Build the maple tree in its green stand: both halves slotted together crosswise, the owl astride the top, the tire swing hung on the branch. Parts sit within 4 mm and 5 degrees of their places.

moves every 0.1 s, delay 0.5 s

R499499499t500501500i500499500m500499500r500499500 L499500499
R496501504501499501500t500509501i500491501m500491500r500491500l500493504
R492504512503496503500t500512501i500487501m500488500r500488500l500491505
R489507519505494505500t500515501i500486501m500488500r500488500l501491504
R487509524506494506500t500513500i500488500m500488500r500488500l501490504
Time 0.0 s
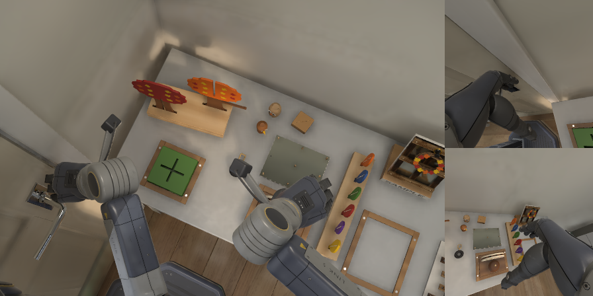C576 R534739284489599507586506551096t515488623i521606624m504606625r487607622l472604602e576690217 L433758296506600505599494490096t515512623i521394624m504394625r487393622l472396602e483723218

R485510527507493507500t500512500i500489500m500488500r500488500l500492502
R485510529508492508500t500513500i500489500m500488500r500488500l500487502e497516505
R485511529508491508500t500512500i500488500m500488500r500488500l500487500e497516504
R484511529508491508500t500510500i500488500m500488500r500488500l500489500e496519505
R484511530508491508500t500509500i500488500m500488500r500488500l500489500e495522505
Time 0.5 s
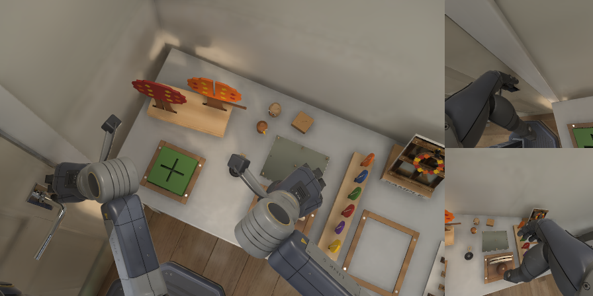C576 R530742292482598512582508557070t515505624i521588626m504591625r488591622l473593608e576695219 L433758296506600505599495490096t515512623i521394624m504394625r487393622l472396602e483723217

R484511531508492508500t500509500i500494500m500490500r500495500l500495500e494522506
R484511531508492509500t500503500i500495500m500495500r500495500l500495500e493520507
R484512530508491508500t500503500m500497500r500496500l500496500e492520507
R484511530508491508500t500502499i500496499e490521508
R484511531508492508500t501510498i500494499m500497499e489519509
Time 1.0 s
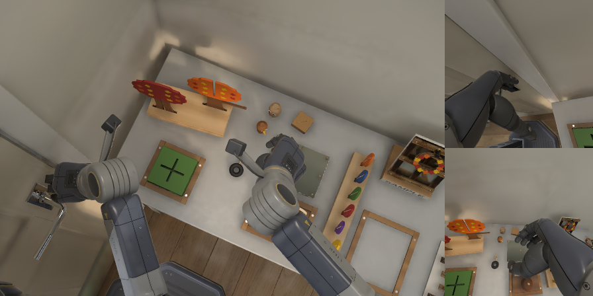C576 R521748309464591520569511571035t515521624i521570626m504572625r488572622l472574609e574705222 L433758296506600505599495490096t515512623i521394624m504394625r487393622l472396602e483723217

R484512531508492509500t500502500i500499500m500499500e487517511
R484511531508492509500t500506499i500498499m500498499
R484511531508492508500t499497501i500504500m500501500
R484511530508492508500
R485511529508492508500t500496501i500503501
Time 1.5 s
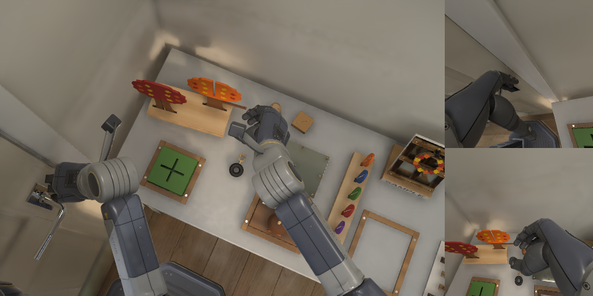C576 R512754327447581525554510583020t515529624i521563625m504565625r488566622l472568609e569716226 L433759296506600505599495490096t515512623i521394624m504394625r487393622l472396602e483723217

R487509527507493507500
R489507523506494506500
R490507520505495505500
R491506516504496504500
R492504512504497503500
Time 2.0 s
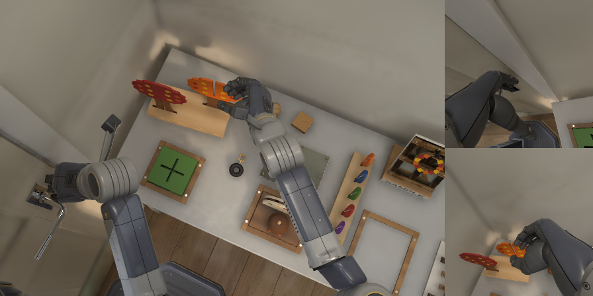C576 R503761344431567525539506592021t515529624i521565625m504565625r488566622l472568609e559725234 L433759296506600505599495490096t515512623i521394624m504394625r487393622l472396602e483723217

R495503507503498502500
hold
hold
hold
hold
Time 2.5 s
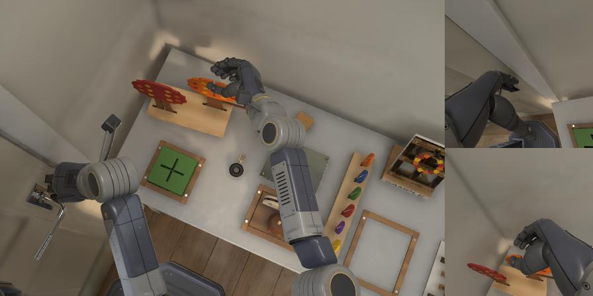C576 R498764355422559523529501596022t515528624i521565625m504565625r488566622l472568609e546732241 L433759296506600505599495490096t515512623i521394624m504394625r487393622l472396602e483723217

hold
R498498498
hold
hold
R500500498
R499506499
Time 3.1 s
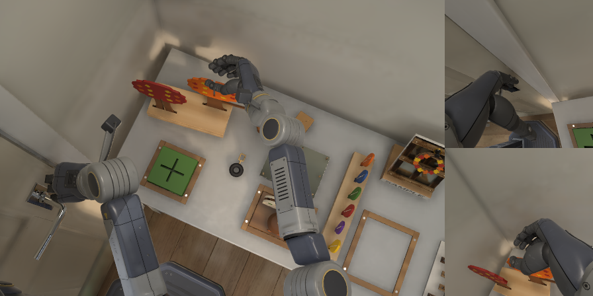C576 R497764356422558524529500596022t515528624i521565625m504565625r488566622l472568609e544732241 L433759296506600505599495490096t515512623i521394624m504394625r487393622l472396602e483723217

R498513499
R496519499500500501500
R496520500
R496518500
R497515499
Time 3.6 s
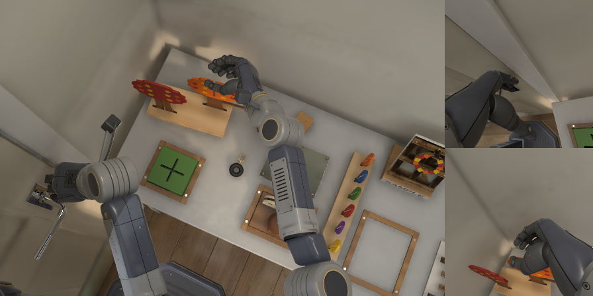C576 R497765355422558524529500596022t515528624i521565625m504565625r488566622l472568609e544733241 L433759296506600505599495490096t515512623i521394624m504394625r487393622l472396602e483723217

R498511499
R497508499
R498504499
hold
hold
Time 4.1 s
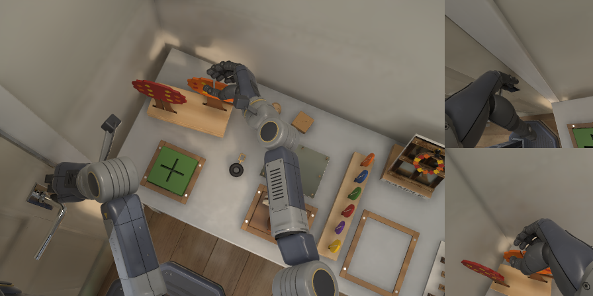C576 R496775356421557523529500596022t515528624i521565625m504565625r488566622l472568609e538737241 L433759296506600505599495490096t515512623i521394624m504394625r487393622l472396602e483723217

Rt500506500i500497500m500497500
Ri501497500m500496500
Rt500507500i501497500
Rt501508499i500497500m500496499
Rt501509499i500496500m500495499
Rt501507499i500496499
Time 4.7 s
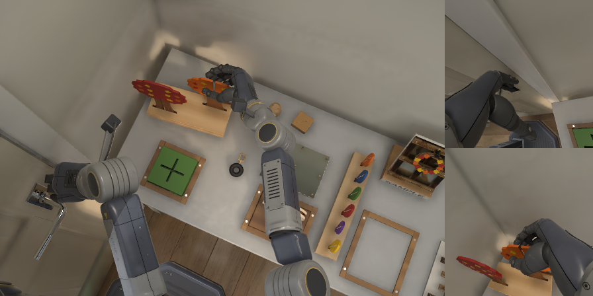C576 R495778356421557524529500596022t515528624i521565626m504565625r488566622l472568609e536738242 L433759296506600505599495490096t515512623i521394624m504394625r487393622l472396602e483723217

Ri500495499m500496499
Rt500504499i499495499m500495499
Rt500506498
Rt500507498i499495499
Rt499508497i499493497
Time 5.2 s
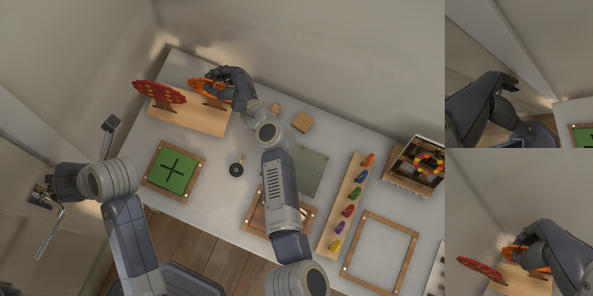C576 R495778356421557524529500596004t516540624i522560626m504559624r488566622l472568609e537738242 L433759296506600505599495490096t515512623i521394624m504394625r487393622l472396602e483723217

hold
R500499498t499509497i500493498
R500495498e505496501
R499490499
R499485499
R499483499
R499480499
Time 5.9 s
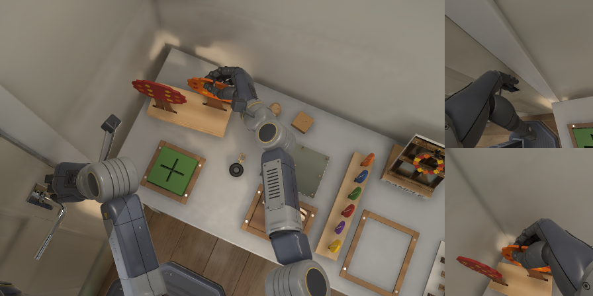C576 R495778356421557524529500596001t515540624i521556625m504556625r488566622l472568609e537738242 L433759296506600505599495490096t515512623i521394624m504394625r487393622l472396602e483723217

R499478498
R497475494
R494471489500501500500
R487468480500502499500e528480492
R480469470500502499500 L499499499
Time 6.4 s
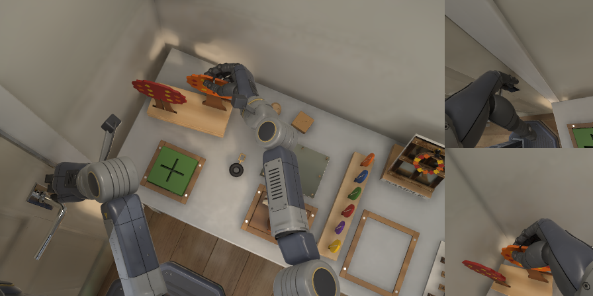C576 R495770356421557524529500596001t515540624i521556625m504557625r488566622l472568609e541735242 L433759296506600505599495490096t515512623i521394624m504394625r487393622l472396602e483723217

R475479461500503500500
R471490456500503500500
R468496454499503500500
R468500455500503500500
R471508457500503500500
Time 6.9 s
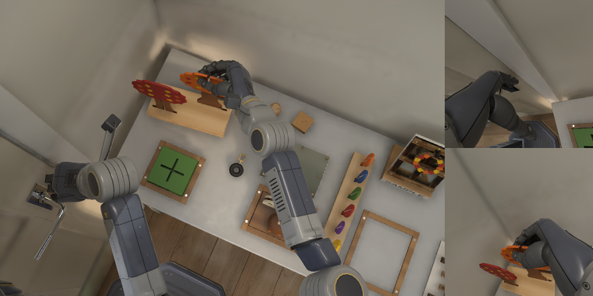C576 R490755348423558526531499595001t515540624i521556625m504557625r488566622l472568609e554726238 L433758296506600505599495490096t515512623i521394624m504394625r487393622l472396602e483723217

R474518461500503500500e485538478
R480524470500503500500e485532479
R486528480e486526481
R491526488e490518486
R495520493500500499500e493512490
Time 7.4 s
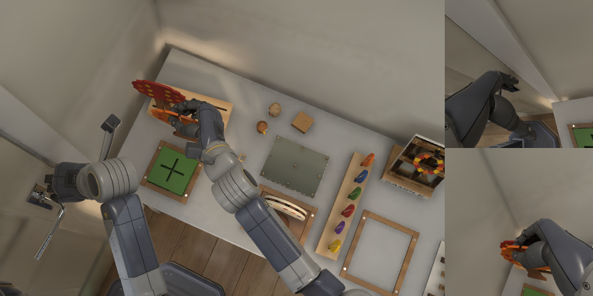C576 R475755323425559531537499593001t515540624i521556625m504557625r488566622l472568609e556738226 L433758296506600505599495490096t515512623i521394624m504394625r487393622l472396602e483723218

R498510497e496506495
R499502499e499501499
Re501499501
hold
R499500499
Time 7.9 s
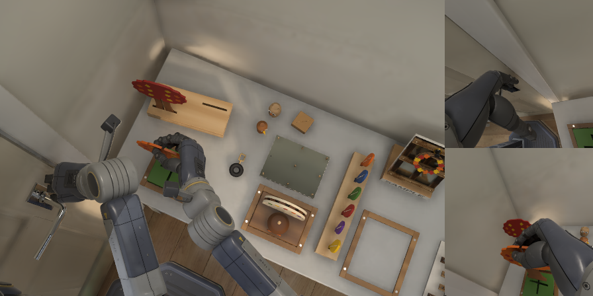C576 R468768313426559533540499592001t515540624i521556625m504557625r488566622l472568609e549752217 L433758296506600505599495490096t515512623i521394624m504394625r487393622l472396602e483723218

R499501499500501500500
R499503499500502500500
R499504499500502500500
R499505500499502500500
R499505500499503501500
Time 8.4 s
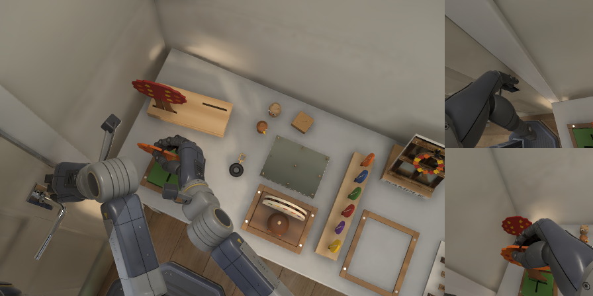C576 R468769313426559533540499592001t515540624i521556625m504557625r488566622l472568609e549752216 L433758296506600505599495490096t515512623i521394624m504394625r487393622l472396602e483723218

R499505499
R499505499500501500500
R500504499e500499501
R499504499
R499505500
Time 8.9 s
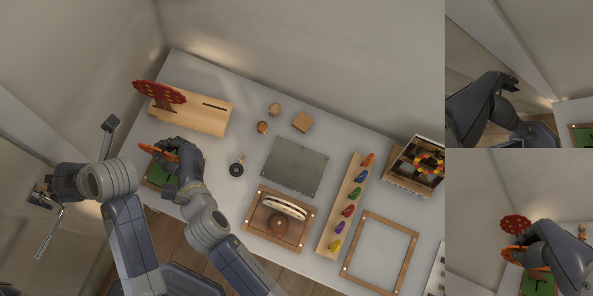C576 R468771313427559535544500590001t515540624i521556625m504557625r488566622l472568609e546755215 L433758296506600505599495490096t515512623i521394624m504394625r487393622l472396602e483723218

R499505499
R499504499
R500504499
R500504499
R499505499
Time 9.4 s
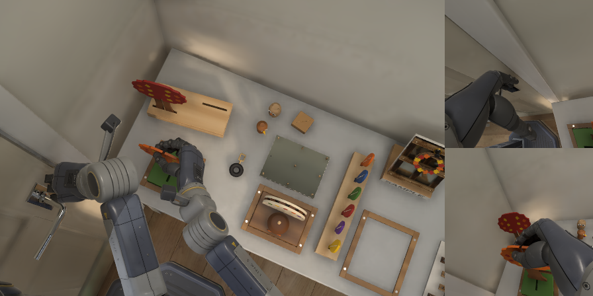C576 R468774314428559536545500589001t515540624i521556625m504557625r488566622l472568609e545756214 L433758296506600505599495490096t515512623i521394624m504394625r487393622l472396602e483723218

R499504500
R499502500
hold
hold
Rt499503499i500496498
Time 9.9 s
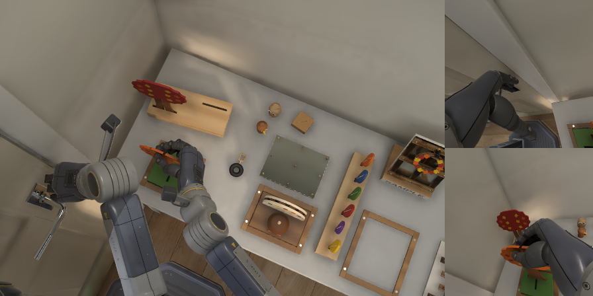C576 R468777313428559536545500590001t515540624i521556625m504557625r488566622l472568609e544757212 L433758296506600505599495490096t515512623i521394624m504394625r487393622l472396602e483723218

Rt500501500i500498500m500499500
Rt500499500i500501500m500501500r500501500l500501500
Rt500499500i500502500m500502500r500502500l500502500
Rt500498500i500504500m500504500r500504500l500504500
Rt500496500i500505500m500505500r500505500l500505500
Rt500491500i500507500m500507500r500507500l500507500
Rm500505500r500503500l500503500
Rr500498500l500498500
Rr500495500l500495500
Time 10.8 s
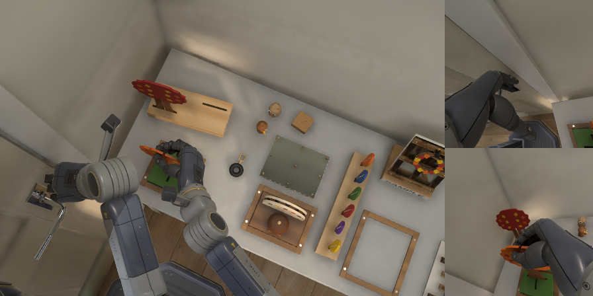C576 R468778314428559536545500590005t515538625i521557625m504558625r488567622l472569609e544757212 L433758296506600505599495490096t515512623i521394624m504394625r487393622l472396602e483723218

Rt500499500r500494500l500494500
R499499499
R500493498 L503499499503502499500
R501485498 L507497498506505498500
R503477498e510490508 L511494497509508497500
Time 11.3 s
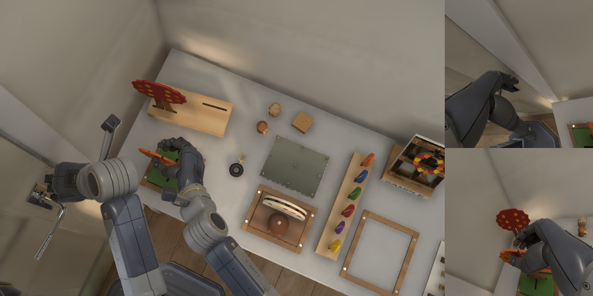C576 R468778314428559536545500590021t515529625i521565625m504565625r488571622l472573609e544757212 L433758296506600505599495490096t515512623i521394624m504394625r487393622l472396602e483723218

R503473497e511488510 L515493497512509496500
R502476497e508490508 L517494497513510495500
R501482498 L516494498513511495500
R500490499 L516494498514511495500
L516494498514510496500
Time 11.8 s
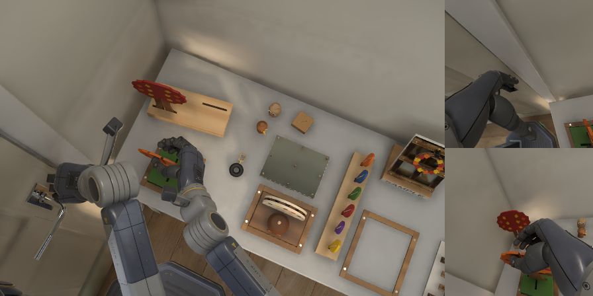C576 R469773313428559536545500589021t515529625i521565625m504565625r488566622l472568609e546755214 L435758296508599511599493484096t515512623i521394624m504394625r487393622l472396602e481724211

L516494498513510496500
L515494498513510495500
L512494499511508495500e463537496
L508495500508505497500e454562522
L506497500505504498500e448566541
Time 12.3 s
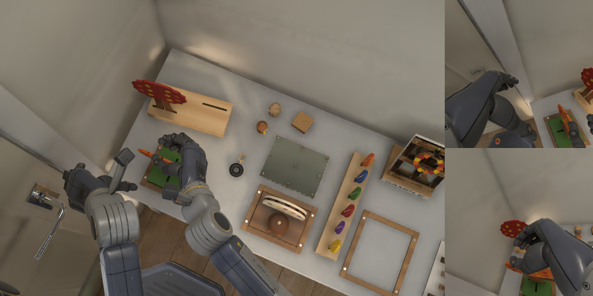C576 R470764313428559536545500589021t515529625i521565625m504565625r488566622l472568609e549752216 L445754296521592533593492463096t515512623i521394624m504394625r487393622l472396602e468732193

L506498500504505498500e450554548
L506499498504505499500e452541549
L507499497505505499500e453530545
L508497497507506498500e454520542
L508497498507506498500e463513534
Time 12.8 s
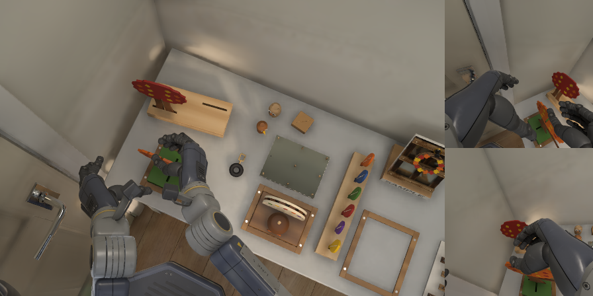C576 R470764312428559536545500590021t515529625i521565625m504565625r488566622l472568609e549752216 L453751296533582547586495449096t515512623i521394624m504394625r487393622l472396602e445756197

L506498499505505498500e476507524
L503499499503503499500
hold
hold
hold
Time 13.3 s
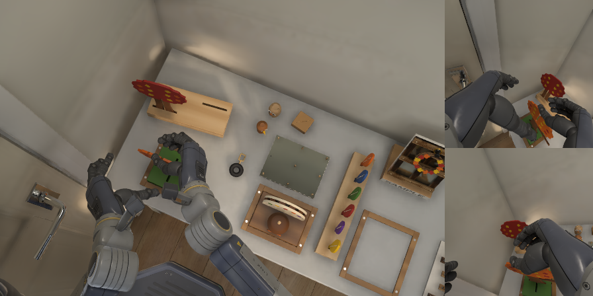C576 R470764313428559536545500590021t515529625i521565625m504565625r488566622l472568609e549752216 L458749296540575552580499440096t515512623i521394624m504394625r487393622l472396602e419771221

hold
hold
L499499499
L499499498
R500500500
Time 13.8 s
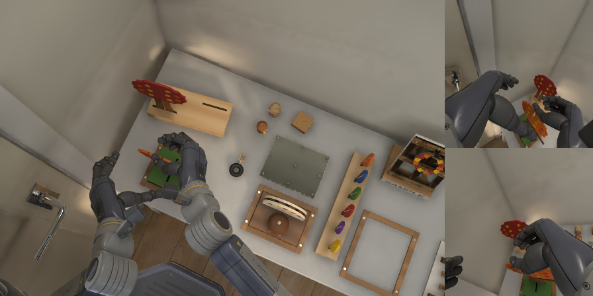C576 R470764313428559536545500590021t515529625i521565625m504565625r488566622l472568609e549752216 L459749296543573553578500437096t515512623i521394624m504394625r487393622l472396602e416772224

hold
hold
hold
B502495506
B505485520
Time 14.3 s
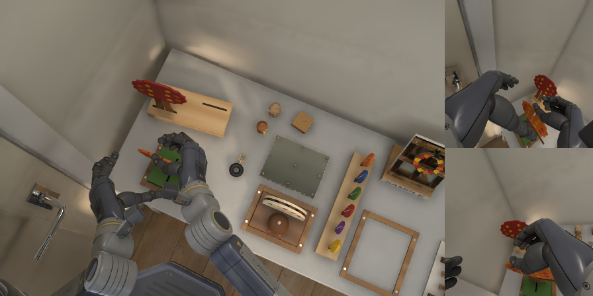C576 R470764313428559536545500590021t515529625i521565625m504565625r488566622l472568609e549752216 L459749295543573553578500437096t515512623i521394624m504394625r487393622l472396602e416772224

B509472536
B513462549
B517454559
L503499499500500500500 B519449566
B520448568
B519450565
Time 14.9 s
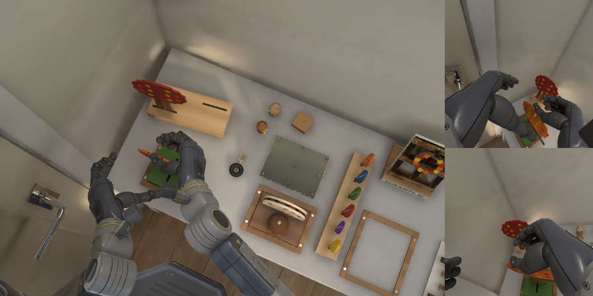C576 R468764313427559533541500591021t515529625i521565625m504565625r488566622l472568609e554752221 L458749295541573555580500440096t515512623i521394624m504394625r487393622l472396602e421772221

R498500499 B517455559
B513463550
B510473537
B505484521
hold
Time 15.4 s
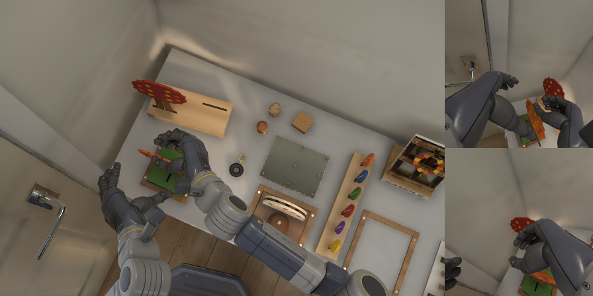C576 R469764312420559514518500598021t515529625i521565625m504565625r488566622l472568609e573752244 L463749293527573563592500461096t515512623i521394624m504394625r487393622l472396602e443772211

hold
hold
hold
hold
R505500512500502499500
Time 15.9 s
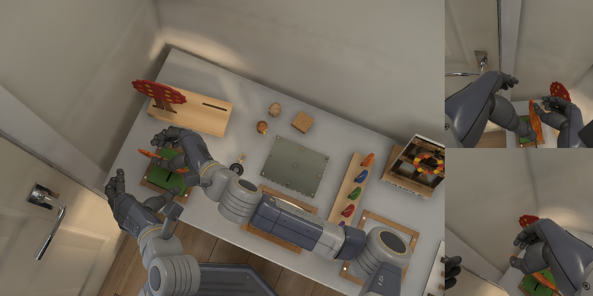C576 R468764312419559503503500600021t515529625i521565625m504565625r488566622l472568609e579752257 L466749292517573566597500475096t515512623i521394624m504394625r487393622l472396602e454772209

R507501525500505498500
R508503536499507497500e494489516
R509503543499509496500e492485520
R510502546500509496500e490484520
R511502545500509496500e488485518
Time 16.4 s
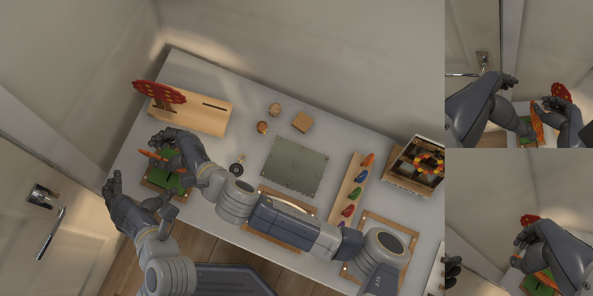C576 R467764312419559503504500600021t515529625i521565625m504565625r488566622l472568609e579752257 L465749292518573566597500474096t515512623i521394624m504394625r487393622l472396602e454772209

R510502540500508496500e488487516
R508501533500507497500e489489513
R506501524500505498500
R504500516500504498500
R503500507
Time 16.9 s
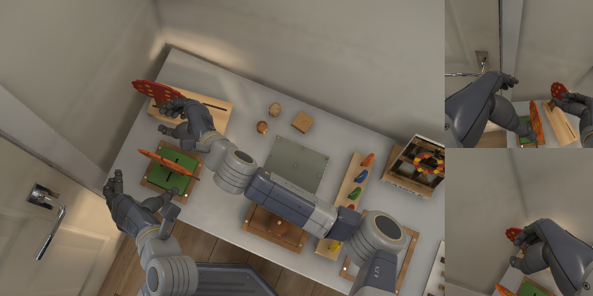C576 R473766335425564514519501598021t515529625i521565625m504565625r488566622l472568609e574744267 L465749292517573566597500474096t515512623i521394624m504394625r487393622l472396602e454772209

hold
R501499499
R500499499
R499500499
R496506499
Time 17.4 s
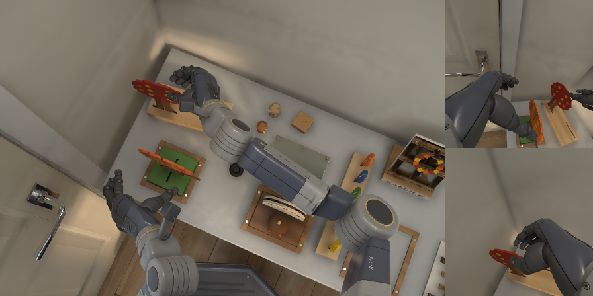C576 R476767351430568521529500596021t515529625i521565625m504565625r488566622l472568609e570740271 L465749292517573566597500474096t515512623i521394624m504394625r487393622l472396602e455772209

R493511500
R491515501
R491516501
R493515501
R494513501500500500500
R495510500e494499502
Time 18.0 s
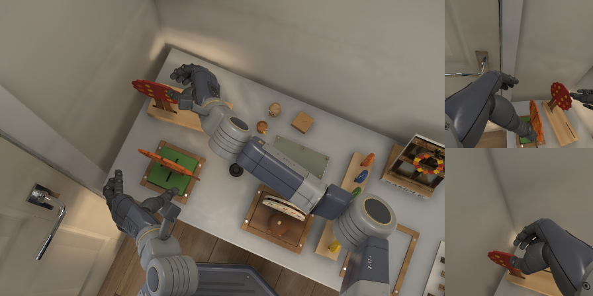C576 R475769351430568521529500596021t515529625i521565625m504565625r488566622l472568609e568741271 L465749292517573566597500474096t515512623i521394624m504394625r487393622l472396602e455772209

R497507500
R499503499
hold
hold
hold
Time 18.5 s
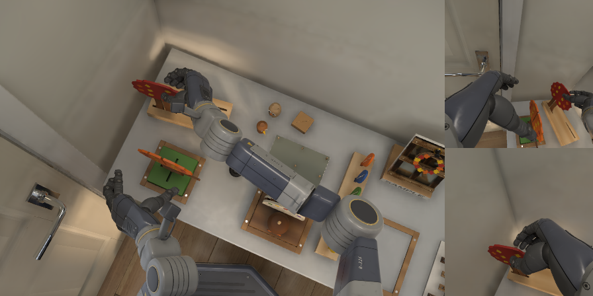C576 R471777352430568521529500596021t515529625i521565625m504565625r488566622l472568609e563743271 L465749292517573566597500474096t515512623i521394624m504394625r487393622l472396602e455772209

Rt501508500i500497500m500496500
hold
Rt501508499i500497500m500496500
Rt501509498i500497500m500496499
Ri500496500m500495499
Ri500496499m500495499
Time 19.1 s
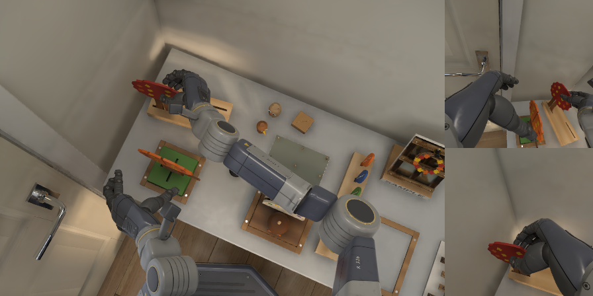C576 R470779352430568521529500596019t515530625i521564625m504565625r488566622l472568609e563743271 L465749292517573566597500474096t515512623i521394624m504394625r487393622l472396602e455772209

Rt500505499i500495499m500495499
Rt500508499i500495499m501495499
Rt500509498m501495498
Rt500512496m501494497
R500500499t499509497
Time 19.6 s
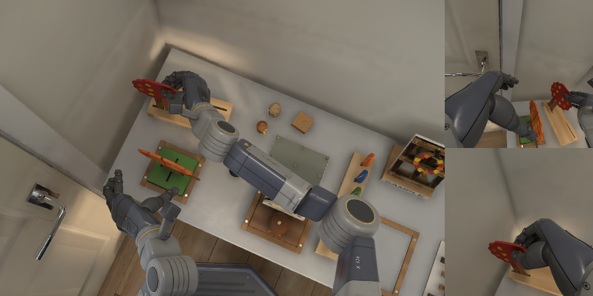C576 R470779352430568521529500596002t516541624i522558625m504558624r488566622l472568609e563743271 L465749292517573566597500474096t515512623i521394624m504394625r487393622l472396602e455772209

Rt498507498
R500499499t497505498m499493497
R500495499
R500491499
R500486499
R500482499
R500480499
R500479498500499500500
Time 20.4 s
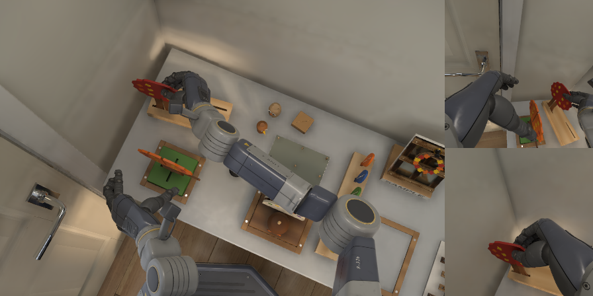C576 R470778352430568521529500596001t515541625i522557625m504557624r488566622l472568609e563743271 L465749292517573566597500474096t515512623i521394624m504394625r487393622l472396602e455772209

R501478495500496500500e508488506
R501475492500491500500e514485507
R501469489500487500500e518481508
R501462486500484500500e520476509
R501457484501483500500e519473509
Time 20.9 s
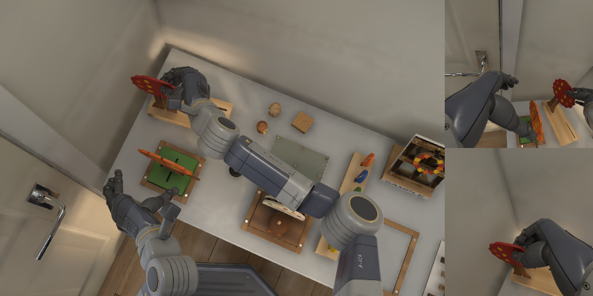C576 R470770352430568521528500596001t514540624i522557625m503555624r488566622l472568609e564740273 L465749292518573566597500474096t515512623i521394624m504394625r487393622l472396602e455772209

R500457483501482500500e517473508
R500457484500481500500e513474507
R500457484500482500500e508477506
R500460484500482500500e504481505
R499464483500482501500e499486505
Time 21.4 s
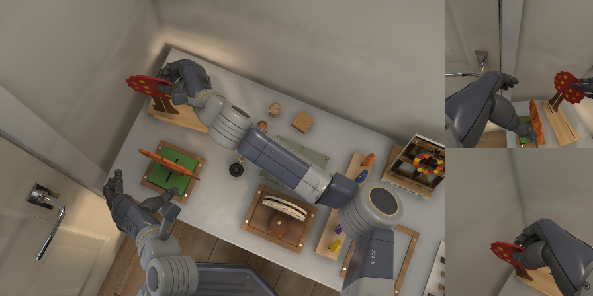C576 R471753346427568505507500600001t514540625i522557625m503555624r488566622l472568609e574729277 L465749292517573566597500474096t515512623i521394624m504394625r487393622l472396602e454772209

R499471483500482501500e497491504
R499479483500481500500
R499486484500481500500
R499491484501482500500
R499494483501482500500
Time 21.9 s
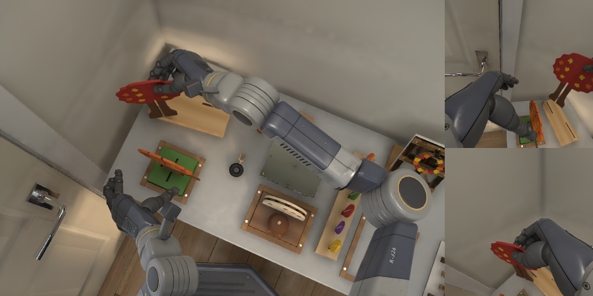C576 R471731337430569481473499596001t514540625i522557625m503555624r488566622l472568609e578717280 L465749292517573566597500474096t515512623i521394624m504394625r487393622l472396602e454772209

R499496482500482500500
R499499483500482500500
R499500483501482500500
R499501484501482500500e486495504
R499502484500483500500e486494504
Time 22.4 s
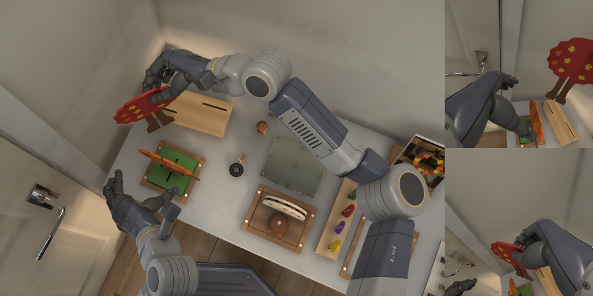C576 R471722328440569459442498581001t514540625i522557625m503555624r488566622l472568609e573716282 L465749292517573566597500474096t515512623i521394624m504394625r487393622l472396602e455772208

R499502485500485500500
R499501488500488500500
R499501490500491500500
R500501493500493500500
R500500496
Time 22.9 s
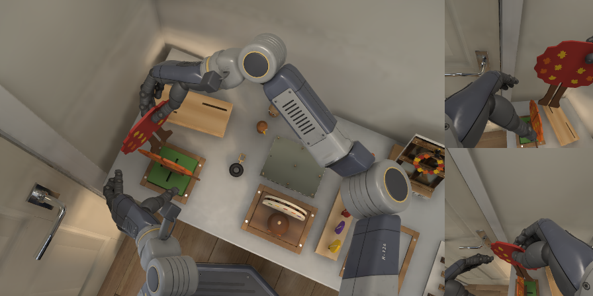C576 R471722318458569441417498556001t514540625i522557625m503555624r488566622l472568609e566715284 L465749292517573566597500474096t515512623i521394624m504394625r487393622l472396602e454772209

R500499498
hold
hold
R500501499500498501500
R500502499500495502500
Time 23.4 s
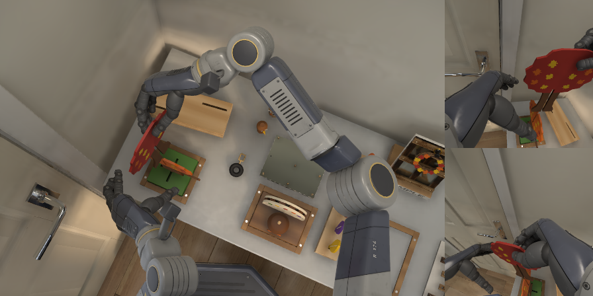C576 R471723313470569434408498540001t514540625i522557625m503555624r488566622l472568609e562714285 L465749292517573566597500474096t515512623i521394624m504394625r487393622l472396602e454772209

R500502499500495502500
R500501499500496502500
hold
hold
hold
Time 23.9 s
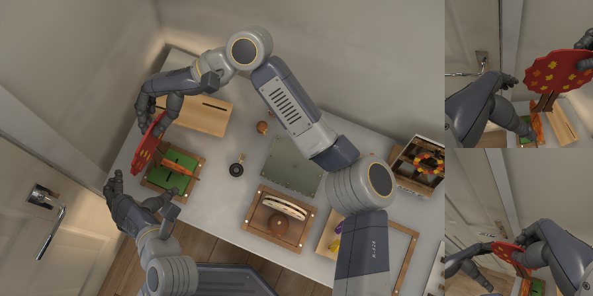C576 R471723313471568433407497537001t514540625i522557625m503555624r488566622l472568609e560714285 L465749292517573566597500474096t515512623i521394624m504394625r487393622l472396602e454772209

R500501499500500499500
R500504499
R500507499
R500509499
R501511500
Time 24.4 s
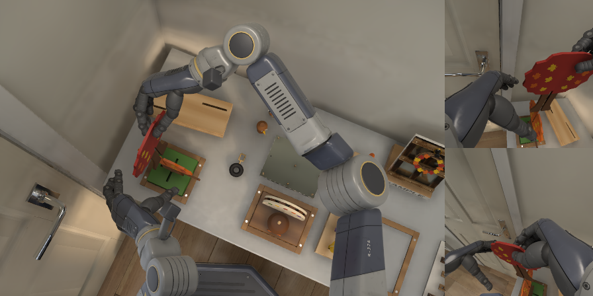C576 R471724313472568432406495533001t514540625i522557625m503555624r488566622l472568609e558714285 L465749292518573566597500474096t515512623i521394624m504394625r487393622l472396602e454772209

R501514500
R501519500
R501523500
R501524500e499507499
R501524499
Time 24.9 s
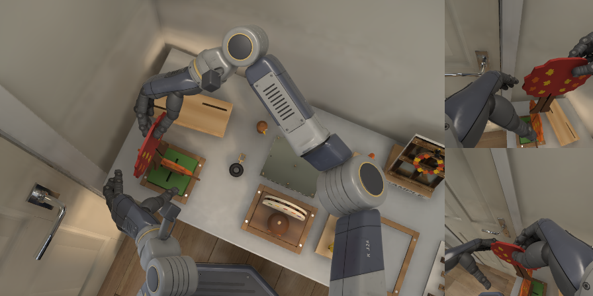C576 R471727313473568432406496533001t514540625i522557625m503555624r488566622l472568609e558716284 L465749292517573566597500474096t515512623i521394624m504394625r487393622l472396602e454772209

R501521500500500500500
R501518500
R500513499
R500509499
hold
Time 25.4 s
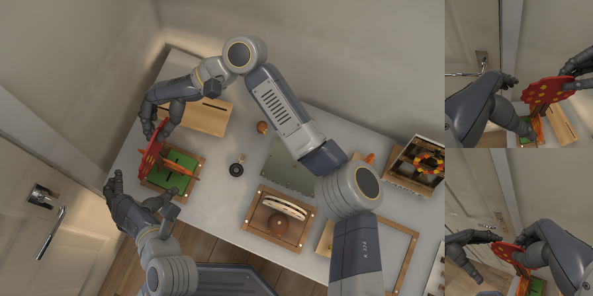C576 R471739314473568432406496533001t514540625i522557625m503555624r488566622l472568609e558721283 L465749292517573566597500474096t515512623i521394624m504394625r487393622l472396602e454772209

hold
hold
hold
hold
R500499498
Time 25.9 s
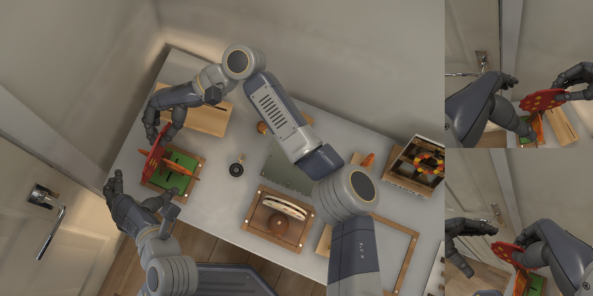C576 R471747314473568431406496533001t514540625i522557625m503555624r488566622l472568609e557724282 L465749292518573566597500474096t515512623i521394624m504394625r487393622l472396602e454772209

hold
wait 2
R501500499
R501502499
R501503499
R500503499
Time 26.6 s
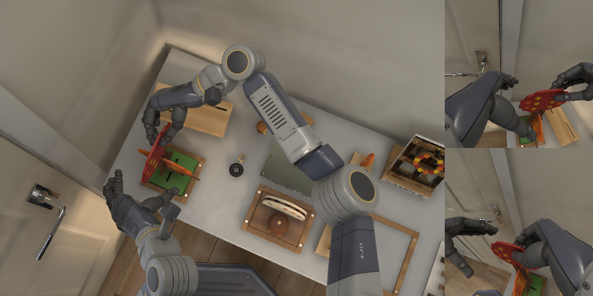C576 R471747314473568432406496533001t514540625i522557625m503555624r488566622l472568609e557724282 L465749292517573566597500474096t515512623i521394624m504394625r487393622l472396602e454772209

R500504498
R500505498
R501507499
R501508500499500500500
R501508501
R502508502499500501500
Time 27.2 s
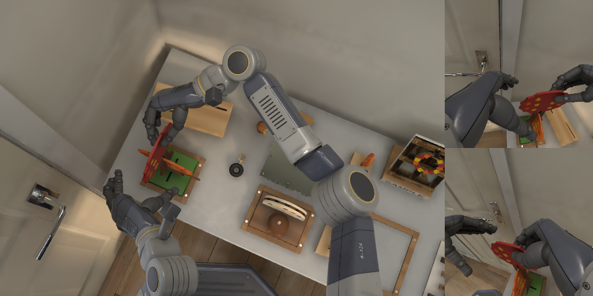C576 R471749314473568432406496533001t514540625i522557625m503555624r488566622l472568609e557725281 L465749292517573566597500474096t515512623i521394624m504394625r487393622l472396602e454772209

R503507503499500501500
R502507503499500501500
R502506503499500501500
R502506502498500500500
R502506502
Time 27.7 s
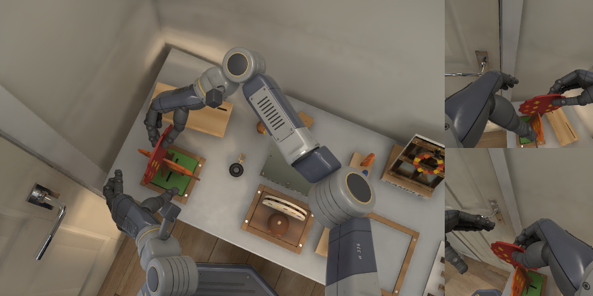C576 R472753315473567431406496533001t514540625i522557625m503555624r488566622l472568609e555726281 L465749292517573566597500474096t515512623i521394624m504394625r487393622l472396602e454772209

R501505501499500500500
R501505501
R502504500500500501500
R501502499
R501500499
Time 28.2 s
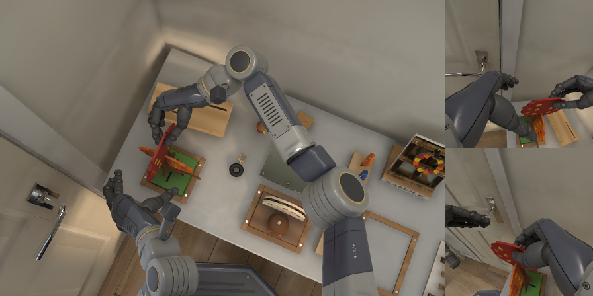C576 R473757317472564429406496533001t514540625i522557625m503555624r488566622l472568609e552726281 L465749292517573566597500474096t515512623i521394624m504394625r487393622l472396602e454772209

hold
hold
R500500498
R500505498e500502501 L500505499e501505500
R500513498e500511501 L500513499e501513500
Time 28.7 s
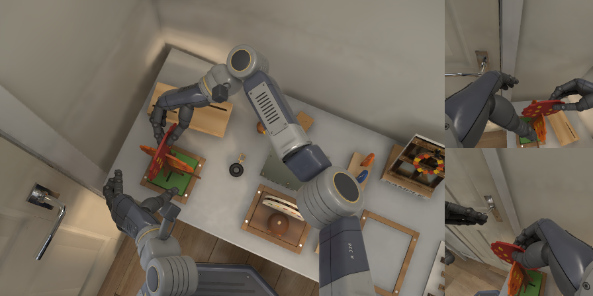C576 R473760318472564428406495533001t514540625i522557625m503555624r488566622l472568609e550725281 L465749292517573566597500474096t515512623i521394624m504394625r487393622l472396602e454772209

R501518499e498518500 L500519498e499519500
R501519499499500500500e498519500 L500520498e499520500
R500516499e499517501 L500516499e505518499
R500508499e499510501 L500509499e506511498
Le503503499
L501499498
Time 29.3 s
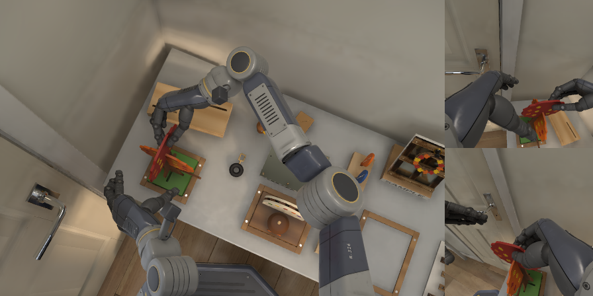C576 R473764318472564428406495533001t514540625i522557625m503555624r488566622l472568609e551730281 L465753292518573566597500474096t515512623i521394624m504394625r487393622l472396602e453777209

hold
R500500498
hold
R501504498
R501510498
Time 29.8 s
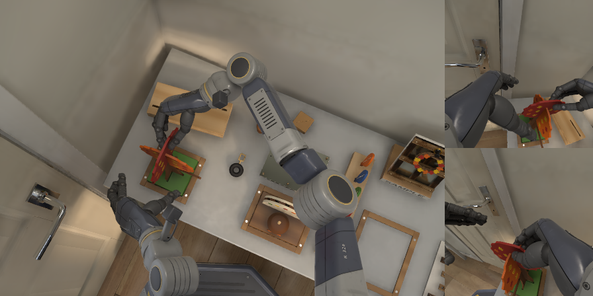C576 R473769318472563428406495533001t514540625i522557625m503555624r488566622l472568609e550735281 L465759292518573566597500474096t515512623i521394624m504394625r487393622l472396602e455782209

R500512498
R500510498
R501508498
R501508499
R500507499
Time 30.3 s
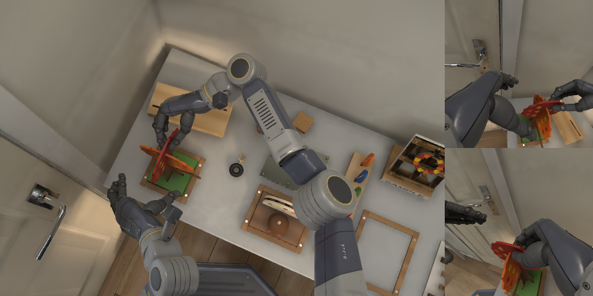C576 R473772318472563428406496533001t514540625i522557625m503555624r488566622l472568609e550735281 L465759292517573566597500474096t515512623i521394624m504394625r487393622l472396602e455782209

R500504498
R501502498
R501501499
hold
hold
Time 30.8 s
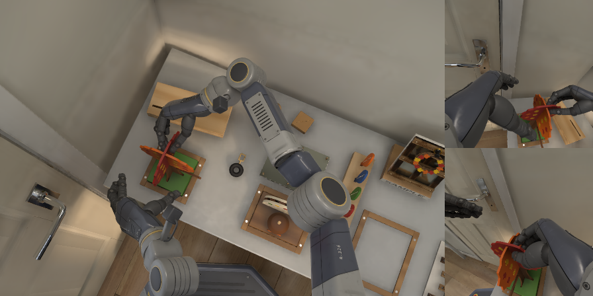C576 R473777318472563428406495533001t514540625i522557625m503555624r488566622l472568609e547736280 L465759292517573566597500474096t515512623i521394624m504394625r487393622l472396602e455782209

R500500498t499504498
Rt500502499i500499499m501498499
Rt500499500i500501500m500501500
Rt500499500i500502500m500502500r500502500l500502500
Rt500498500i500503500m499503500r500504500l500504500
Rt500496500i500504500m499504500r500505500l500505500
Rt500490500i500508500m500509501r500508500l500508500
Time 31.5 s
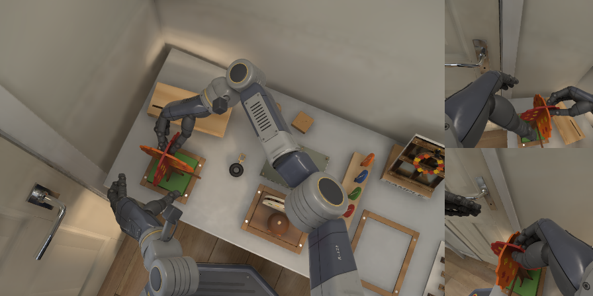C576 R473778318472563428406495533003t515539624i522557625m503555624r488566622l472568609e546736280 L465759292517573566597500474096t515512623i521394624m504394625r487393622l472396602e455782209

Ri500505500m500506501r500504500l500504500
Ri499503500m500504501r500499500l500499500
R501496500m501501501r500495500l500495500 Lt500495501i500505501m500506500r500506500l500504502
R503488503t501500500r500494500l500493500 Lt500489501i500512501m500512500r500512500l500509505
R504478506m501501500r500494500 Lt500488501i500513501m500512500r500512500
R505467510l501497500 Lt500487500i500511500m500512500r500512500l500506503
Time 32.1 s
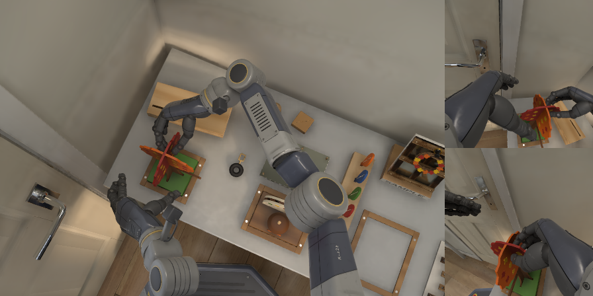C576 R473778318472563428406496533019t514530625i522565625m503564625r487574622l472576610e546736280 L465759292517573566597500474096t515512623i521394624m504394625r487393622l472396602e455782209

R505456510 L503500501500501500500t500488500i500511500m500512500r500512500l501509503
R503450504 L512499509501503500500t500488500i500511500m500512500r500512500l501510502e518498499
R502448500 L523497518501506499500t500497500i500500499m500501500r500506500e529496501
R501448499 L533496526502509499500t501486499i500505500m500503500r500505500l500506500e534494507
R501450498e507479505 L538495532502511499500t500497500i500505500m500505500r500504500l500504500e536493510
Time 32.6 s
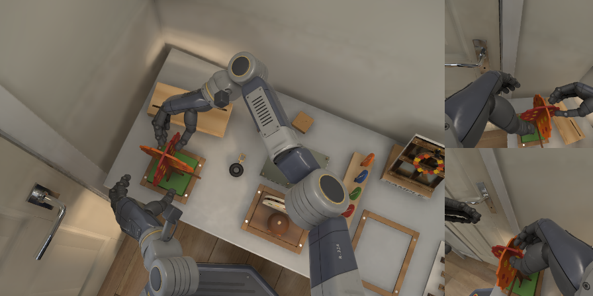C576 R475769321472563428406495533022t515528624i521565625m504565625r487566622l472569610e546731282 L465759292517573566597500474075t515499624i521409626m504407625r488407622l472404607e455782209

R500457498e504480503 L539495534502511499500t500497500i500505500m500505500r500503500l500504500
R500465498500500500500e500482503 L540496533503511498500t500496500i500503500m500502500e533489511
R500474498 L540499533503511498500t500501500i500501500m500501500e524488511
R500482498 L539505532503511498500e518490511
R499492498 L537516530502511499500
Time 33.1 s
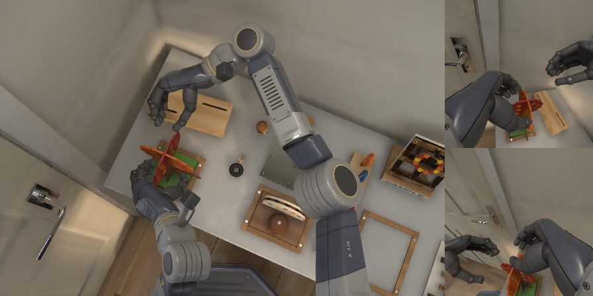C576 R475741323472563428406495533022t515528625i521565625m504565625r487566622l473568610e550721285 L478757303527572564593499462049t516483624i521419625m504418625r488420622l473417609e470779211

L534525528502510499500
L530534525502509499500
L527539523502508499500
L526541521502508499500
L526542521501507499500
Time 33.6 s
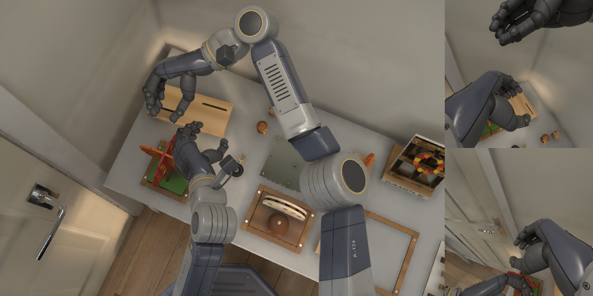C576 R475729323472563428406495533022t515528625i521565625m504565625r487566622l473568610e550714286 L500759322542568560583499444048t515484624i521422625m504421625r488421622l473419609e484774217

L526542521501507498500
L526541521501508498500
L525541521501507499500
L524539519501507499500
L522535516501506499500
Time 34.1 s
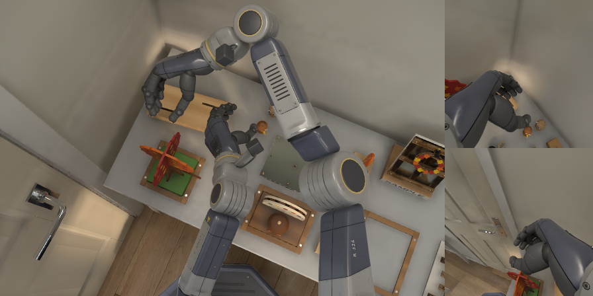C576 R475729323472563428406495533022t515528625i521565625m504565625r487566622l473568610e550714286 L516780336551566555573500432048t515485624i521422625m504421625r488421622l473419609e482775221

L518529513501505499500
L513521509501504500500
L508514505
L503507501500501500500
L501502499
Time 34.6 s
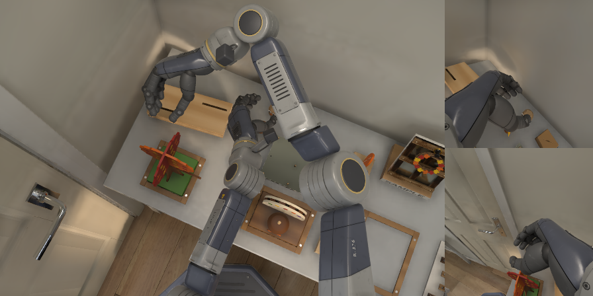C576 R475729323472563428406495533022t515528625i521565625m504565625r487566622l473568610e550714286 L530801348560564549563500423048t515485624i521422625m504421625r488421622l473419609e486771230

hold
hold
hold
hold
L498499499
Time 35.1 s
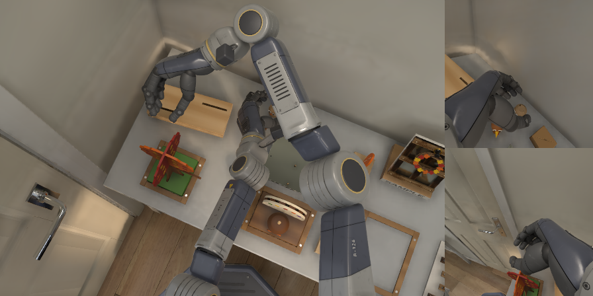C576 R475729323472563428406495533022t515528625i521565625m504565625r487566622l473568610e550714286 L535808352562563546560500420048t515485624i521422625m504421625r488421622l473419609e487769234

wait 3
R500500498 L502507500
L503515501500500499500
L504517502
L503516501
L502512501
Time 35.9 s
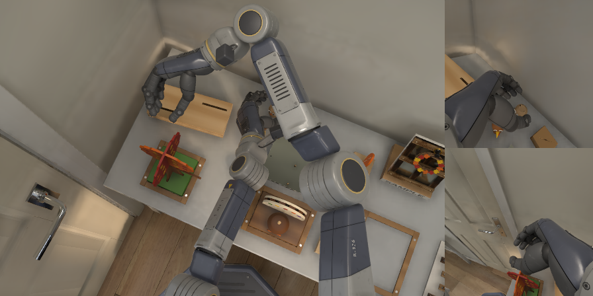C576 R475729323472563428406495533022t515528625i521565625m504565625r487566622l473568610e550714286 L534808352562563546560500420048t515485624i521422625m504421625r488421622l473419609e487769234

L502508500
L501504499
L499501499
hold
hold
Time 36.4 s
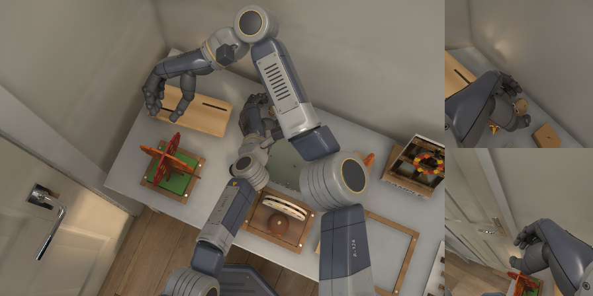C576 R475729323472563428406495533022t515528625i521565625m504565625r487566622l473568610e550715286 L536816353563563546560500420048t515485624i521422625m504421625r488421622l473419609e487768238

Lt501493500i500504500m500504500
Lt501491500i501503501m500503501
Lt501491500i501503501m500503501
Lt501491500i500503501m500503501
Lt500494500i500505500m500504500
Li500506499m500505499
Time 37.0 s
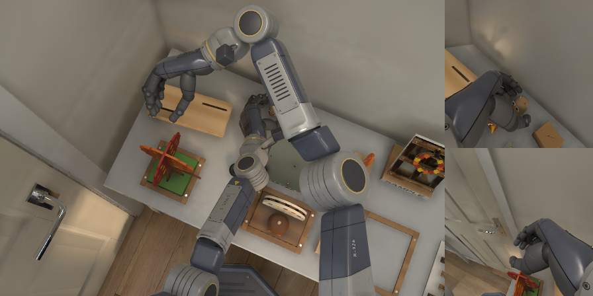C576 R475729323472563428406495533022t515528625i521565625m504565625r487566622l473568610e550715286 L537818353562563546560500420046t516484624i521423625m504422625r488421622l473419609e487768239

Li500506499m500505499
Lt500498499i499505499m499505499
Lt500496499i499505500
Lt500494499
Lt500491498i499505499
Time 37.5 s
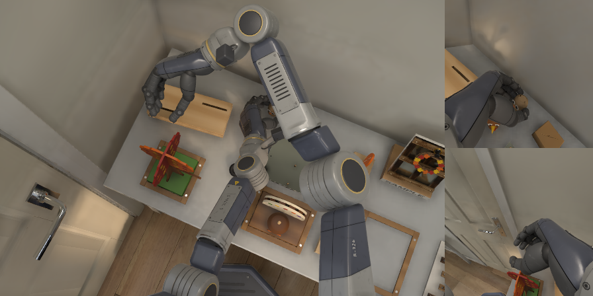C576 R475729323472563428406495533022t515528625i521565625m504565625r487566622l473568610e550715286 L537818353562563546560500420029t517472625i522429626m504427626r488421622l473419609e487768239

Lt500490498i500506498
L500498499t499489498e503497501
L500494499e505497499
L500489499e504498497
L499485499e504499496
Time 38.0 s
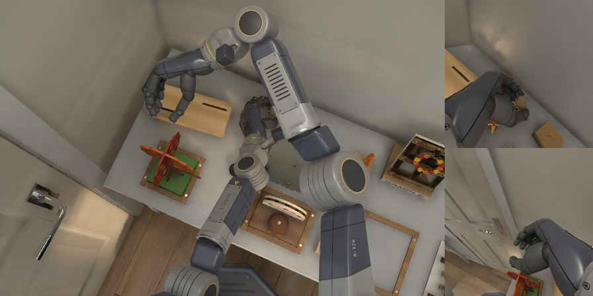C576 R475729323472563428406495533022t515528625i521565625m504565625r487566622l473568610e550715286 L537818353562563546560500420027t517473625i521432626m503430626r488421622l473419609e487768239

L498483498e504499495
L495479495500499500500
L488475492
L479471487501498500500
L471467482501498500500
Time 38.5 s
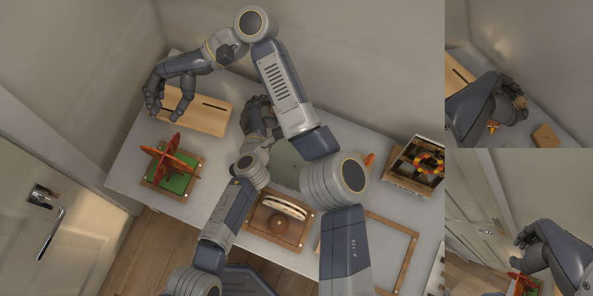C576 R475729323472563428406495533022t515528625i521565625m504565625r487566622l473568610e550715286 L537814353562563546560500420026t516472625i521432626m503429626r488421622l473419609e489767238

L468465479500498500500
L467465479500498500500
L467465479500498500500
L467466479500498500500
L466466478500497500500
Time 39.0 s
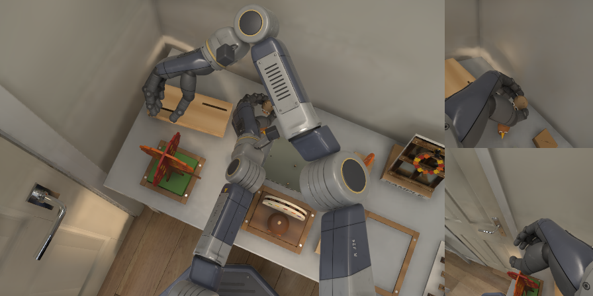C576 R475729323472563428406495533022t515528625i521565625m504565625r487566622l473568610e550714286 L528799348561563549562500422026t516472625i521432626m503429626r488421622l473419609e485772228

L466466478500497500500
L466465479500497500500
L466466479
L465468478500498500500
L463472477500497500500
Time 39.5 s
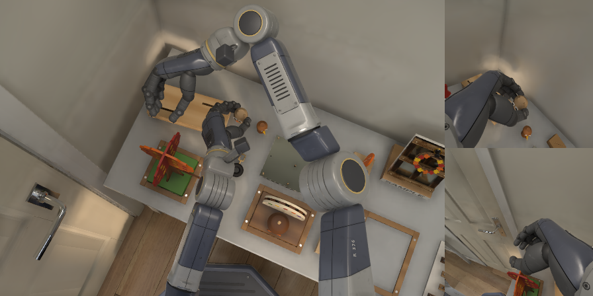C576 R475729323472563428406495533022t515528625i521565625m504565625r487566622l473568610e550714286 L509780336559563551566500425026t516472625i521432626m503429626r488421622l473419609e474778219

L460480476499496500500
L459488475499496500500
L463496477500497500500
L469502481500498500500
L477504486500498500500
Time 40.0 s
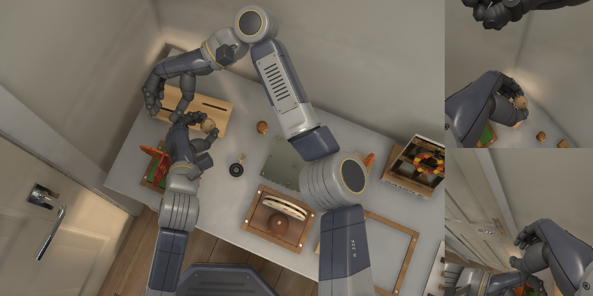C576 R475729323472563428406495533022t515528625i521565625m504565625r487566622l473568610e550714286 L490762324557563554569500427026t515472625i521432626m503429626r488421622l473419609e466780217

L484503490
L492501494500499500500
hold
hold
hold
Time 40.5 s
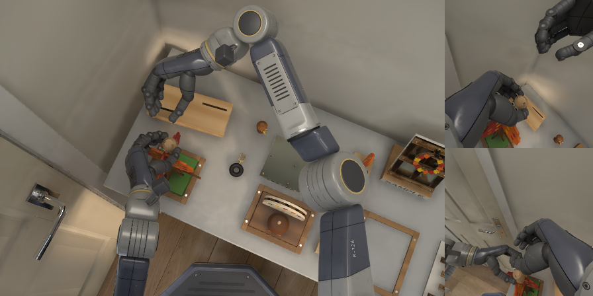C576 R475729323472563428406496533022t515528625i521565625m504565625r487566622l473568610e550714286 L472760313554563556572500431026t515472625i521432626m503429626r488421622l473419609e447782210

hold
hold
L501500499
hold
hold
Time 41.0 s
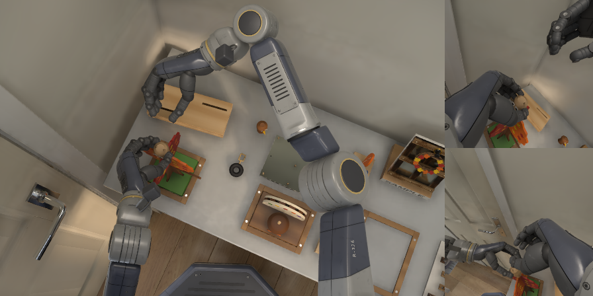C576 R475729323472563428406495533022t515528625i521565625m504565625r487566622l473568610e550714286 L470761312554563556573499432026t515472625i521432626m503429626r488421622l473419609e443782208

hold
L501501499499500500500
L501503499498500501500
L501504499497500501500
L501504500497500501500
L501504500497500501500
L501505499
L501505499
L500505498
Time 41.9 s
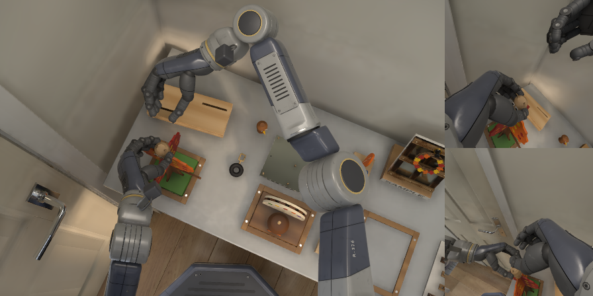C576 R475729323472563428406495533022t515528625i521565625m504565625r487566622l473568610e550714286 L470762312553565555573499432026t515472625i521432626m503429626r488421622l473419609e446782209

L500505498
L501505499
L501503499
hold
hold
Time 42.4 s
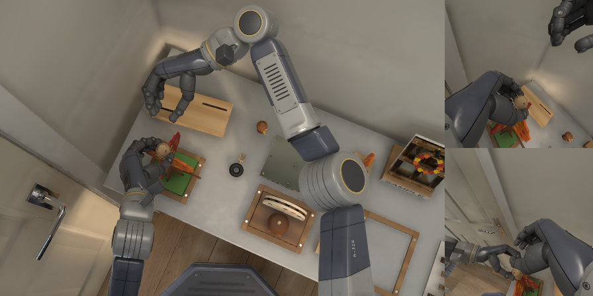C576 R475729323472563428406495533022t515528625i521565625m504565625r487566622l473568610e550714286 L471765312552567553573497432026t515472625i521432626m503429626r488421622l473419609e445782209

Lt499499500i500502500m500502500
Lt499500500i500501500m500501500
Lt500501500i500499500m500499500r500499500l500499500
Lt500501500i500498500m500498500r500497500l500497500
Lt500502500i500496500m500496500r500496500l500496500
Lt500504500i500496500m500495500r500495500l500496500
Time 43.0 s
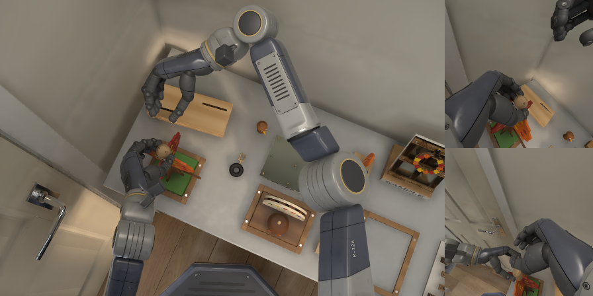C576 R475729323472563428406495533022t515528625i521565625m504565625r487566622l473568610e550714286 L471767312552567553573497432028t515474625i521432626m503429626r488421622l473419609e443782208

Lt500510499i500491499m500492499r500491500l500494500
Lm501496499r500495500l500498500
Lr500499500
R501500498t500497500i500503500m500503500r500503500l500502500 Lt500503500i500499500r500505500l500503500
R504508497503501499500t500489500i500511500m500511500r500511500l500511500 L499493498r500506500l500504500
R509519495506501497500t500486500i500514500m500513500r500511500l500513500 L497485496r500507500l500506500
R515530494508501496500m500510500r500510500 L495474493r500505500l500504500
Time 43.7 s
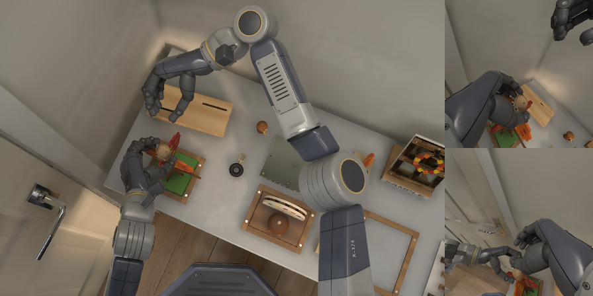C576 R475729323472563428406495533022t515528625i521565625m504565625r487566622l473568610e550714286 L471767312553567553573497432045t515482624i521423625m503421626r488411622l473412609e443782208

R518537493511501495500t500495500 L493465491e553498520
R520541492512502495500i500501500 L491460488e566492529
R520543492512502495500 L488458486r500501500
R519543492512501494500e528522486 L486456485
R518542492513501494500e526519486 L486456485
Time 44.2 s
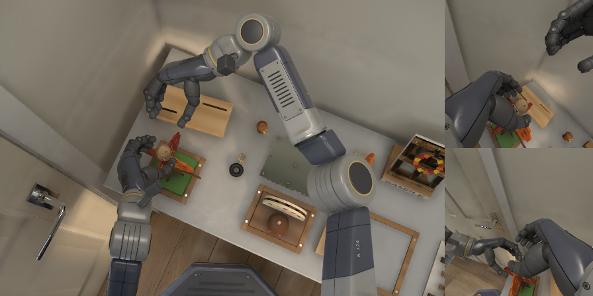C576 R478737322474570433406497534047t515516625i521578625m504578625r487577622l473581610e558721285 L469760311553567553573497432049t515485624i521422625m504421625r488420622l473419609e450782211

R516539493512502495500e522519486 L487461487
R515535494510501495500e518517486 L488467489
R514533494509501495500e516516486 L489469490e530450546
R515537493510502495500e517518483 L490470490e544433533
R518541492512502495500e518520480 L493474490e541430521
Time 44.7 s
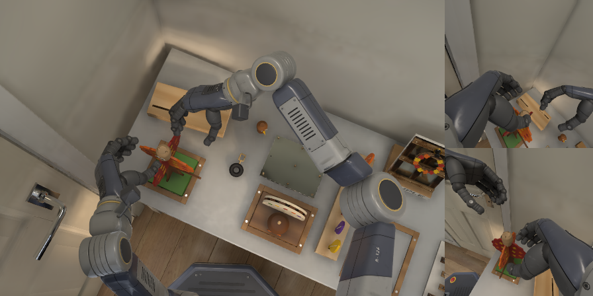C576 R489762319480586453407498536050t515514625i521579625m504579625r487579622l473582610e574734279 L462737303552567553573497432049t515485624i521422625m504421625r488421622l473419609e483771235

R519543491513501494500e517520478 L495480492e526446512
R518543492512501494500e514519477 L496485494e513464506
R517542493512502494500e512519476 L496492497e506483502
R516540493512502494500e510518476
R514535493510501495500e508515479
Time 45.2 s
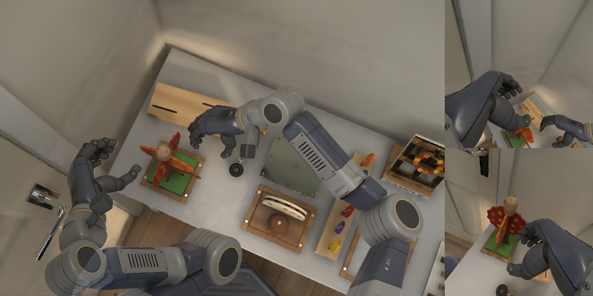C576 R499784317487595472408499539050t515514625i521579625m504579625r487579622l473582610e585745269 L457721298553567553573497432049t515485624i521422625m504421625r488421622l473419609e502740258

R512529494508501496500
R509522496506501497500
R506514497504500498500
R503507498
R500501499501500499500
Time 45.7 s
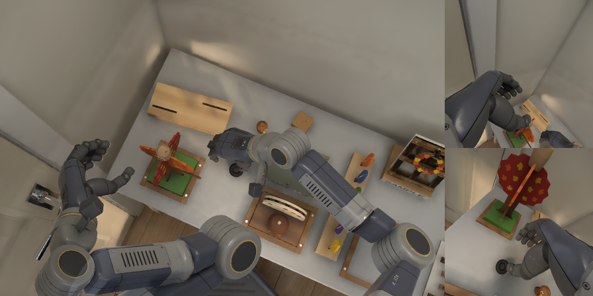C576 R508806314497600494409500541050t515514625i521579625m504579625r487579622l473582610e592755256 L456717297553567553573497432049t515485624i521422625m504421625r488421622l473419609e505730260

hold
hold
hold
hold
R500500500
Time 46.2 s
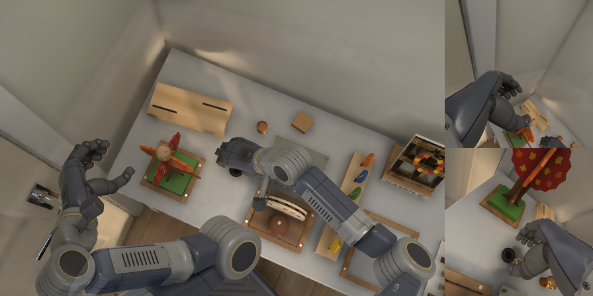C576 R512814313500600501409500542050t515514625i521579625m504579625r487579622l473582610e593758251 L456717297553567553573497432049t515485624i521422625m504421625r488421622l473419609e505730260

hold
L499499499
hold
R499499499 L499499498
hold
R500504499
R500511500
R499515500500500501500
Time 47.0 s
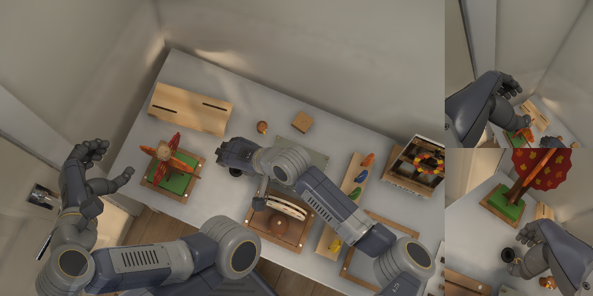C576 R512814313500600501409500542050t515514625i521579625m504579625r487579622l473582610e593758252 L456717297553567553573497432049t515485624i521422625m504421625r488421622l473419609e505730260

R499516499
R500513499
R500510498
R499506499
R500502499
R500500499
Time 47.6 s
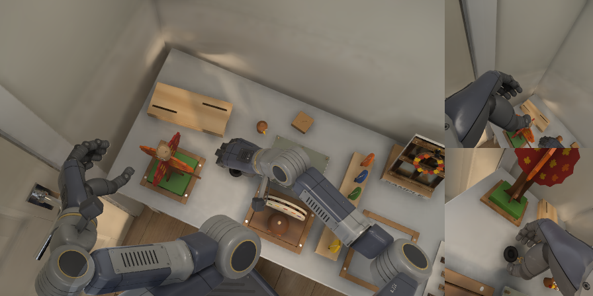C576 R512820314500600501409499542050t515514625i521579625m504579625r487579622l473582610e591760250 L456717297552567553573497432049t515485624i521422625m504421625r488421622l473419609e505730260

hold
Rt500502500i500498500m500499500
Rt501510500i501497501m500497501
Rt501510500
Rt501510500i501497501m500497501
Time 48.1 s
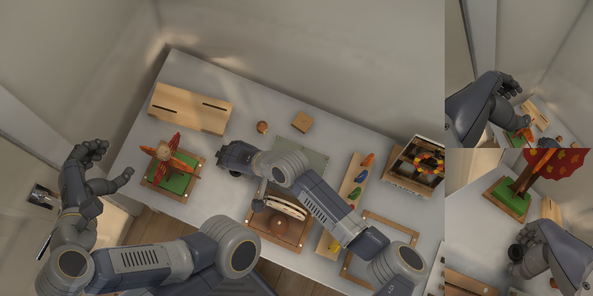C576 R512823313500600501409499542050t515514625i521579625m504579625r487579622l473582610e590761250 L456717297553567553573497432049t515485624i521422625m504421625r488421622l473419609e505730260

Rt501507500i500496500m500496500
Ri500495500m500496500
Rt500503500i499495500m500496500
Rt500505499i499495500m500496500
Rt500505499i499495499m500495500
hold
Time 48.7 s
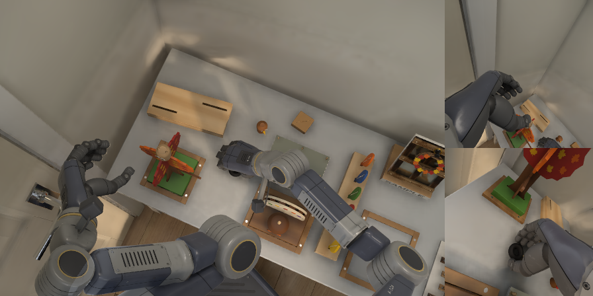C576 R512823313500600501409499542036t516525625i522576626m504576626r487579622l473582610e590761250 L456717297553567553573497432049t515485624i521422625m504421625r488421622l473419609e505730260

Rt499505499
hold
Rt499506499
hold
R500497499
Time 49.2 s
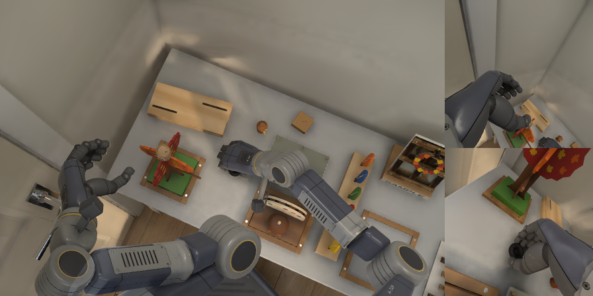C576 R512823313499600501409499542030t517526625i521571626m504572627r487579622l473582610e590761250 L456717297553567553573497432049t515485624i521422625m504421625r488421622l473419609e505730260

R500493499
R499488500
R499486500e504493506
R499482497500498500500
R499477495500494500500
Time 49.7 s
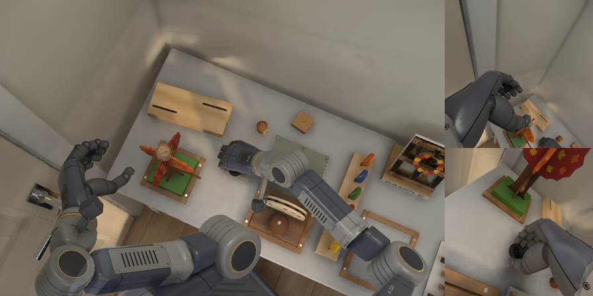C576 R512823313500600501409499542029t516527625i521571626m503571627r487579622l473582610e590761250 L456717297553567553573497432049t515485624i521422625m504421625r488421622l473419609e505730260

R497473494500490500500
R496474492500486500500
R496478490500483500500
R496483490500482500500
R496488490500482500500
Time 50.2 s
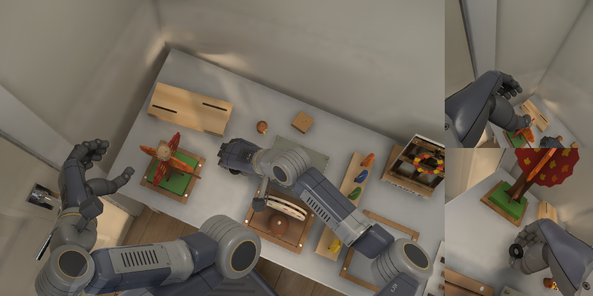C576 R512815313499600501408499539029t516527625i521571626m503571627r487579622l473582610e593758252 L456717297553567553573497432049t515485624i521422625m504421625r488421622l473419609e505730260

R496492490499483500500e497490512
R496495490499483499500
R497497490500483499500
R497498490500482500500
R496499490500482500500
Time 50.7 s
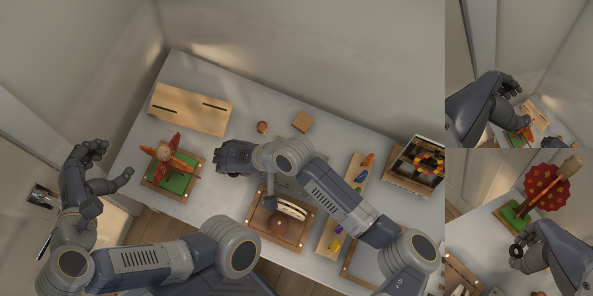C576 R510803309499600501401499511029t516527625i521571626m503571627r487579622l473582610e593753257 L456717297553567553573497432049t515485624i521422625m504421625r488421622l473419609e505730260

R496499490500483500500
R496499490500483500500
R496500490500483500500
R497500490500483500500e490493512
R497501490500482500500
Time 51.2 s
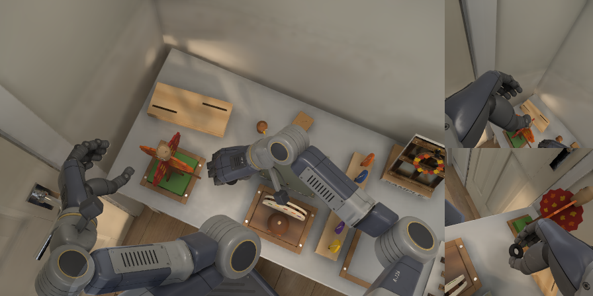C576 R508802303500600500403500477029t516527625i521571626m503571627r487579622l473582610e590749263 L456717297552567553573497432049t515485624i521422625m504421625r488421622l473419609e505730260

R496503490500482500500
R496504490500483499500
R496506489500483499500
R496510489500483500500
R497514490500483500500
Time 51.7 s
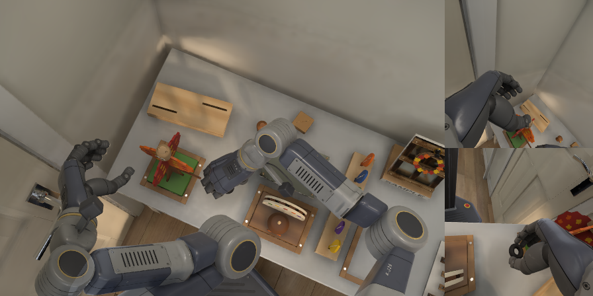C576 R506802298500600500416500446029t516527625i521571626m503571627r487579622l473582610e585747268 L455717297553567553573497432049t515485624i521422625m504421625r488421622l473419609e505730260

R497517491500485500500
R497519492500487500500e485500505
R498519494500490500500
R499517496500493500500
R499512497500496500500
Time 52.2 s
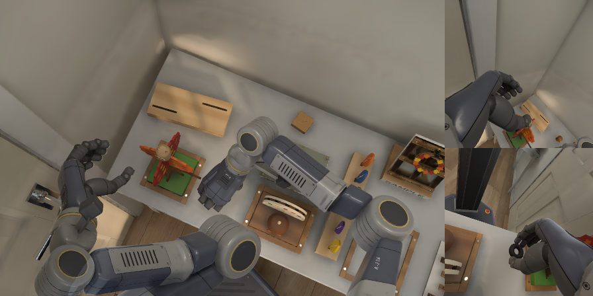C576 R504806293500600500439500421029t516527625i521571626m503571627r487579622l473582610e577746271 L455717297553567553573497432049t515485624i521422625m504421625r488421622l473419609e505730260

hold
R500500499
hold
hold
R500503499
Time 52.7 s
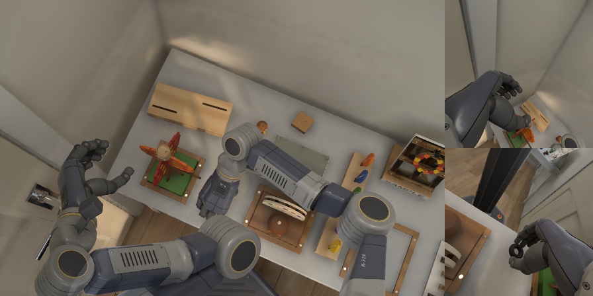C576 R503816290500600500456500410029t516527625i521571626m503571627r487579622l473582610e571748272 L455717297553567553573497432049t515485624i521422625m504421625r488421622l473419609e505730260

R500508499
R500510499
R500510499
R500509499
R500506499
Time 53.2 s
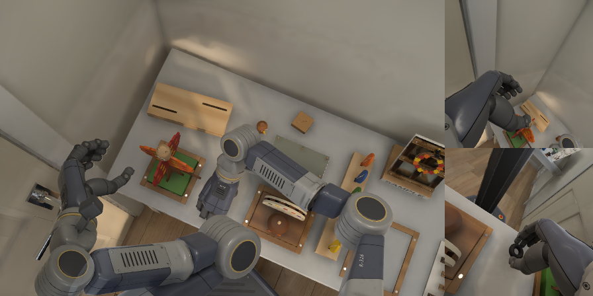C576 R503817290500600500456500410029t516527625i521571626m503571627r487579622l473582610e571748272 L455717297553567553573497432049t515485624i521422625m504421625r488421622l473419609e505730260

R500503499
R500501499
hold
hold
Rt499501500i500498500m500498500
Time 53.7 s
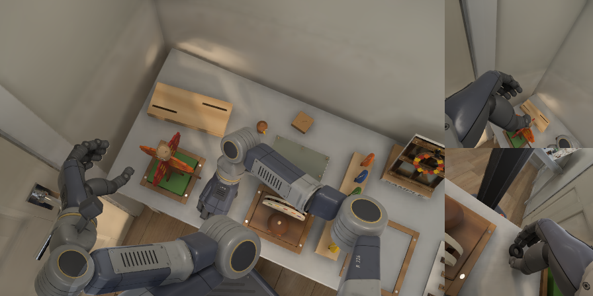C576 R504822290500600500456500410029t516527625i521571626m503571627r487579622l473582610e569750271 L455717297553567553573497432049t515485624i521422625m504421625r488421622l473419609e505730260

Rt500501500i500499500m500499500
Rt500499500i500501500m500501500r500501500l500501500
Rt500498500i500503500m500503500r500503500l500503500
Rt500497500i500504500m500504500r500504500l501502500
Rt500495500i500505500m500504500r500505500l500505500
Rt500490499i500508499m500507498r500509500l500509498
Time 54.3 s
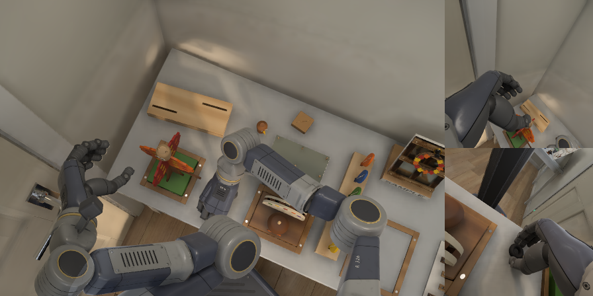C576 R504823290500600500456500410030t515526625i521571626m503571627r487579622l473582610e569750271 L455717297553567553573497432049t515485624i521422625m504421625r488421622l473419609e505730260

Ri500505499r500505500l499507499
Rm501503499r500501500l500502500
R500499499r500496500l500497501 L500499499
R500492499r500494500l500495501 L500489500e505483501
R500482499r500493500l500494500 L501475501e511463501
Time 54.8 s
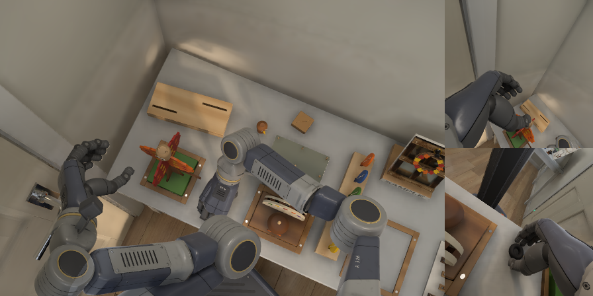C576 R504823290500600500456500410039t515522625i521576626m503576627r487584622l473587610e569750271 L455717297553567553573497432049t515485624i521422625m504421625r488421622l473419609e505730260

R500478499501504499500i500499500l500494500 L502467501e513454497
R500478498501510499500l500496500 L502465501e512454493
R500485499501514500500m500499499e517498496 L501471501e510461490
R499493499502517500500 L500479501e507471489
R499497499502518499500 L500488500e506484491
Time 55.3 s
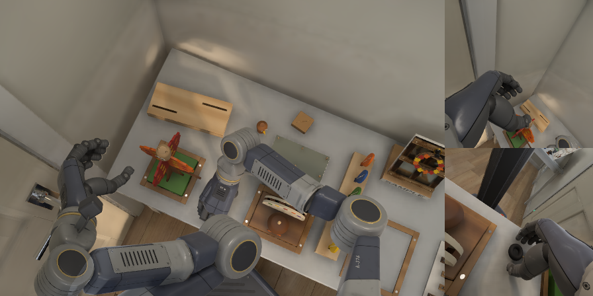C576 R503820290500600500456500410051t515514624i521580625m504580626r487584622l473587609e570749272 L455713297553567553573497432049t515485624i521422625m504421625r488421622l473419609e508722261

R499498499502518499500 L500496499
R499498499502518499500
R499498498502518499500
R499498499502517500500
R499498499502517500500
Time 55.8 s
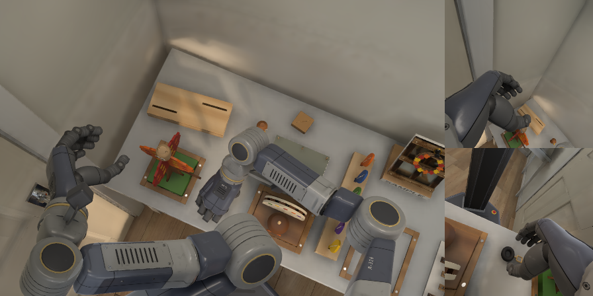C576 R503812290501600502436503423050t515514624i521579625m504579625r487580622l473582609e579749269 L456698299553567553573497431049t515485624i521422625m504421625r488421622l473419609e513703256

R499498499502518499500
R499498499502518499500e511503491
R499498499502518499500
R500497499502518499500
R499498498502518500500
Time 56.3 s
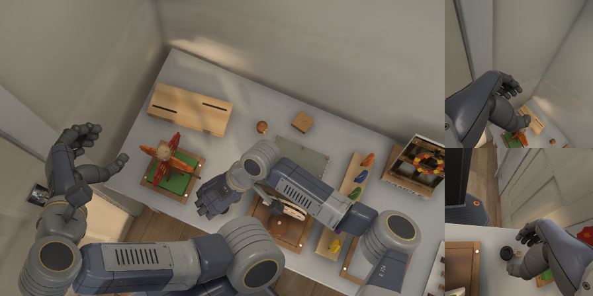C576 R503812290504600505414506449050t515514624i521579625m504579625r487580622l473582609e587752262 L456698299553567553573497432049t515485624i521422625m504421625r488421622l473419609e513703256

R499498499502518500500
R499498499502517499500
R499498499502517499500e502504493
R498498499502518499500
R499498499501518499500
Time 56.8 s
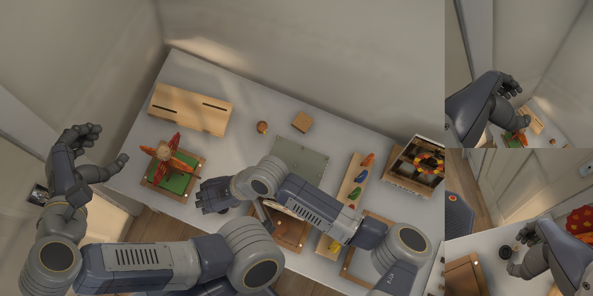C576 R503811290508599507402509482050t515514624i521579625m504579625r487580622l473582609e592755256 L456698299553567553573497432049t515485624i521422625m504421625r488421622l473419609e513703256

R499497499501518499500
R499497499502518499500
R499498499502518499500
R499498499502518499500
R499498499503518499500
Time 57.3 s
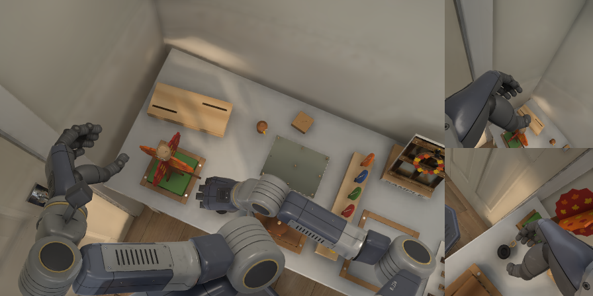C576 R503810290511599507402510517050t515514624i521579625m504579625r487580622l473582609e592759251 L456698299553567553573497432049t515485624i521422625m504421625r488421622l473419609e513703256

R499498499503518500500
R499498499502518500500
R499499500502518499500
R499500500502517499500e486508496
R499500499502517499500
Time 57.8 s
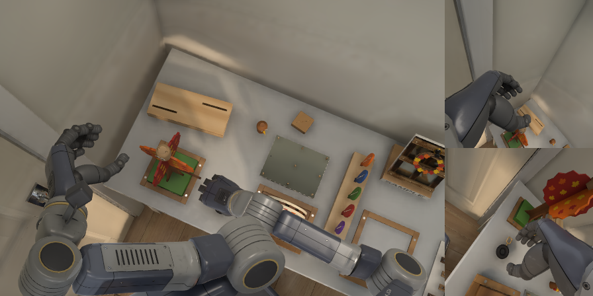C576 R503809290515599506414510550050t515514624i521579625m504579625r487580622l472582609e588766244 L456698299553567553573497432049t515485624i521422625m504421625r488421622l473419609e513703256

R499500499502518499500
R499501499502518499500
R499502499502518499500
R499502499502518499500
R499502499502517499500
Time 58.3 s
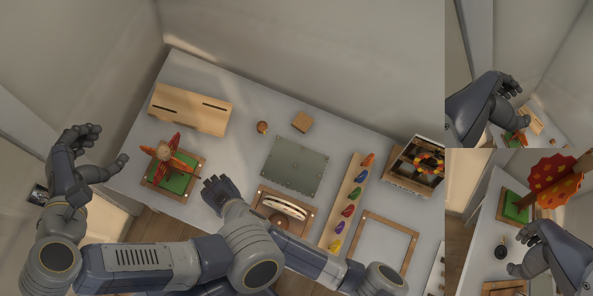C576 R503808290517598504436508576050t515514624i521579625m504579625r487580622l472582609e581772239 L456698299553567553573497432049t515485624i521422625m504421625r488421622l473419609e513703256

R499502499502517499500e486501506
R499503500502518499500
R499503500502518499500
R500504499502518499500
R500504500502518499500
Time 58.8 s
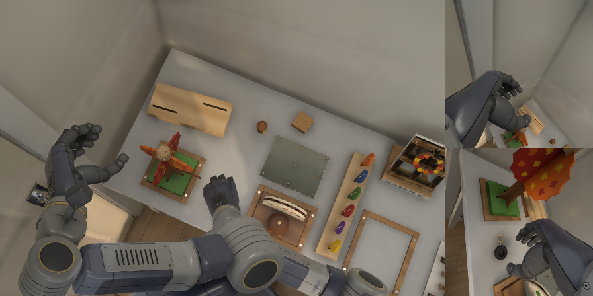C576 R502809290519598501466506594050t515514624i521579625m504579625r487580622l472582609e572776237 L456698299553567553573497432049t515485624i521422625m504421625r488421622l473419609e513703256

R499504500502517499500
R499503500502517499500
R500503499501515500500
R500503499501513500500
R500502499501510499500
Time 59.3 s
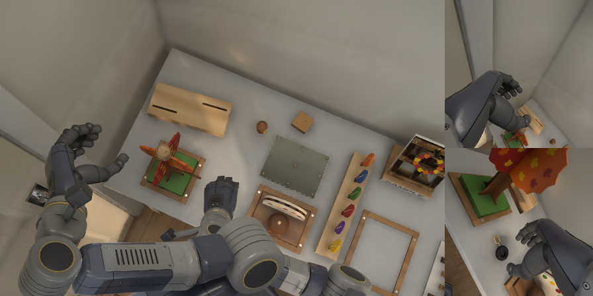C576 R502811290521598497500503600050t515514624i521579625m504579625r487580622l472582609e564776240 L456698299553567553573497432049t515485624i521422625m504421625r488421622l473419609e513703256

R500501499501507499500
hold
R500500499500501500500
hold
hold
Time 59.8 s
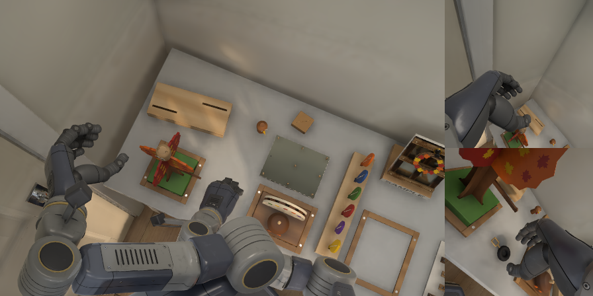C576 R502813290520598494529500596050t515514624i521579625m504579625r487580622l472582609e557775244 L456698299553567553573497432049t515485624i521422625m504421625r488421622l473419609e513703256

R500507500
R500515500500501501500
R500517499
R501516499e501500499
R500513499
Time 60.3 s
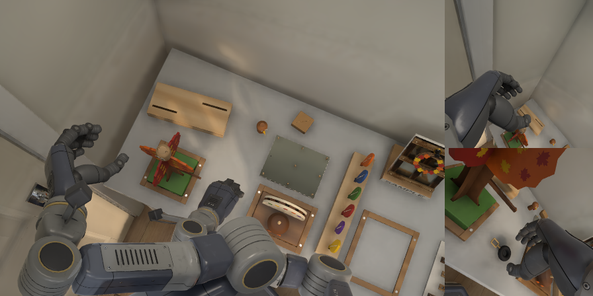C576 R502813290520598494534499594050t515514624i521579625m504579625r487580622l473582609e557775244 L456698299553567553573497432049t515485624i521422625m504421625r488421622l473419609e513703256

R500509499500500500500
R500504499
hold
R500500499
hold
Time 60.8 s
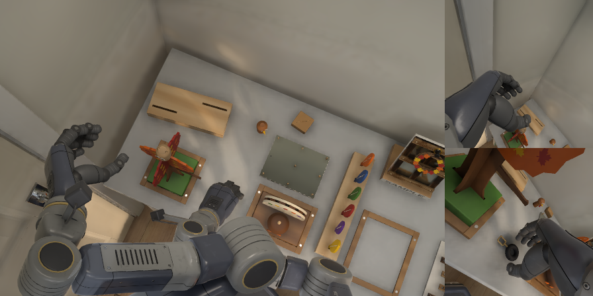C576 R502822290520598493535500594050t515514624i521579625m504579625r487580622l473582609e557775243 L456698299553567553573497432049t515485624i521422625m504421625r488421622l473419609e513703256

Rt501508500m500497501
Rt501510500i500497500m499497501
Rt501509500i501497501m499497501
Rt501509500m500497501
Rm500496500
Rt500504500m500496500
Rt500503500m500495500
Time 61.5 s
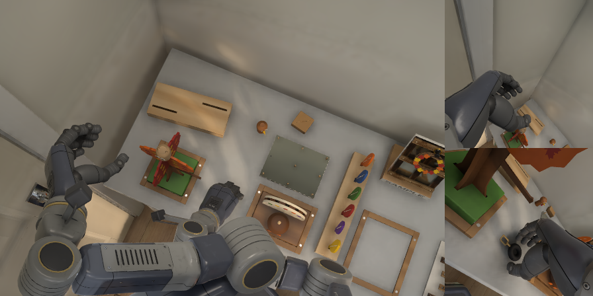C576 R502823290520598493535500594043t516520624i521579625m504577626r487580622l473582609e557775242 L456698299553567553573497432049t515485624i521422625m504421625r488421622l473419609e513703256

Rt500505499
Rt499506499m500495499
hold
hold
R500499499t498504499m501496499
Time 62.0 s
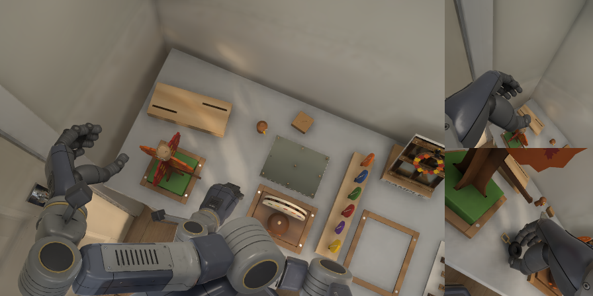C576 R502823290520598494535499594033t517527625i522577626m503574627r487580622l473582609e557775242 L456698299553567553573497432049t515485624i521422625m504421625r488421622l473419609e513703256

R499497499
R500495499t498500500
R500495499
Rt498501499
Rt498501499
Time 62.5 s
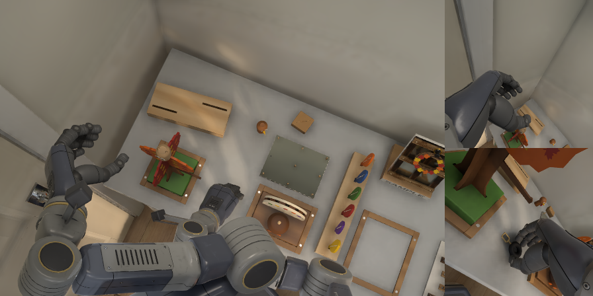C576 R502823290520598493535499594031t517529625i522577626m503573627r487580622l473582609e557775242 L456698299553567553573497432049t515485624i521422625m504421625r488421622l473419609e513703256

R500499500
Rt499504499
Rt500507499i499494500m500495499
Rt501509498i499496500
Rt501511498i500496500
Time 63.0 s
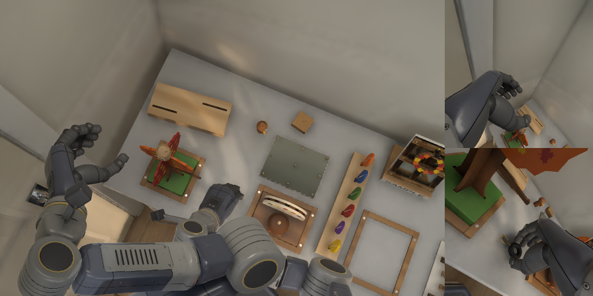C576 R502821290520598493535500594032t515527624i522576626m504572627r487580622l473582609e557775243 L456698299553567553573497432049t515485624i521422625m504421625r488421622l473419609e513703256

Rt502512498i500495500
Rt501512498
hold
Rt500508498
hold
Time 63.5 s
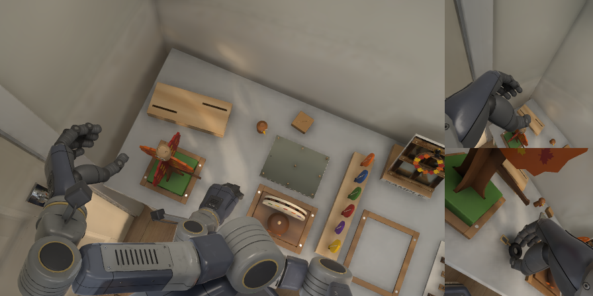C576 R502821290520598493535500594029t515528624i521573626m504572627r487580622l473582609e557775243 L456698299553567553573497432049t515485624i521422625m504421625r488421622l473419609e513703256

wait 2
R500495499
R500491499
R500487499
R500486499
R500486500502500504500
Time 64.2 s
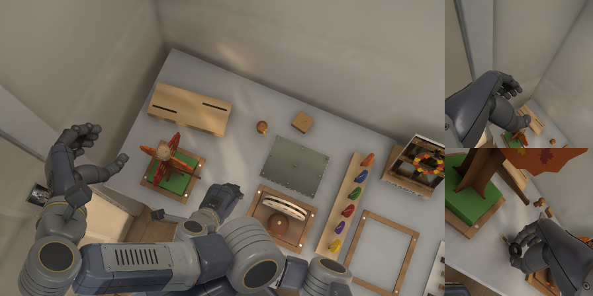C576 R502821290520598493535500594027t515530625i522572627m504572627r487580622l473582609e557775243 L456698299553567553573497432049t515485624i521422625m504421625r488421622l473419609e513703256

R500489501504499507500
R501493501506499511500
R501495501508499514500
R500496501509499515500e513511462
R500498501509499516500e507511453
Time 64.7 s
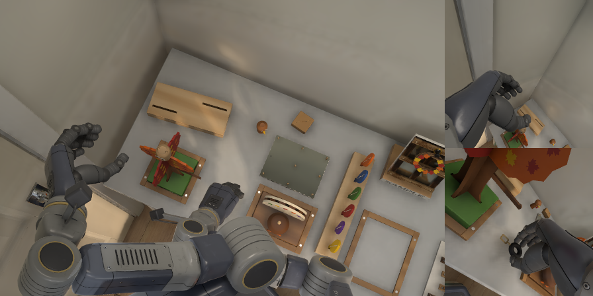C576 R502815290519598494534500594027t515530625i522572627m504572627r487580622l473582609e558775243 L456698299553567553573497432049t515485624i521422625m504421625r488421622l473419609e513703256

R500500501508499515500
R498499502507499513500e472506428
R498498503507500513500e457497426
R500500502508500514500
R502502502509499514500
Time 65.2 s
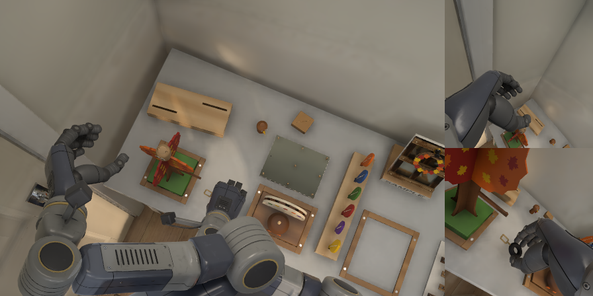C576 R501812292494600507533495594027t515530625i522572627m504572627r487580622l473582609e564781224 L456698299553567553573497431049t515485624i521422625m504421625r488421622l473419609e513703256

R502502502510499515500
R501502502509499516500
R501502502509499516500
R500501502509500516500
R500501503509500516500
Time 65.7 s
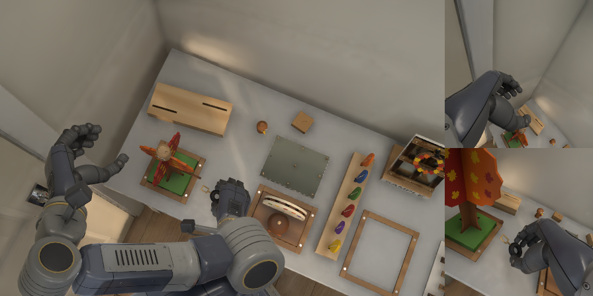C576 R500812294468593520534492594027t515530625i522572627m504572627r487580622l473582609e547779190 L456698298553567553573497432049t515485624i521422625m504421625r488421622l473419609e513703256

R499501503509499516500
R500501503510499516500
R500502503509499516500
R499501503509499516500
R499501503509499515500
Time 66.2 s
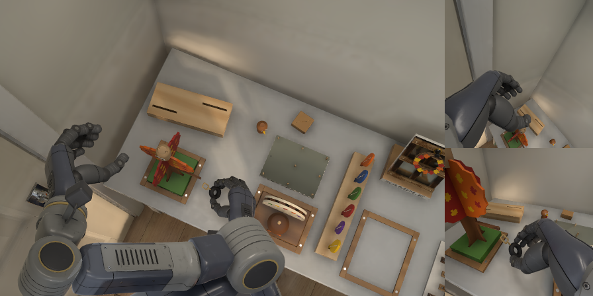C576 R499812296442574533535486593027t515530625i522572627m504572627r487580622l473582609e547775181 L456698299553567553573497432049t515485624i521422625m504421625r488421622l473419609e513703256

R499501502507500513500
R498500501505500510500
R499500501504499508500
R499500500503499505500
R499500500502500502500
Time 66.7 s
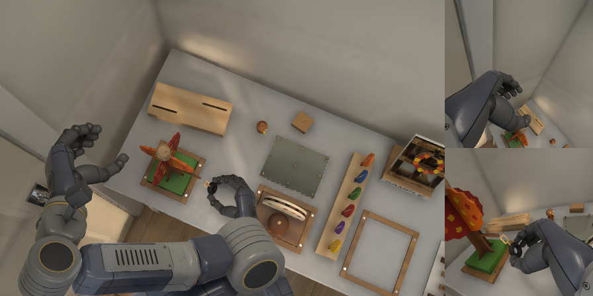C576 R498812298422546542538482591027t515530625i522572627m504572627r487580622l473582609e560777185 L456698299553567553573497432049t515485624i521422625m504421625r488421622l473419609e513703256

hold
hold
R496499500498500499500
R492498502496501499500
R490498504497501499500
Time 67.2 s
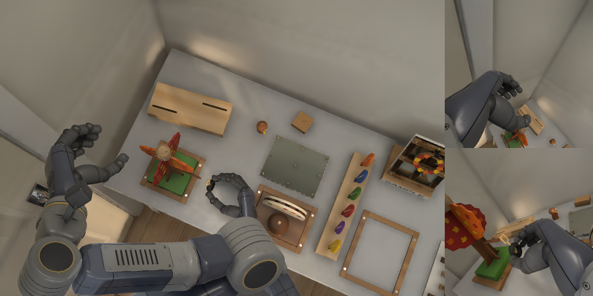C576 R498812299416530545541481589027t515530625i522572627m504572627r487580622l473582609e562778188 L456698299553567553573497432049t515485624i521422625m504421625r488421622l473419609e513703256

R489499504
R488500504
R487500504500500501500
R487501504502500503500
R489502504503500505500
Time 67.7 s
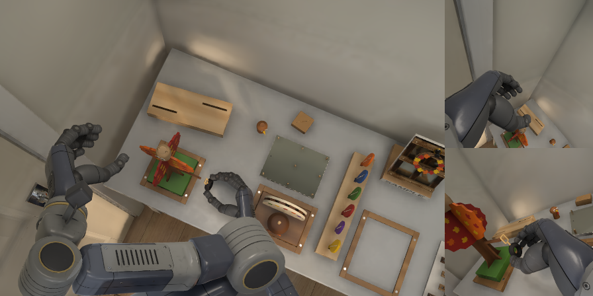C576 R495812300416532545542483589027t515530625i522572627m504572627r487580622l473582609e560778189 L456698299553567553573497432049t515485624i521422625m504421625r488421622l473419609e513703256

R491502503503500507500
R492502502503500507500
R493502502503500506500
R495502502502500505500
R496502501501500504500
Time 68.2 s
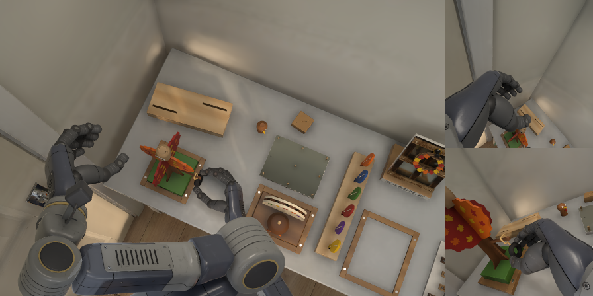C576 R489812303416529545542483589029t515528625i522572627m504572627r487580622l473582609e557780194 L456698299553567553573497432049t515485624i521422625m504421625r488421622l473419609e513703256

R497502500501501502500
R498502499
hold
hold
hold
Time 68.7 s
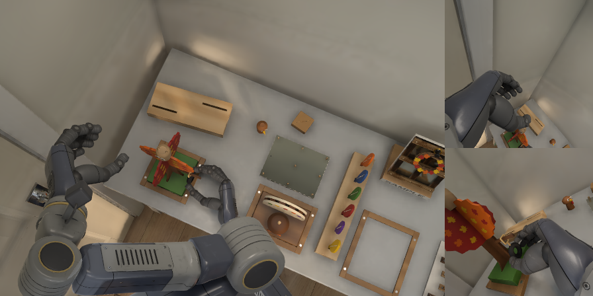C576 R485813305413517546544484588030t515528625i522573627m504573627r487580622l473582609e558781200 L456698299553567553573497432049t515485624i521422625m504421625r488421622l473419609e513703256

hold
Rt499501500i500497500m500496499
Rt499500500i500499500m500499500
Rt500499500i500501500m500501500r500501500l500501500
Rt500499500i500503500m500503500r500503500l500503500
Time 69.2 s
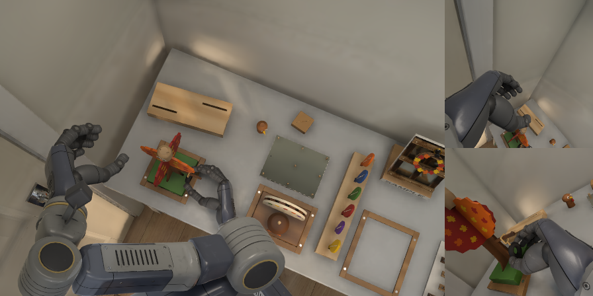C576 R484814305413516547545484588030t516527625i522573627m504573627r487580622l473582609e558781201 L456698299553567553573497432049t515485624i521422625m504421625r488421622l473419609e513703256

Rt500498500i500504500m500504500r500504500l501502500
Rt500495499i500505499m500505499r500506500l500505500
Rt500489500i499507499m500507499r500509500l500507499
Rt500491500i499504499m500503499r500505500l500504499
Ri499501499r500500499
Rr500496500l500498500
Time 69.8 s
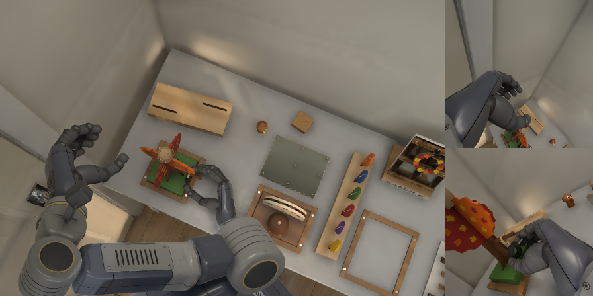C576 R484814305413516547545484588036t516525625i522576627m504575627r487583622l473585609e558781201 L456698299553567553573497432049t515485624i521422625m504421625r488421622l473419609e513703256

R501498499t500499499i500499499m500499499r500494500l500497501
R505492497i500499500r500494500l500495501
R511485494r500494500l500494500
R518478486
R524473478l500498500
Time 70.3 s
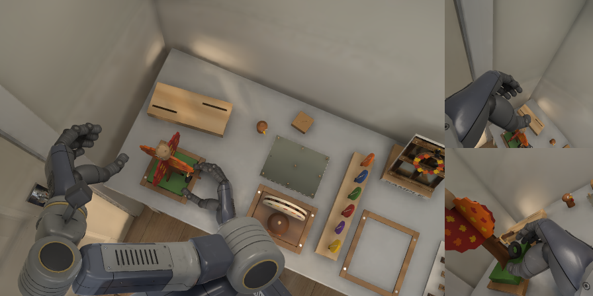C576 R484814305413516547545484588051t516515625i521580625m504580626r487588622l473589609e558781201 L456698299553567553573497432049t515485624i521422625m504421625r488421622l473419609e513703256

R528472471
R529472469
R526476471
R521480476
R515485482
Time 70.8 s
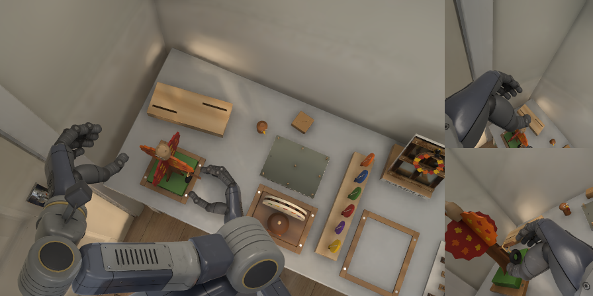C576 R492805300413516547545484588050t515514624i521579625m504579625r487580622l473582609e559778188 L456698299553567553573497432049t515485624i521422625m504421625r488421622l473419609e513703256

R510489487
R505494492
hold
hold
hold
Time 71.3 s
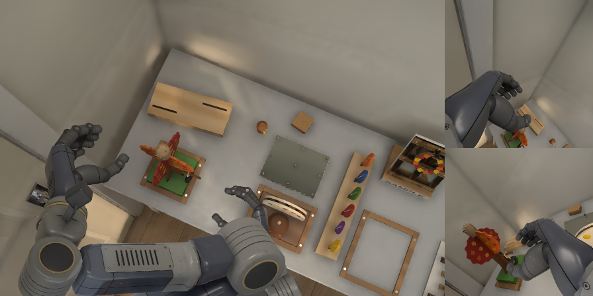C576 R506793286413516547545484588050t515514624i521579625m504579625r487580622l473582610e568769171 L456698299553567553573497432049t515485624i521422625m504421625r488421622l473419609e513703256

hold
hold
R499500499
hold
hold
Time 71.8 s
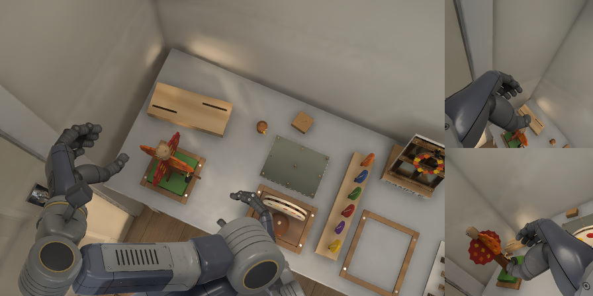C576 R507791284413516547545484588050t515514624i521579625m504579625r487580622l473582610e570768170 L456698299553567553573497432049t515485624i521422625m504421625r488421622l473419609e513703256

hold
hold
hold
hold
hold
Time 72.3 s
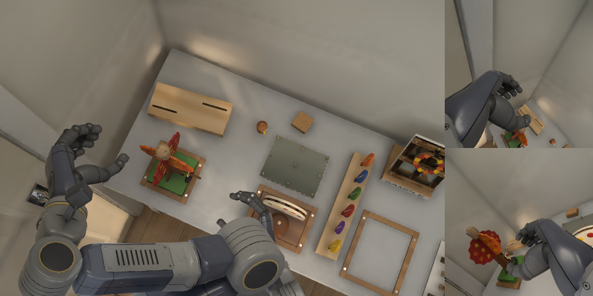C576 R507791284413516547545484588050t515514624i521579625m504579625r487580622l473582610e570768170 L456698299553567553573497432049t515485624i521422625m504421625r488421622l473419609e513703256

done
